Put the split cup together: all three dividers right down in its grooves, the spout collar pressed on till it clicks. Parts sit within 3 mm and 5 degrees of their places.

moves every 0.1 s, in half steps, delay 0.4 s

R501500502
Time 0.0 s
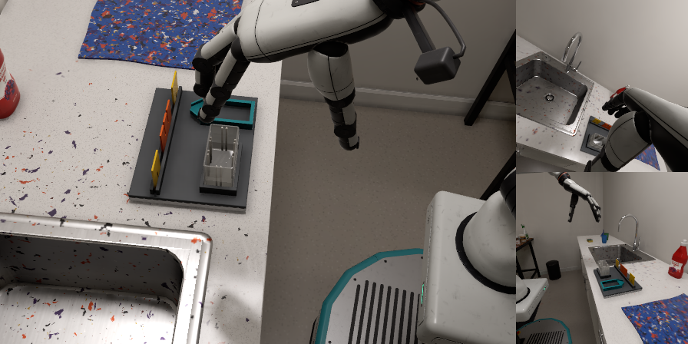C555 R514615350499600500403499526136t521485675i530648677m506649678r482650673l460647646e644585364

hold
Ri501500500m501500500r500485502l500497502
Ri503500500m502500500r501441491l502469509
Rm503500500r502417458l509424494
Ri502501500r503433425l510416454
Rr502472437l506449436
Rr501496469l501488453
Rr501500493l500501483
Ri501499500r501500497l501501493
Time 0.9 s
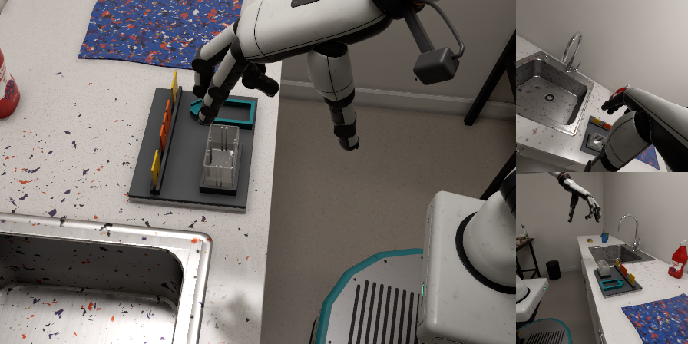C555 R514615350500600500403500526136t521485675i533648677m508649678r484570644l467584648e643585364

R493504511t500506502i501494501m500494500r500500498l501501495
R481514527t500511501i500490500m500488500
R467528543500498500500t500511501i500494499m500488500
R459536556500496500500t500511500i500496498m500488500
R451542565501496502500t500511500i500493499m500488500
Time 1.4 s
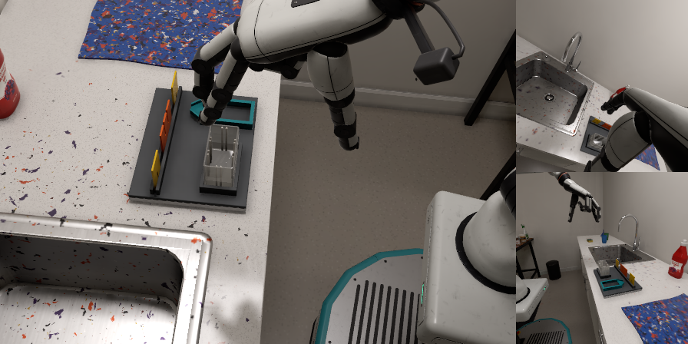C555 R513615350499600500403499526136t521484675i533644678m509649678r486557595l470555587e643585364

R448544568501496502500t500512500i500489500m500488500
R448548568501496502500t500511500i500489500m500488500
R448548568501496504500t500511500i500488500m500488500
R448550568501496504500t500510500i500489500m500488500
R449554568501496504500t500509500i500489500m500488500
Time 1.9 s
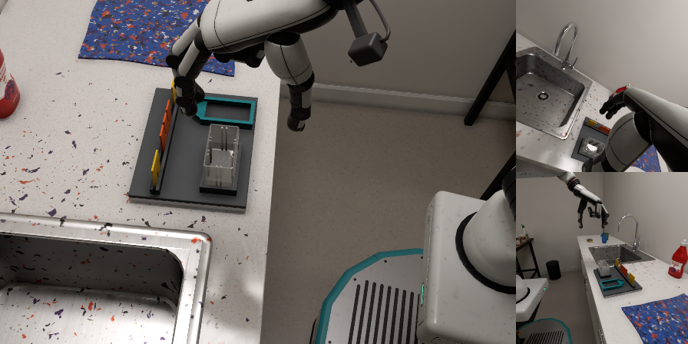C555 R503624363500600500403500523105t522504677i533630678m509628678r486557594l470555585e638584361

R451556565501494504500t500509500i500488500m500488500
R450558563502494506500t500509500i500488500m500488500
R452560561502494506500t500510500i500488500m500488500
R455564558501494504500t500510500i500487500m500494500
R458568555501494504500t500511500i500494500m500495500
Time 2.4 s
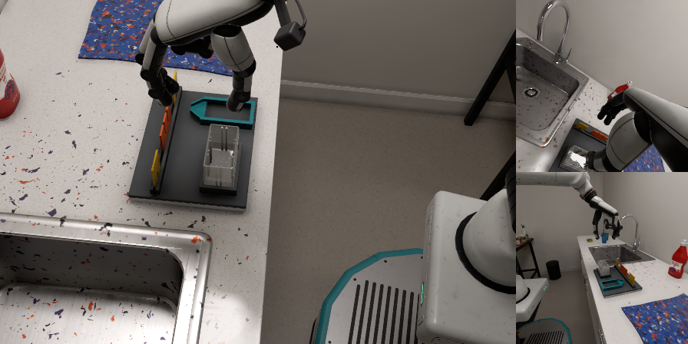C555 R488638381500600500402500518069t522520677i533611678m509608678r486557594l470555585e625584361

R463574551501492504500t500502500i500499500m500499500
R471576542501494504500t500508498i500495499m500493498r500500498l500500498
R478572530t500502500i500497500m500498500r500501500l501500500
R486558517t500504500r500500501l500500501
R496546507501500504500t500502500i500499500m500499500r500500501l500500501
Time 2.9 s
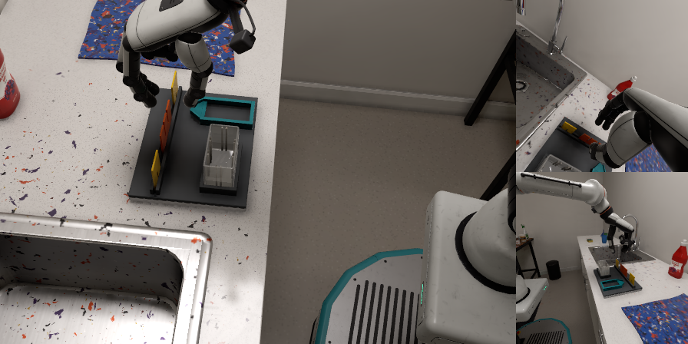C555 R475656397499600501401499511038t522535677i533594678m509595678r486557594l470555585e610585366

R501528502t501515496i499493497m500493497r500500497l500501497
Rt500501500i500501500m500501500r500500499l501500500
Rt499497501r500500501
hold
hold
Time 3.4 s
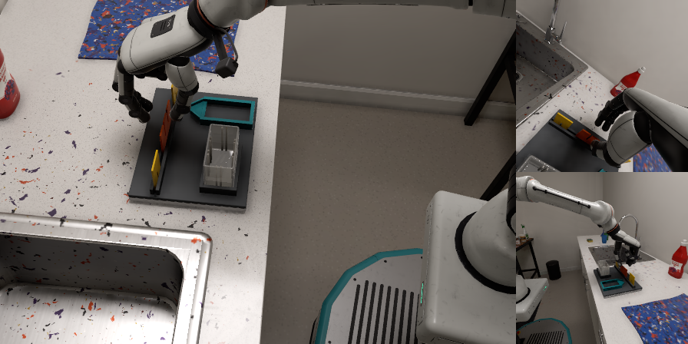C555 R470673403497600501400497509029t522541676i533591678m509591677r486557594l469555585e601588370

hold
hold
R504496501
hold
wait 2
R507504502
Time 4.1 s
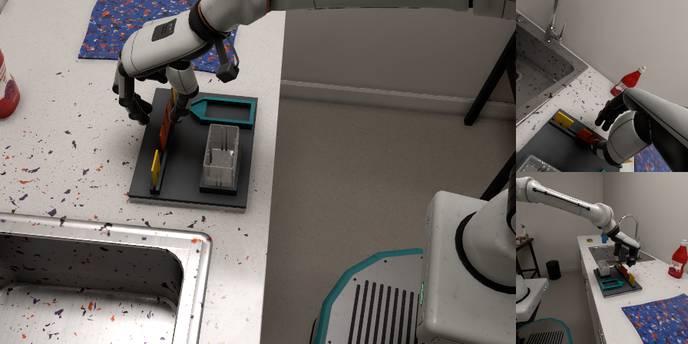C555 R470674403497600501400497509030t521541676i533592678m509592678r486557594l470555585e601588370

R511512503499500498500t500503500i500497500m500498500
R509516503t500505500i500495500m500496500
R504516501i500495500m500495500
Rt500504500i500494500m500495500
Rt500503500m500495500
Rt500503500
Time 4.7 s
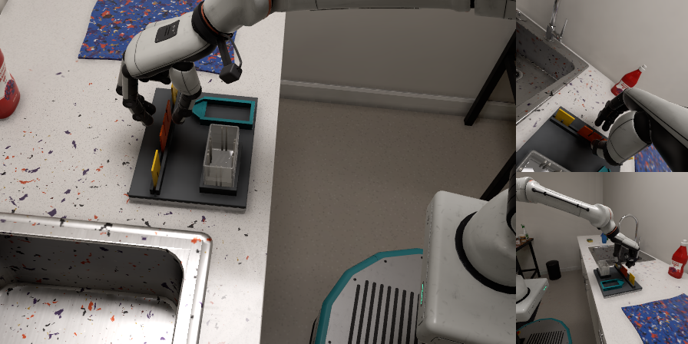C555 R472675403498600501400497509027t521542676i533591678m509591678r486557594l470555585e602588370

Rt500503499i500498499r500500499l500500499
Rt500501500i500497500m500498500r499500500l500500499
Rt500503500i500495500m500495500r500500501l501500500
Rt500502501r500500501l500500501
Rt500503501i500495500m500495500
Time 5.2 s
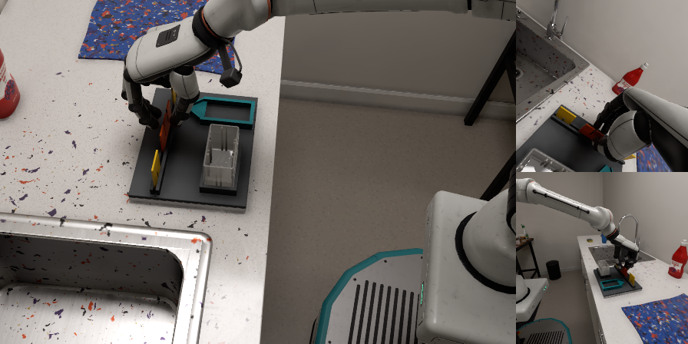C555 R472677403498600501400498509014t522548676i533584678m509584678r486557594l470555585e601588370

Rt500504500i500495500m500495500
Rt500505500i500495500m500495500
Rt500506500m500496500
Rt500505498i499498499m500499499r500500499l501500499
Rt501510496i499495498m500497497r500500496l501501496
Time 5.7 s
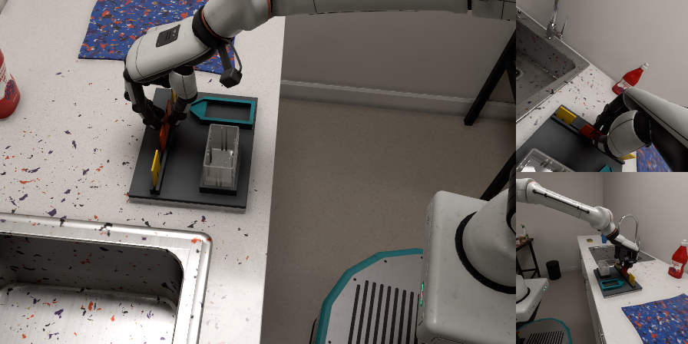C555 R472677403498600501400498509004t522552677i534577678m509578678r486557594l469555585e601588370

Rt501515494i498492497m500494496
Rr500500496l501501496
Ri498492497m499493497r500500496l501501496
R504484501r500500496
R504458501r500501496l500501497
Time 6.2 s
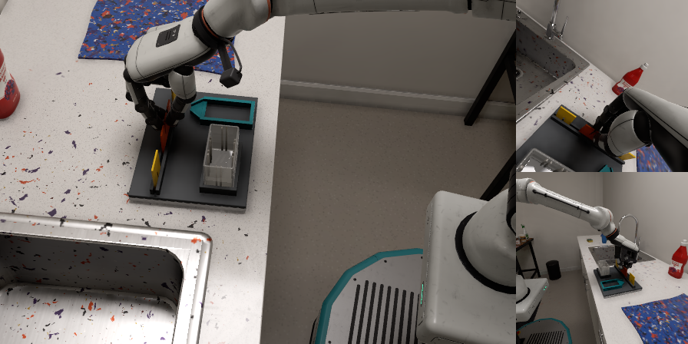C555 R472677403498600501400498509000t522555676i534575678m509575677r486557592l470556582e601588370

R509428495501500502500r500501496l500501497
R519408488
R541410475499500502500r500501496l500501497
R569436458499500502500
R586464445501500504500
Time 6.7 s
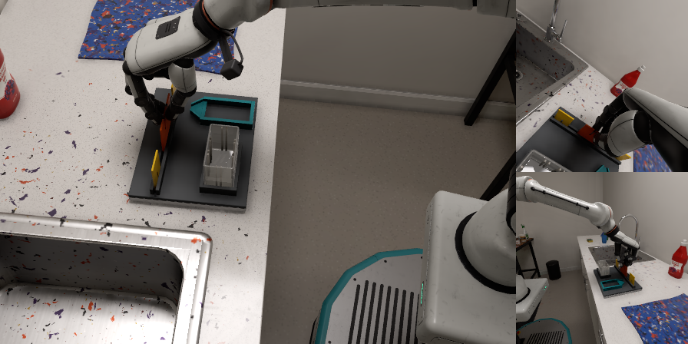C555 R472671403497600501400497509000t522555676i534574678m509575677r486557585l470558577e602588370

R588490444m500494497r499502498l500501498
R573510453500500500500
R553522467
R530520481
R512510492
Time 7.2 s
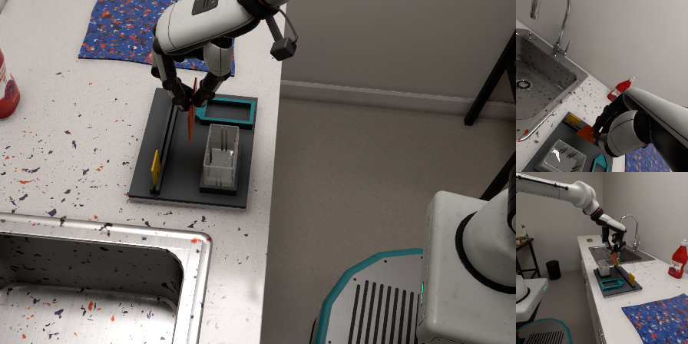C555 R487654393493600502401493510000t522555676i534574678m509575677r486558581l469559573e620584363

hold
hold
hold
hold
hold
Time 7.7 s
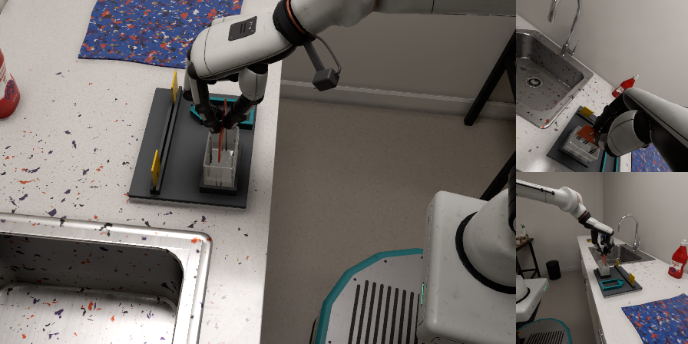C555 R497658387493600501401493510000t522555676i534574678m509575677r486560580l469560572e633584359

R501500502
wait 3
R500500500498500501500
R498502501497502497500
R499504502497502497500
R498506501
R500506500
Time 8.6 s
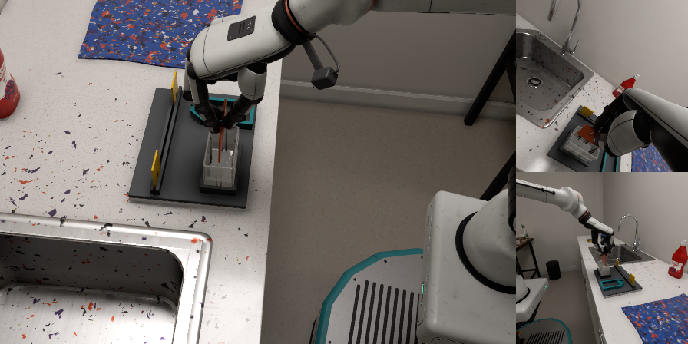C555 R497658387494600501401494510000t522555676i534574678m509575677r486560580l469560572e633584359

R502508499
R502510501
R502510501
R502506501
hold
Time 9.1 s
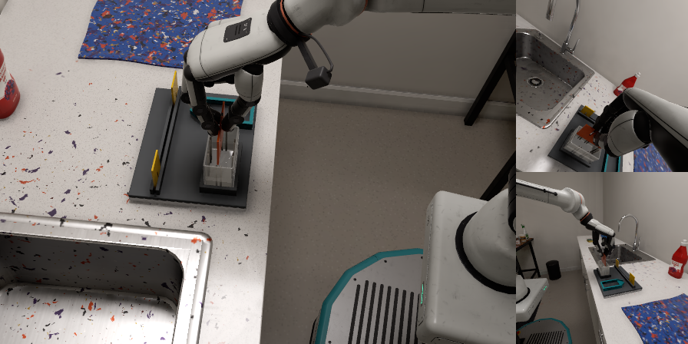C555 R496660387495600499401495511000t522555676i534574678m509575677r486560580l469560572e631584360

hold
R502514499
R502530499t502514496i498492497r500501499
R502538499
R500534500t502511497i498494498m499496498r500501500
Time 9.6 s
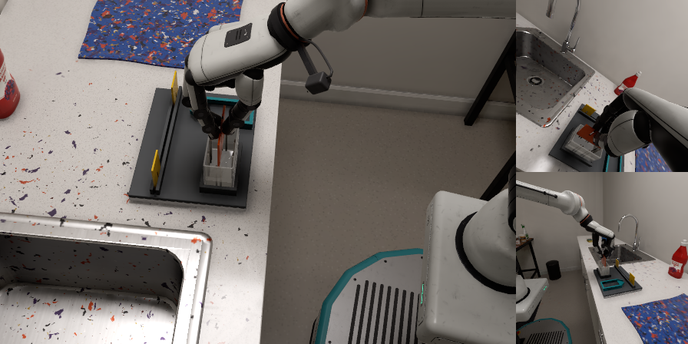C555 R496662387495600499401495511000t522555676i534574678m509575677r486560580l469560572e631584360

R502526501t500504498i499498499m500498499r500500501
R502516501t500499500i500501500m500501500r500499500
Rt500499500
Rt500499500i500502500m500502500
Rt500498500i500502500m500502500
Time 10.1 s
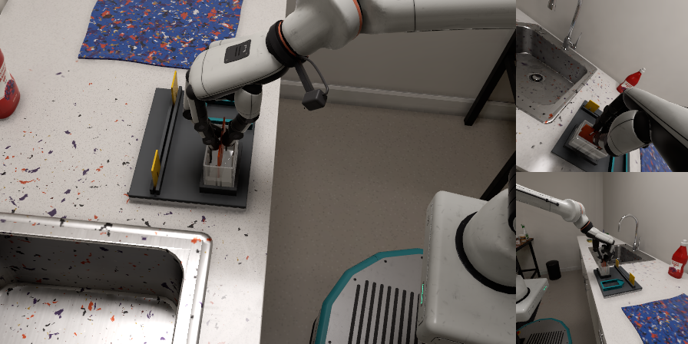C555 R496670387495600499401495511000t522555677i534575678m509575677r486561579l469560572e630584360

Rt500497500i500503500m500503500
Rt500498500i500504500m500503500r500500502l500499502
R495492497t500497500i500506500m500505500r500499505l500499504
R482478495t500495500i500507500m500506500l501498504
R462468491t500497500r500498509l501497507
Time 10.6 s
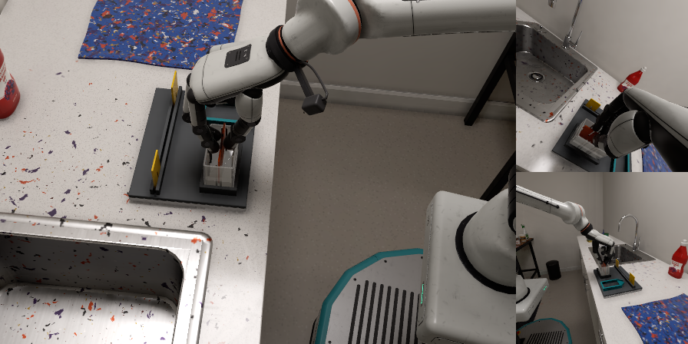C555 R496671387495600499401495511004t522552677i534577678m509578678r486560579l469560572e629584360

R437470486502500499500l501499504
R419482481501498498500r500499506l500500502
R411498477r500500503l501500502
R420516478500498500500r500500503l500500502
R441540484l500500502
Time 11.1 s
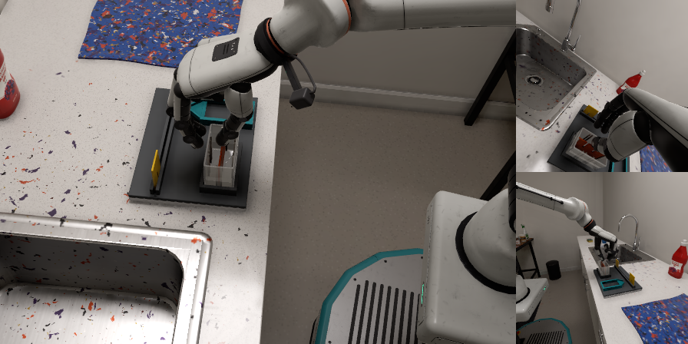C555 R490666386495600500401495511017t521547677i534586678m509585678r486557588l469556579e626584361

R466552491501500502500l500500502
R486548496
R500532500l501499502
R504514501
hold
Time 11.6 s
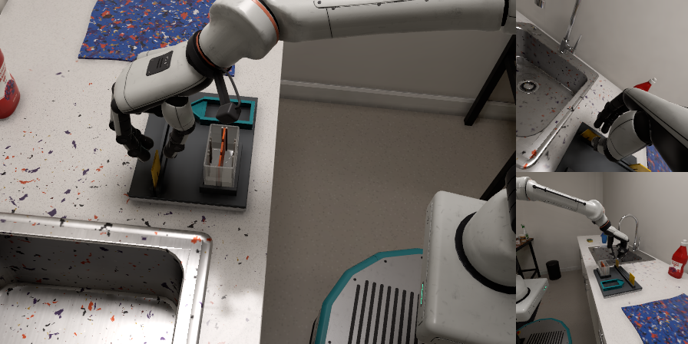C555 R470671381498600500400498509017t521547677i534586678m509585678r486557593l469557582e606586364

hold
Rt500505500i500494500m500496500l500500501
hold
Rt500505500i500494500m500495500
Rt500504500i500494499m500495500
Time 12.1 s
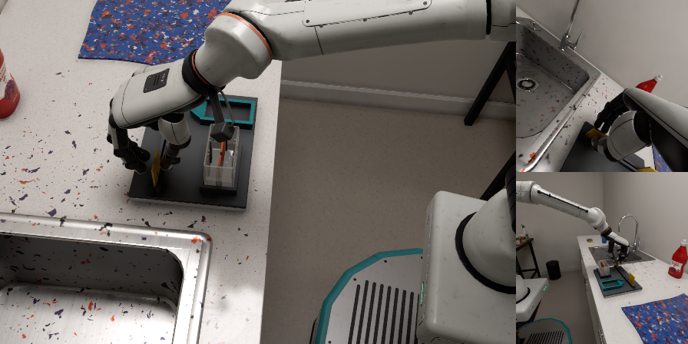C555 R469677380497600500400497509017t521547677i534586678m509585678r486557594l470556584e603587365

Rt500504500i500494500m500495500
Rt500504500i500495500m500495500
Rt500501500i500499500m500499500
Rt500506498i499498499m499499499r500500499l501500499
Rt501512496i498495498m499497498r500500496l501500496
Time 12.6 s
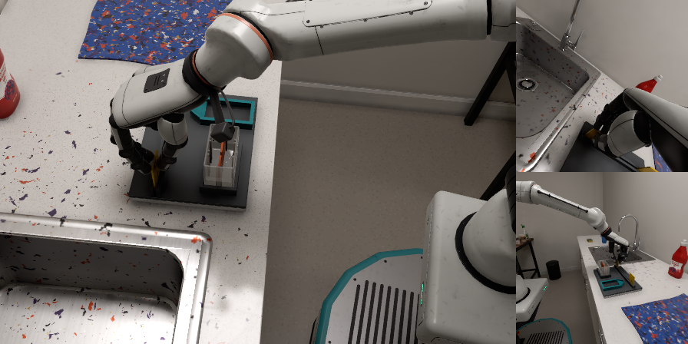C555 R469677380497600500400497509003t522554677i534577678m509579678r486557594l470556585e603587365

Rt501515495i498493497m499494497
Ri498492497r500500496l501501496
Rt501514495i498492497m500493497r500500496l501501496
Rr500500496
Rr499501496l500501497
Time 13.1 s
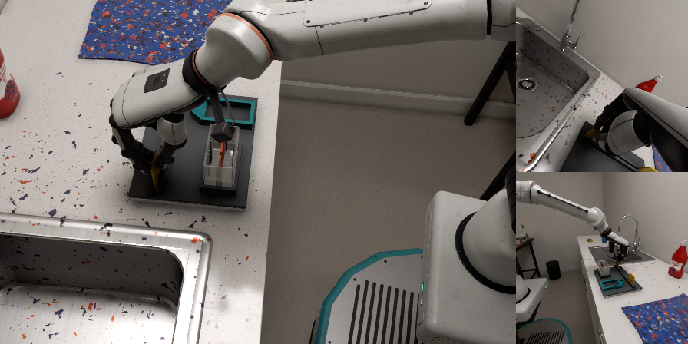C555 R469677380497600500400497509000t521556676i534576679m509577678r486557591l470556582e603587365

Rr499501496l500501497
R502486501
R502460501r500501496l500501497
R504440501500510500500
R508438500500528500500
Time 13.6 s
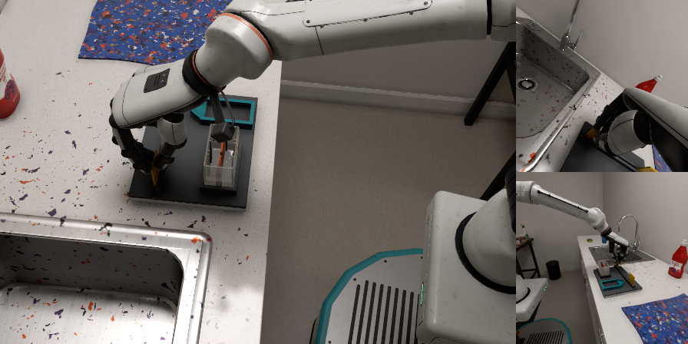C555 R469677380497600500400497509000t521556676i533575678m509576677r486557585l470557577e603587365

R511444501500542500500r500502499l500501499
R515452502502550499500
R520460502502556499500
R524468503504558501500r499502499
R530470503504558501500
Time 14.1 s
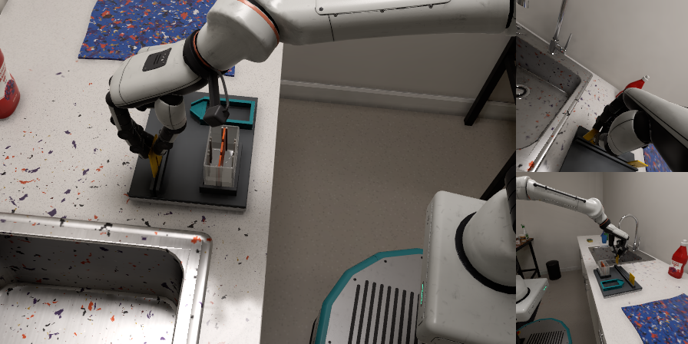C555 R470666380497600500403497523000t521556676i533575678m509576677r486558581l469559573e607586364

R537476504504560499500
R539484505502560499500
R544492506501560498500
R546496507503558497500
R548500506503558497500
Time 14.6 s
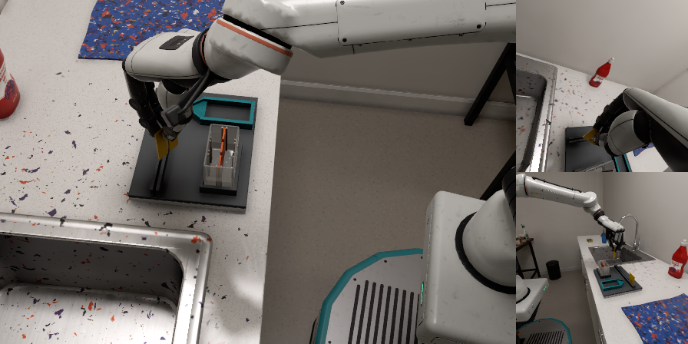C555 R476656381496600502428495569000t521557676i533575678m509576677r486561579l469560572e610585361

R547506504501556498500
R543510504501556498500
R537512504501550496500
R528516504501536496500
R522518504501522496500
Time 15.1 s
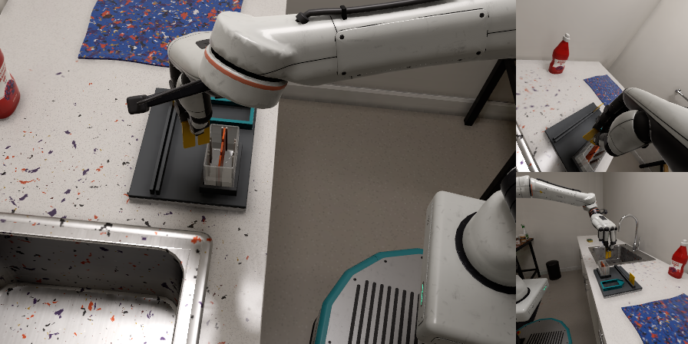C555 R488654382496600505475494597000t521557676i533575678m509576677r486561579l469560572e608586359

R516514504
hold
hold
hold
hold
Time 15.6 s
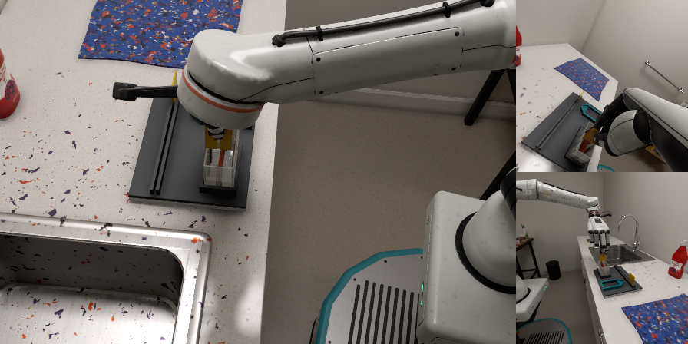C555 R496658383499600506509494599000t521557676i533575678m509576677r486561579l469560572e602587358

R502500499500504500500
R502502499
R502506499500502500500
R502506501
R502508501
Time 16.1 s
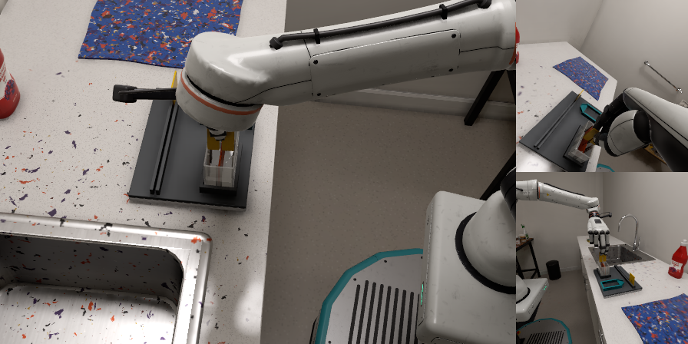C555 R496659383500600506509494599000t521557676i533575678m509576677r486561579l469560572e601587358

R502510501
R502510501
R502508501
hold
hold
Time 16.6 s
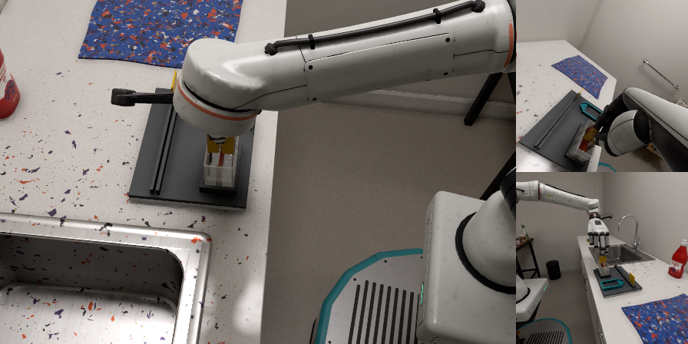C555 R496661383500600506511494599000t521557676i533575678m509576677r486561579l469560572e600588358

hold
R502512501
R502528501
R502536501
R502532501t501510497i499494498m499495498
R502522501t500503499i500498499m500498499
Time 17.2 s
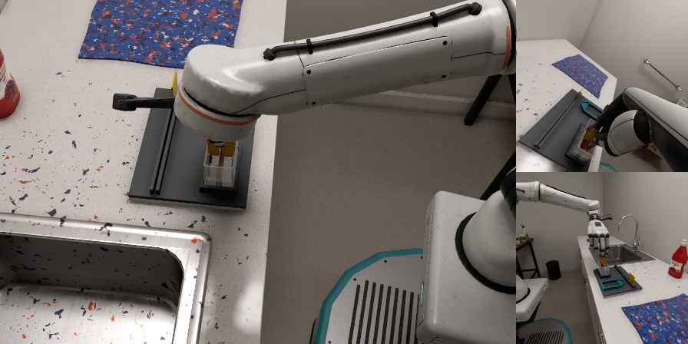C555 R496662383500600506511494599000t521557676i533575678m509576677r486561579l469560572e600588358

R502514501t500499500i500501500m500501500
Rt500499500
R502500501t500499500i499502500m500502500
Rt500498500i500502500m500503500
Rt500497500i500503500
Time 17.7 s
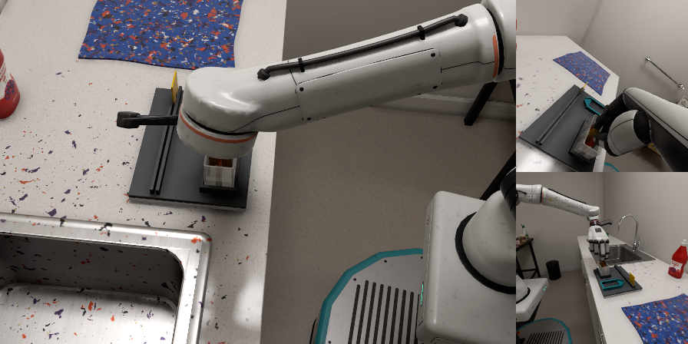C555 R496670383500600506511494599000t521556676i534576678m509576678r486561579l469560572e599588357

Rt500498500i500504500m500502500r500499502l500499502
R499494504500496500500t500497500i500505500m500503500r500498506l501497504
R494484514500486500500t500496500i500506500m500505500r500498504l501497508
R489476526498472501500r500498508l501499505
R485478540498454499500r500499507l500500504
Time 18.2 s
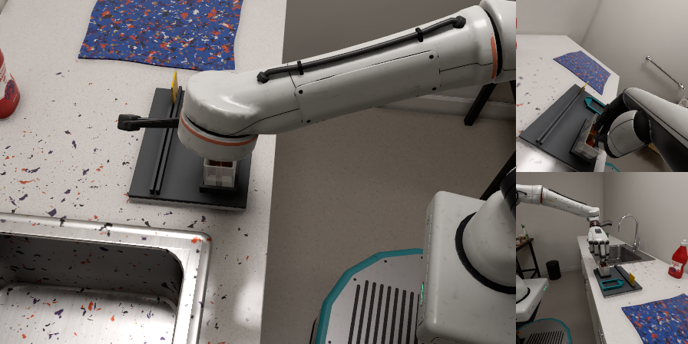C555 R496671383500600506511494599006t521553677i533579678m509580678r486561579l469560572e599588357

R480482550498444501500m500501500r500499506l500500502
R474484558498440501500t500499500l500500502
R472486561499442502500r500500503l501500502
R471490563499442502500r500500502
R471494563499442502500l501499502
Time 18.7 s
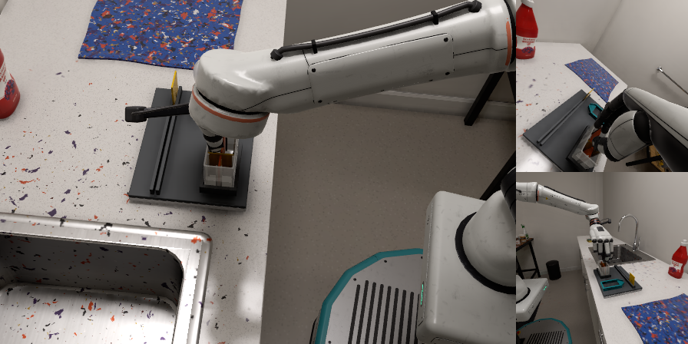C555 R493668388500600505490495599016t521548677i533586678m509585678r486558589l469557580e604587359

R472496561499442502500
R475498556499446504500
R477498549499452504500
R482500543499456504500
R482502539499456504500
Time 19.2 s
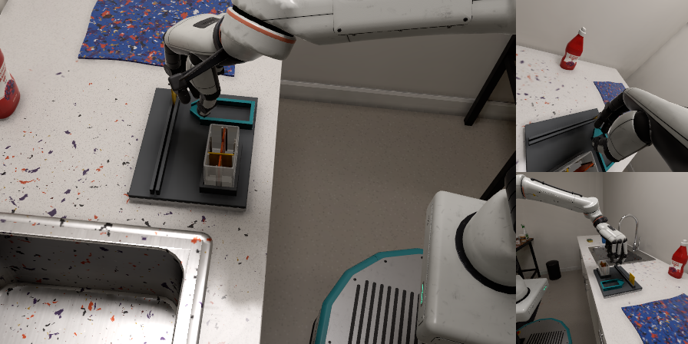C555 R485665404500600503439498579017t521547677i533586678m509586678r486557594l470556583e611585363

R486506536499456504500
R486508531499456502500
R485516534499460502500
R482530537497466503500
R486544531497474503500
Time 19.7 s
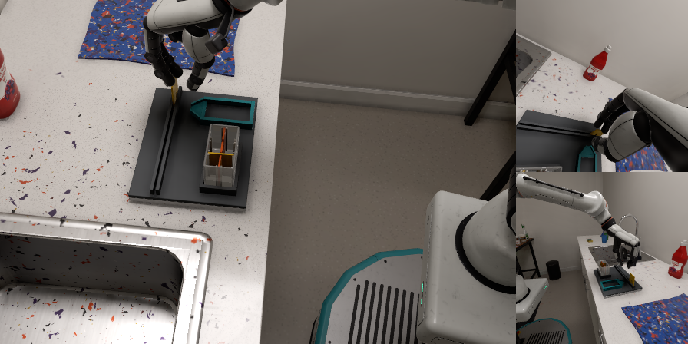C555 R479666417499600502410498543017t521547676i533586678m509586678r486557594l470556584e607586369

R494546516
R499534504
R501516498
hold
R502498499500500500500
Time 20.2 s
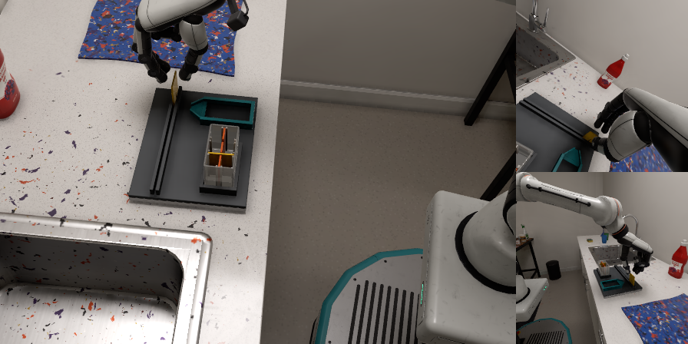C555 R474672426498600501400498510017t521547677i533586678m509586678r486557594l470556584e598590377

R502498499
hold
hold
hold
R503498497
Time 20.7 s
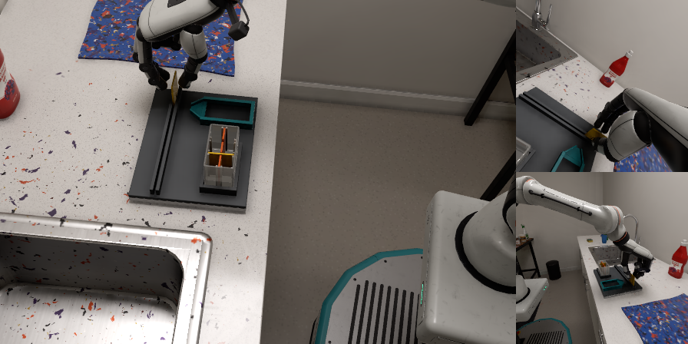C555 R474677426497600500400497509017t521547677i533586678m509586678r486557594l470556584e597591378

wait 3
Rt500505500i501494500m500495500
hold
Rt500505500i500494500m500495500
Rt500504500i500494500m500495500
Rt500504500i500494500m500495500
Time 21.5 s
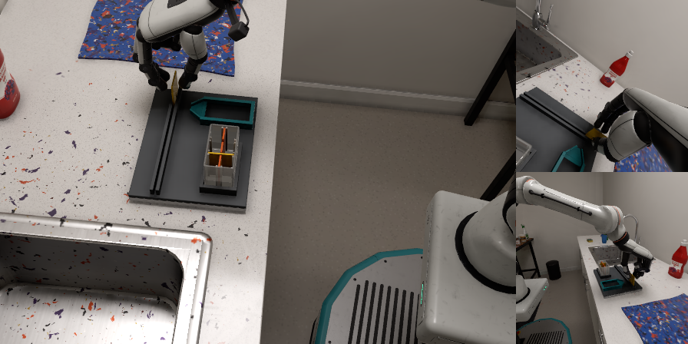C555 R474677426497600500400497509017t521547677i533586678m509586678r486557594l470556584e597591378

Rt500504500i500495499m500495500
Rt500501500i499498499m500499500
Rt501506497i499496498m500498498r500500498l501500499
Rt502512495i498494498m499496497r500500496l501500496
Rt502515495i498493498m499494497r500500496
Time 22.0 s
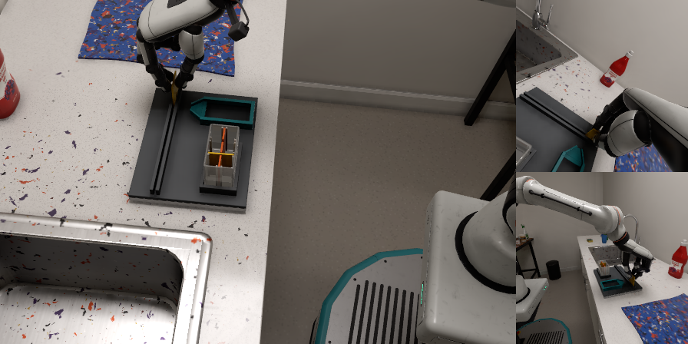C555 R474677426497600500400497509001t521554677i534576679m509577678r486557594l470556584e597591378

Rr500500496l501501496
R502482499i498493497r500500496l501501496
R504454499500502500500r500501496
R505436496500514500500r500501496l500501497
R508436491502532499500r500501496l500501497
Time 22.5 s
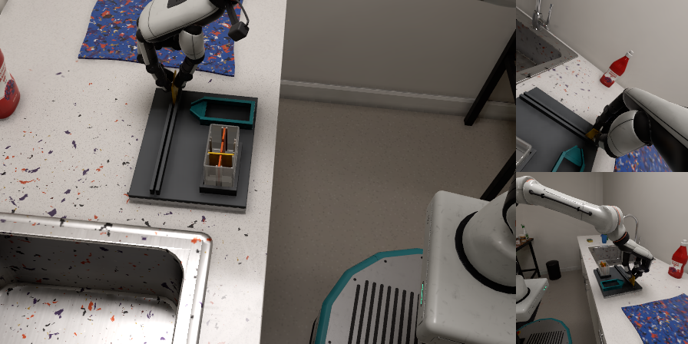C555 R474677426497600500400497509000t521556676i534575678m508576677r486557590l470556580e597591378

R509446487502544499500
R511456482502548501500r499501497l500501497
R514466479502550499500
R518472471502550499500r499502498l500501498
R523474466502550499500
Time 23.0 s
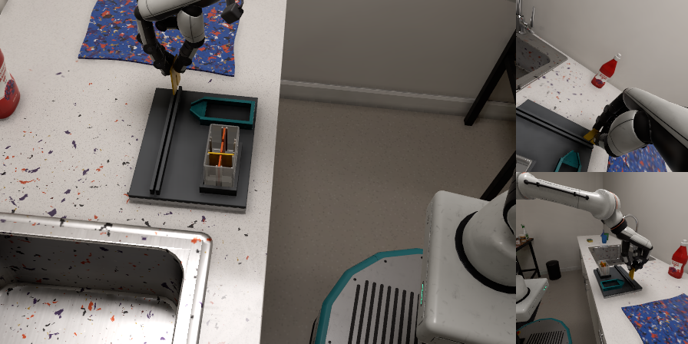C555 R475665425497600501403497525000t521556676i533575678m508576677r486558583l470558575e601589375

R529478458504554499500
R533482450504556499500r500502499
R535488443504558499500
R538490440503558497500
R540498438501558498500
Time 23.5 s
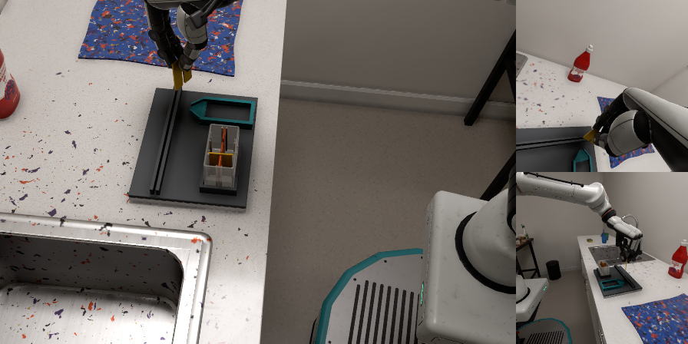C555 R479657418496600502425496566000t521556676i533575678m508576677r485560580l469559572e608586367

R540504440501558498500
R537508443501556496500
R532510448499552496500
R527514458499542496500t501513495
R522518468499528496500
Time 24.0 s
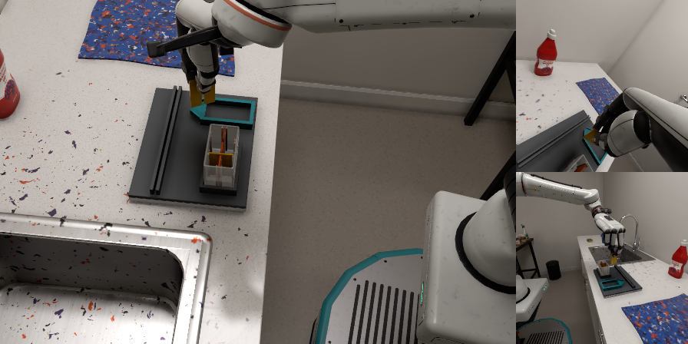C555 R489654402496600505471494595000t521556676i533575678m508576677r486561580l469559572e610585362

R514518479499514496500
R508508491
hold
hold
hold
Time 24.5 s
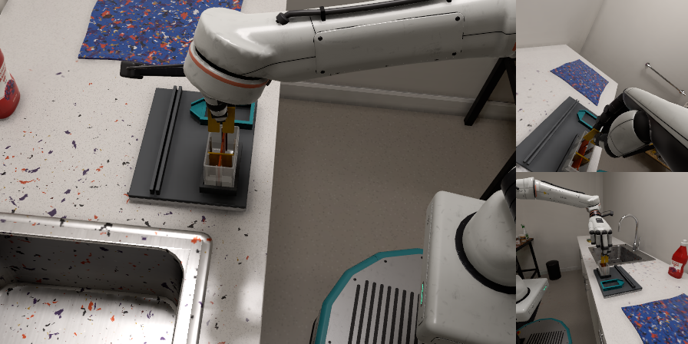C555 R496658391498600506508494599000t521556676i533575678m508576677r486561580l469559572e604587359

R502500501499500498500
R502500501499502498500
R500500500500504500500
R500502500502506501500
R502506499
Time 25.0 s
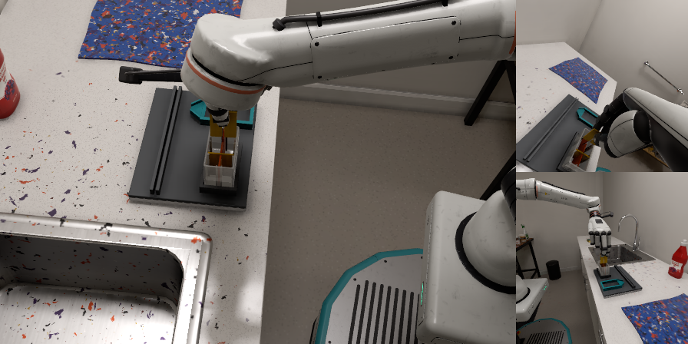C555 R497658390500600506509494599000t521556676i533575678m508576677r486561580l469559572e603587359

R502508501
R502508501
R502510501
R502510501
R502508501
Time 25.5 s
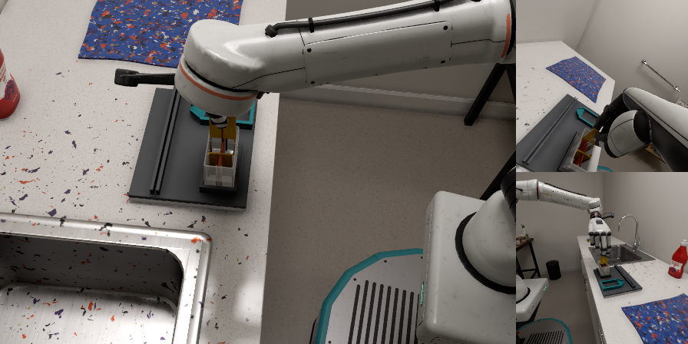C555 R497660390500600507512493599000t521556676i533575678m508576677r486561580l469559572e601587359

hold
hold
hold
hold
hold
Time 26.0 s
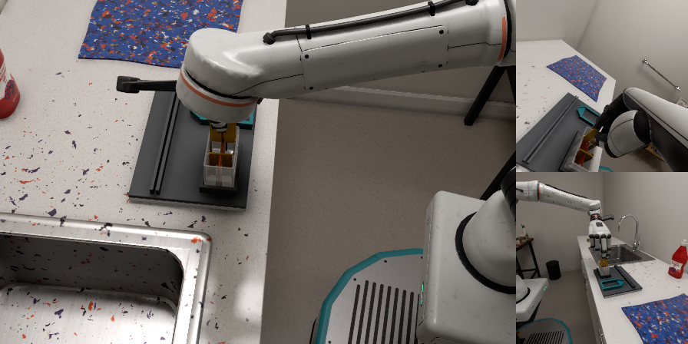C555 R497662390500600507512493599000t521556676i533575678m508576677r486561580l469559572e601588359

R502500501
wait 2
R502500501t501512496i499494498m500494497
R502512501
R502526501
R502534501
R502532501t500509497i499495498m499495498
R502524501t500503499i500498499m500498499
R502512501t500499500i500501500m500501500
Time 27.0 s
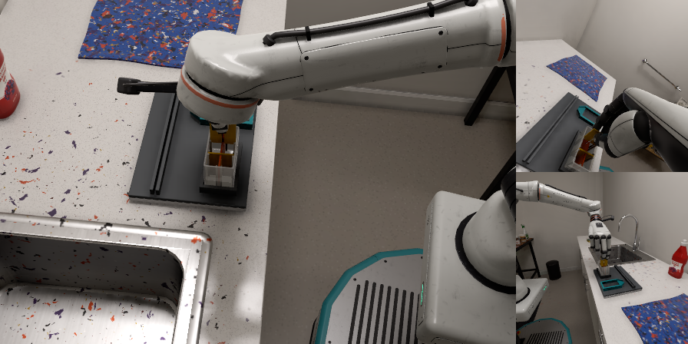C555 R497664390500600507512493599000t521556676i533575678m509576677r486561580l469559572e601588359

R502504501t500499500i500502500
Rt500499500i500502500m500502500
Rt500498500i500502500m500502500
Rm500502500
Ri500504500m500502500r500499502l500499502
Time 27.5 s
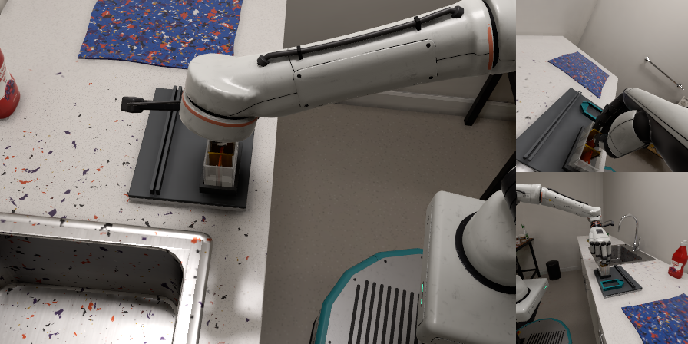C555 R497671390500600507512493599000t521555676i534576678m509577677r486561580l469559572e599588359

R502490508t501496500i500507500m500505500r500500505l501497507
R504472522t501490500i500512500m500511500r500499506l500498505
R506462546498500501500t501495500i500505500m500505500r500495506l501497505
R508468575496498501500t500493500i500506500m500507500r500496506l501499506
R509486593494496500500t500490500i500509500m500510500r500499507
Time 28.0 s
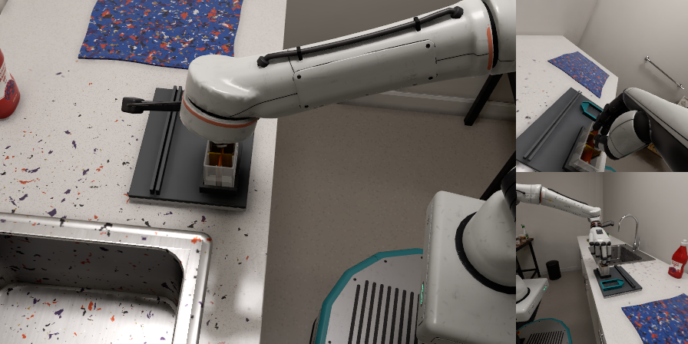C555 R497671390500600507512493599006t520552676i534579678m509580677r486561580l469559572e599588359

R511510599494496500500t500485500i500515500m500515500l500501504
R508538583t500483500i500517500m500516500
R507564556t500483500i500516500m500516500r500500501
R504572528
R503562510i500505500
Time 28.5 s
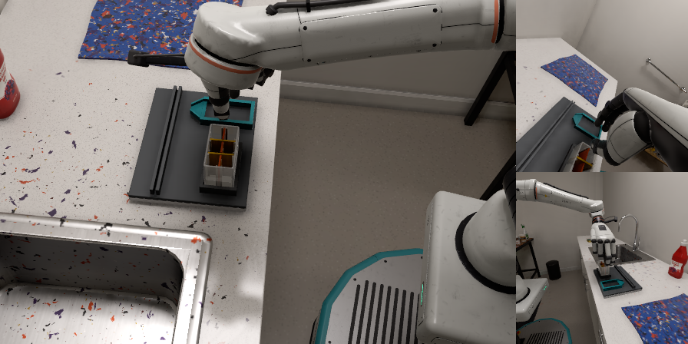C555 R498665405500600504510496599030t521541676i534592678m509592677r486557591l470555583e602587362

R502540501
R504518499501500502500
hold
hold
hold
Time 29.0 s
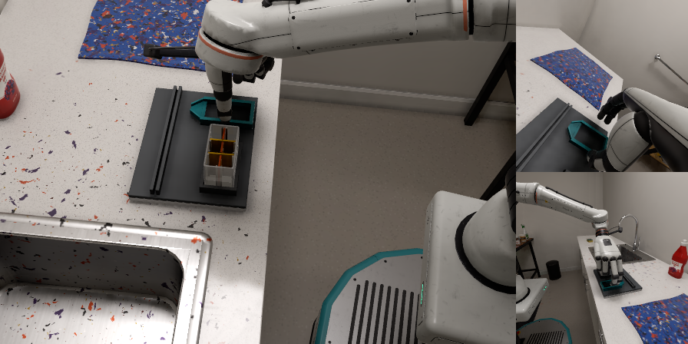C555 R499680419500600502510498600073t521519676i534613678m509613677r486557594l469556584e599588366

R502512499
R502524499t500505500i500497500m500498500
R502526499i500495500m500496500
R502520499t500501500i499500500m500500501
R502512499t500506500i500498500m500498500r500500499l501500499
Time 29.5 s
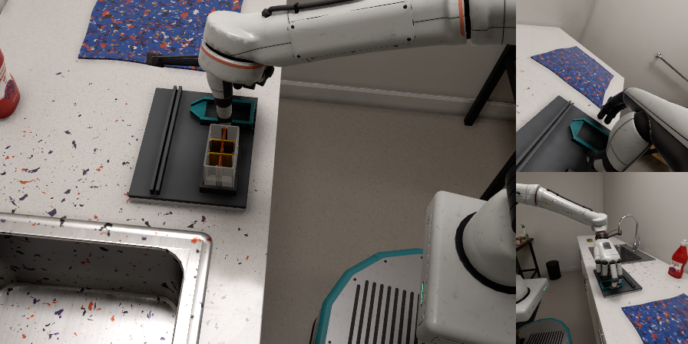C555 R499682419500600502510498600074t521519676i534613678m509614677r486557594l469556584e599588366

Rt500501500m500498500r500500501l501500500
Rt501506500i500496500m500496499r500500499l501500500
Rt501513499i499493499m500493499r500500496l500500496
Rt501521497i499489499m500490498l501500496
Rt501522496i499488498m500489498r500500496l501501496
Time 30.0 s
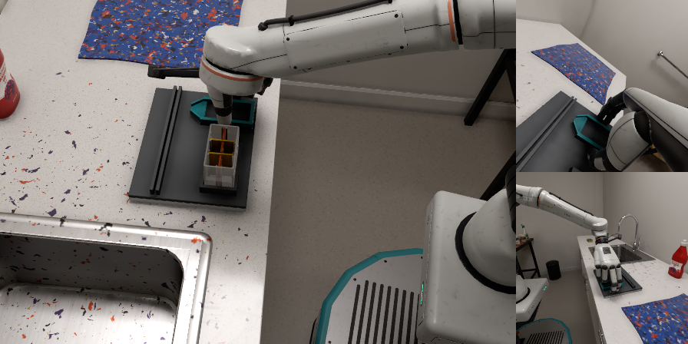C555 R499688418500600502510498599067t521523676i533611678m509612678r486557593l469556584e597589366

Rt501521495i499487498m500488497r500500496l501501497
Rt501522495i499487498m499488497r500501496l501501497
Rr500501496l500501497
Rr500501496l500501497
Rr499501496l500501497
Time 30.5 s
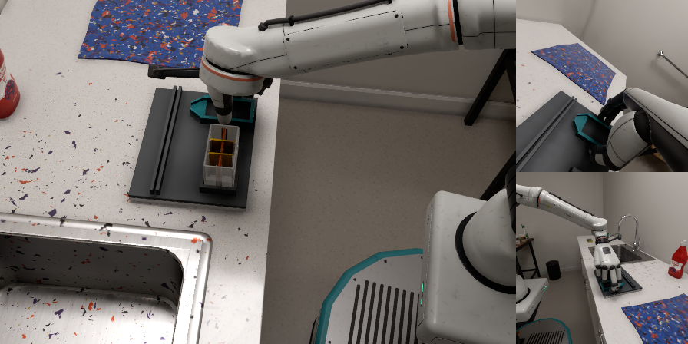C555 R499688418500600502510498600052t522532676i533605678m509605677r486557589l470556580e597589366

hold
R502494499r500501497l500501498
R502472499
R502444499t502523495r500502498
R502418499500496500500
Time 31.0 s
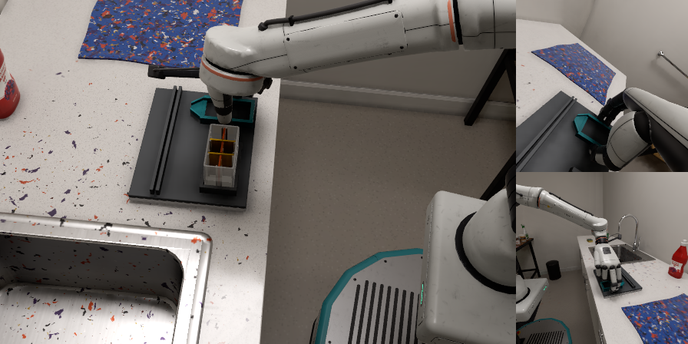C555 R499688418500600502510498599052t522532676i533604678m509605677r486558583l470558575e597589366

R501408498500488500500
R500424494500470500500
R502454491500452500500
R502472487500444500500
R502478480500442500500
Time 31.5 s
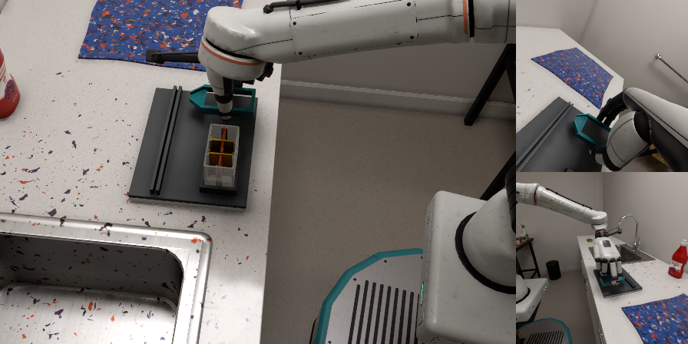C555 R499678418499600503509497600052t521531676i533604678m509604677r486560580l469559573e600588365

R501484475501442502500
R501488470499442502500
R502494464499442502500
R500498460499442502500
R499502454499444502500
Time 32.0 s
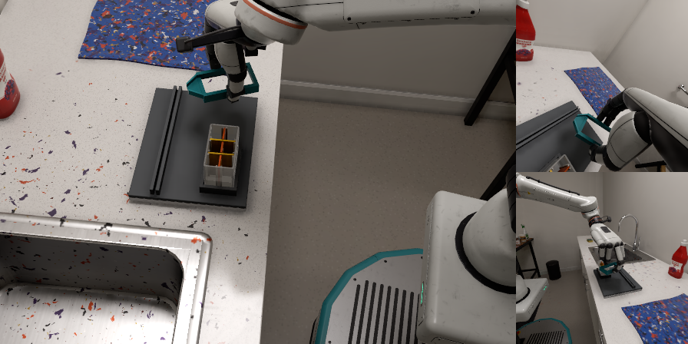C555 R499664415500600503467497594052t522531676i533604678m509604677r486560580l469559573e615584363

R498504451499444502500
R499508448499442502500
R499510448496444501500
R498510452496448501500
R497514457496454501500
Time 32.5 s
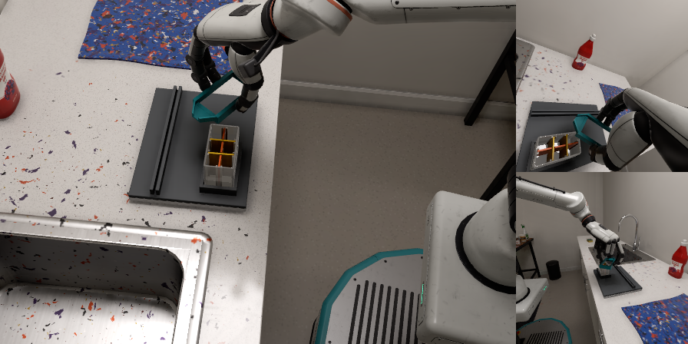C555 R498663405498600503423497563052t522531676i533604678m509604677r486560580l469559573e627584361

R499516463497466503500
R500518471496482501500
R501514483496492501500
hold
R502500499
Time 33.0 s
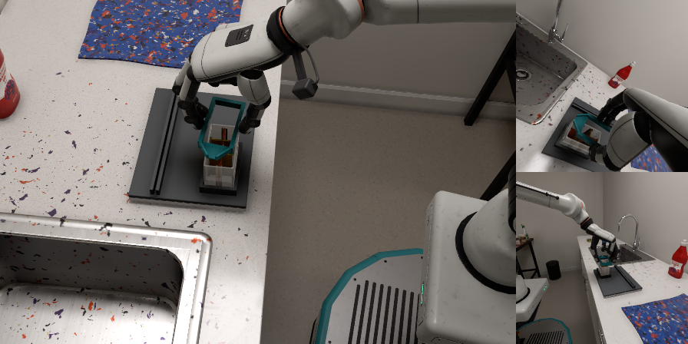C555 R497665392498600502402497522052t522531676i533604678m509604677r486560580l469559573e630584360

hold
hold
R502500501
R505502503498502499500
R502504501
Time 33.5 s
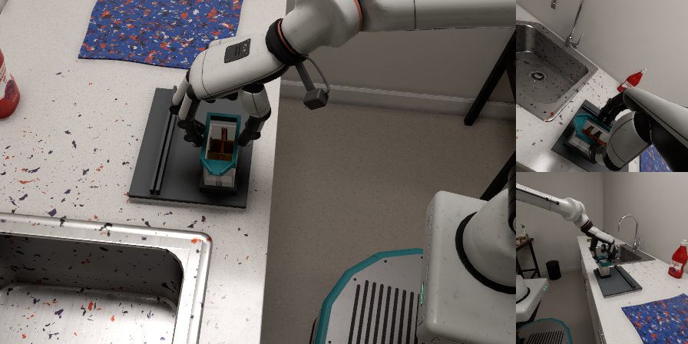C555 R497668387496600501400496509052t522531676i533604678m509604677r486560580l469559573e630584360

R502506499
R502508499
R502510501
hold
hold
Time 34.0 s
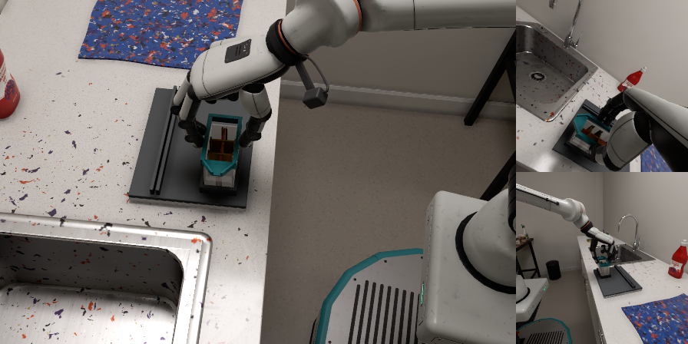C555 R497669387497600499401497510052t522531676i533604678m509604677r486560580l469559573e629584360

hold
hold
R500496500
R500492500
R500490500
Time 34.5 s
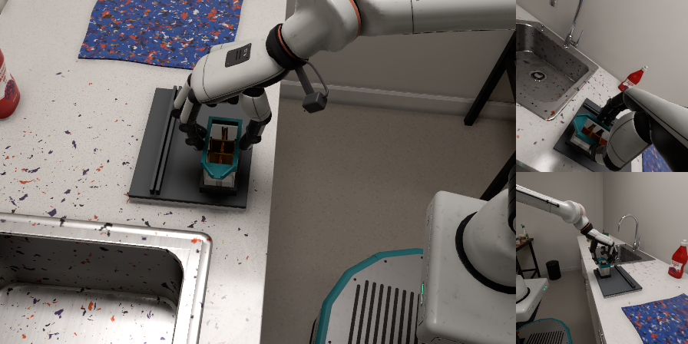C555 R497671387497600499401497510052t522531676i533604678m508604677r486560580l469559573e629584360

R501488502
R501490502
R502496501
R502504499
R502510499
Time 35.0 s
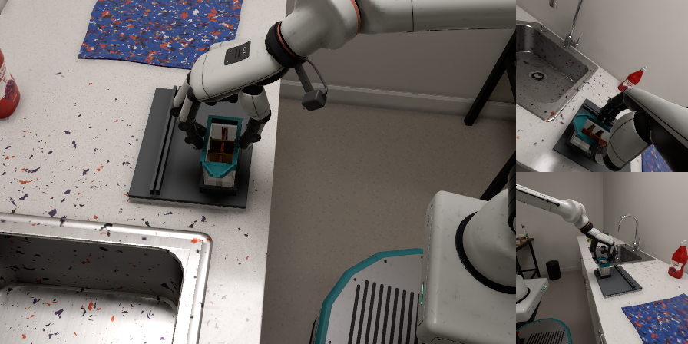C555 R497670387497600499401497510052t522531676i533604678m508604677r486560580l469559573e629584360

R500510500
hold
hold
hold
R502506501t502526494i499486498m500488498r499501499
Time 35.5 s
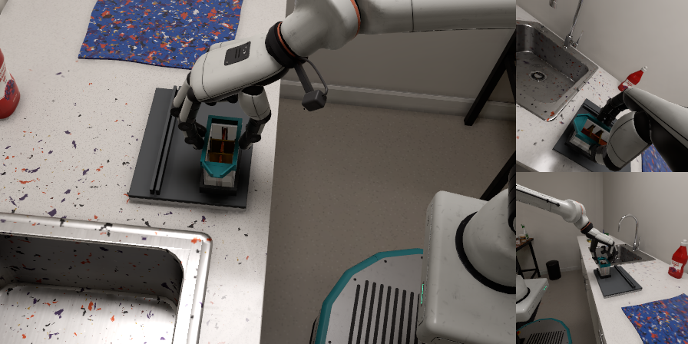C555 R497670387497600499401497510052t522531676i533604678m508604677r486560580l469559573e629584360

R502514501t503527493i499486497m500487497
R502516499t503528493i499485497
R502520499
R502522499
R502522499
R502522499
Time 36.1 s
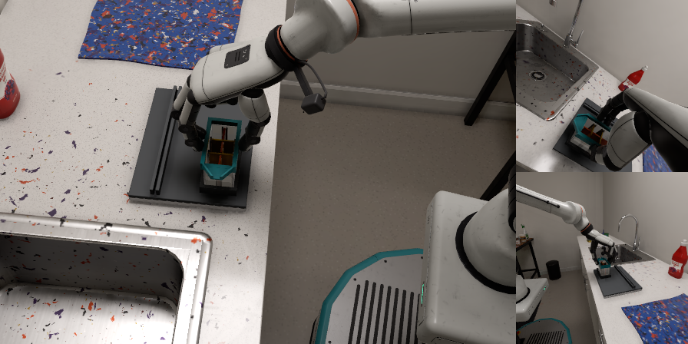C555 R497672387497600499401497510051t522531676i533603678m509604677r485561579l469559573e629584360

R502520499
R502512499
R502504499
R502498499
R502494499
R502494499
hold
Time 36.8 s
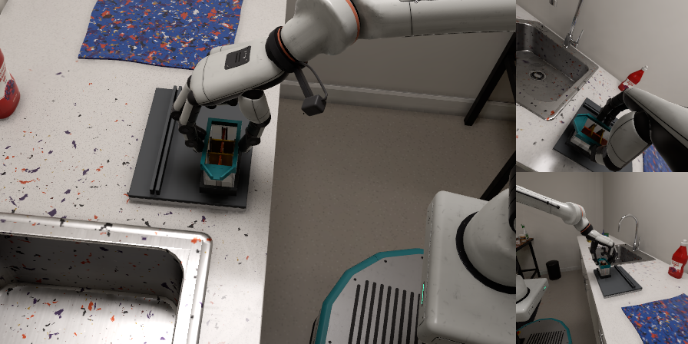C555 R497672387497600499401497510051t522531676i534603678m509604677r485561579l469559573e629584360

R501496502
hold
hold
R502498499
hold
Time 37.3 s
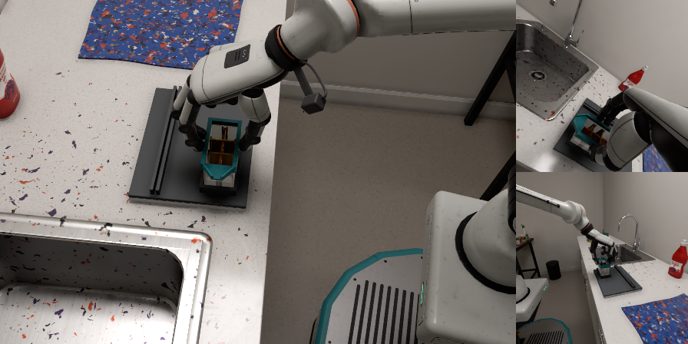C555 R497671387497600499401497510051t522531676i534603678m509604677r485561579l469559573e629584360

hold
R502498499
hold
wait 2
R502500499
R502502499t501521495i499489498m500490497
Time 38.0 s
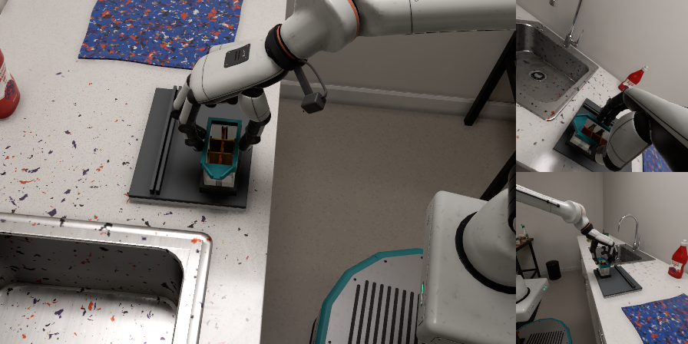C555 R497671387497600499401497510051t522531676i534603678m509604677r485561579l469559573e629584360

Rt500507499i500496499m500496499
Rt500499500i500501500m500501500
R501496502t500499500i500501500
R502492501t500499500i500502500m500502500
R502476499t500499500i500502500m500502500
R504456499t500494500i500506500m500506500r500499502l500499502
R512438498t500488500i500510500m500511500r501496504l500500504
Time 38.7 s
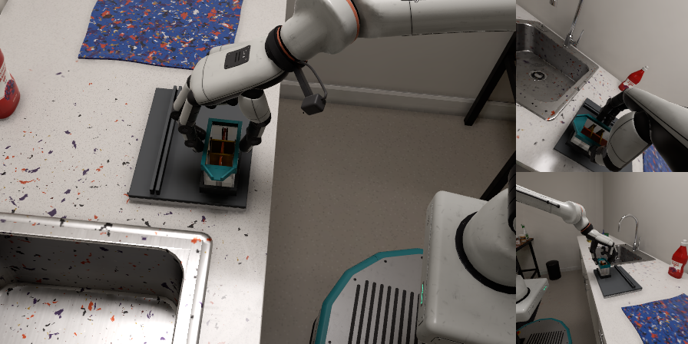C555 R497672387497600499401497510055t522529676i534605678m509605677r485561579l469559573e629584360

R522430496m500508500r500498508l501497507
R531432493i500505500r500499506l500499505
R535444491r500500504l501497505
R533458492r500500503l501498504
R527470494r500500503l501499504
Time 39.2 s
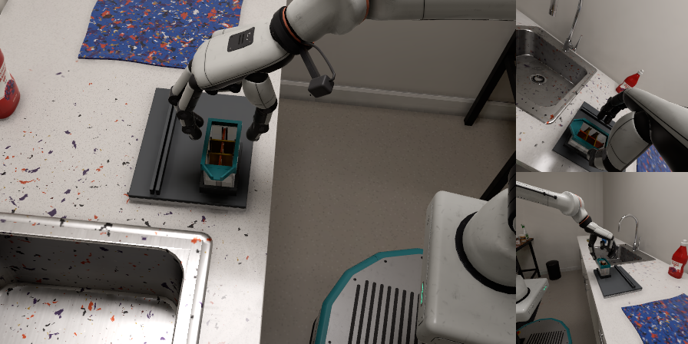C555 R499661387497600499401497510073t521520676i534614678m509615678r486558583l469559576e632584360

R516486497r500500503
Rr500500503
Rr500500503
hold
hold
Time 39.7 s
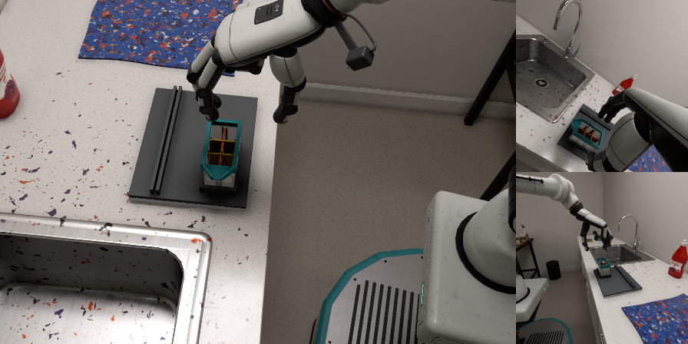C555 R507649385496600499401496510079t521516676i534616678m509616678r486557591l470555584e641585357

hold
hold
hold
hold
hold
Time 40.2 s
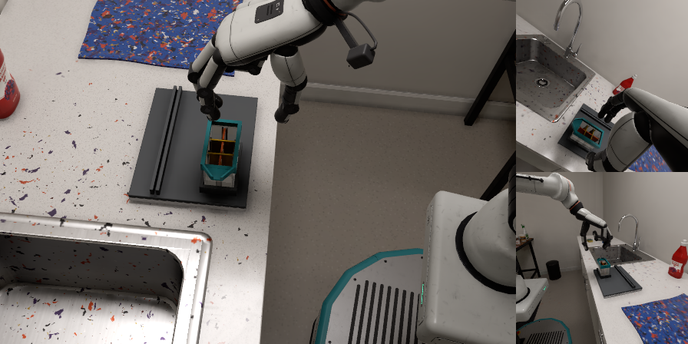C555 R507649385497600499401497510079t521516676i534616678m509616678r486557594l470556584e641585357

hold
hold
hold
hold
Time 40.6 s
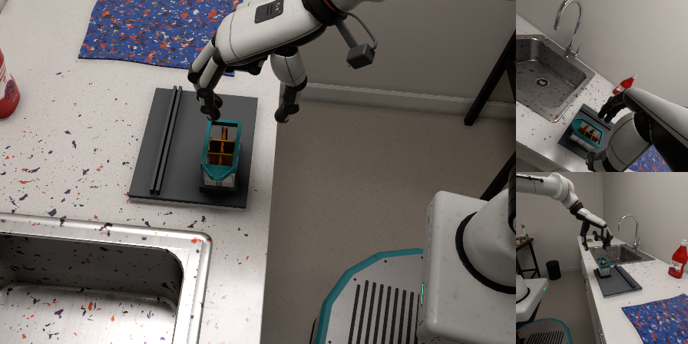C555 R507649385497600499401497510079t521516676i534616678m509616678r486557594l470556584e641585357

R501500502
done
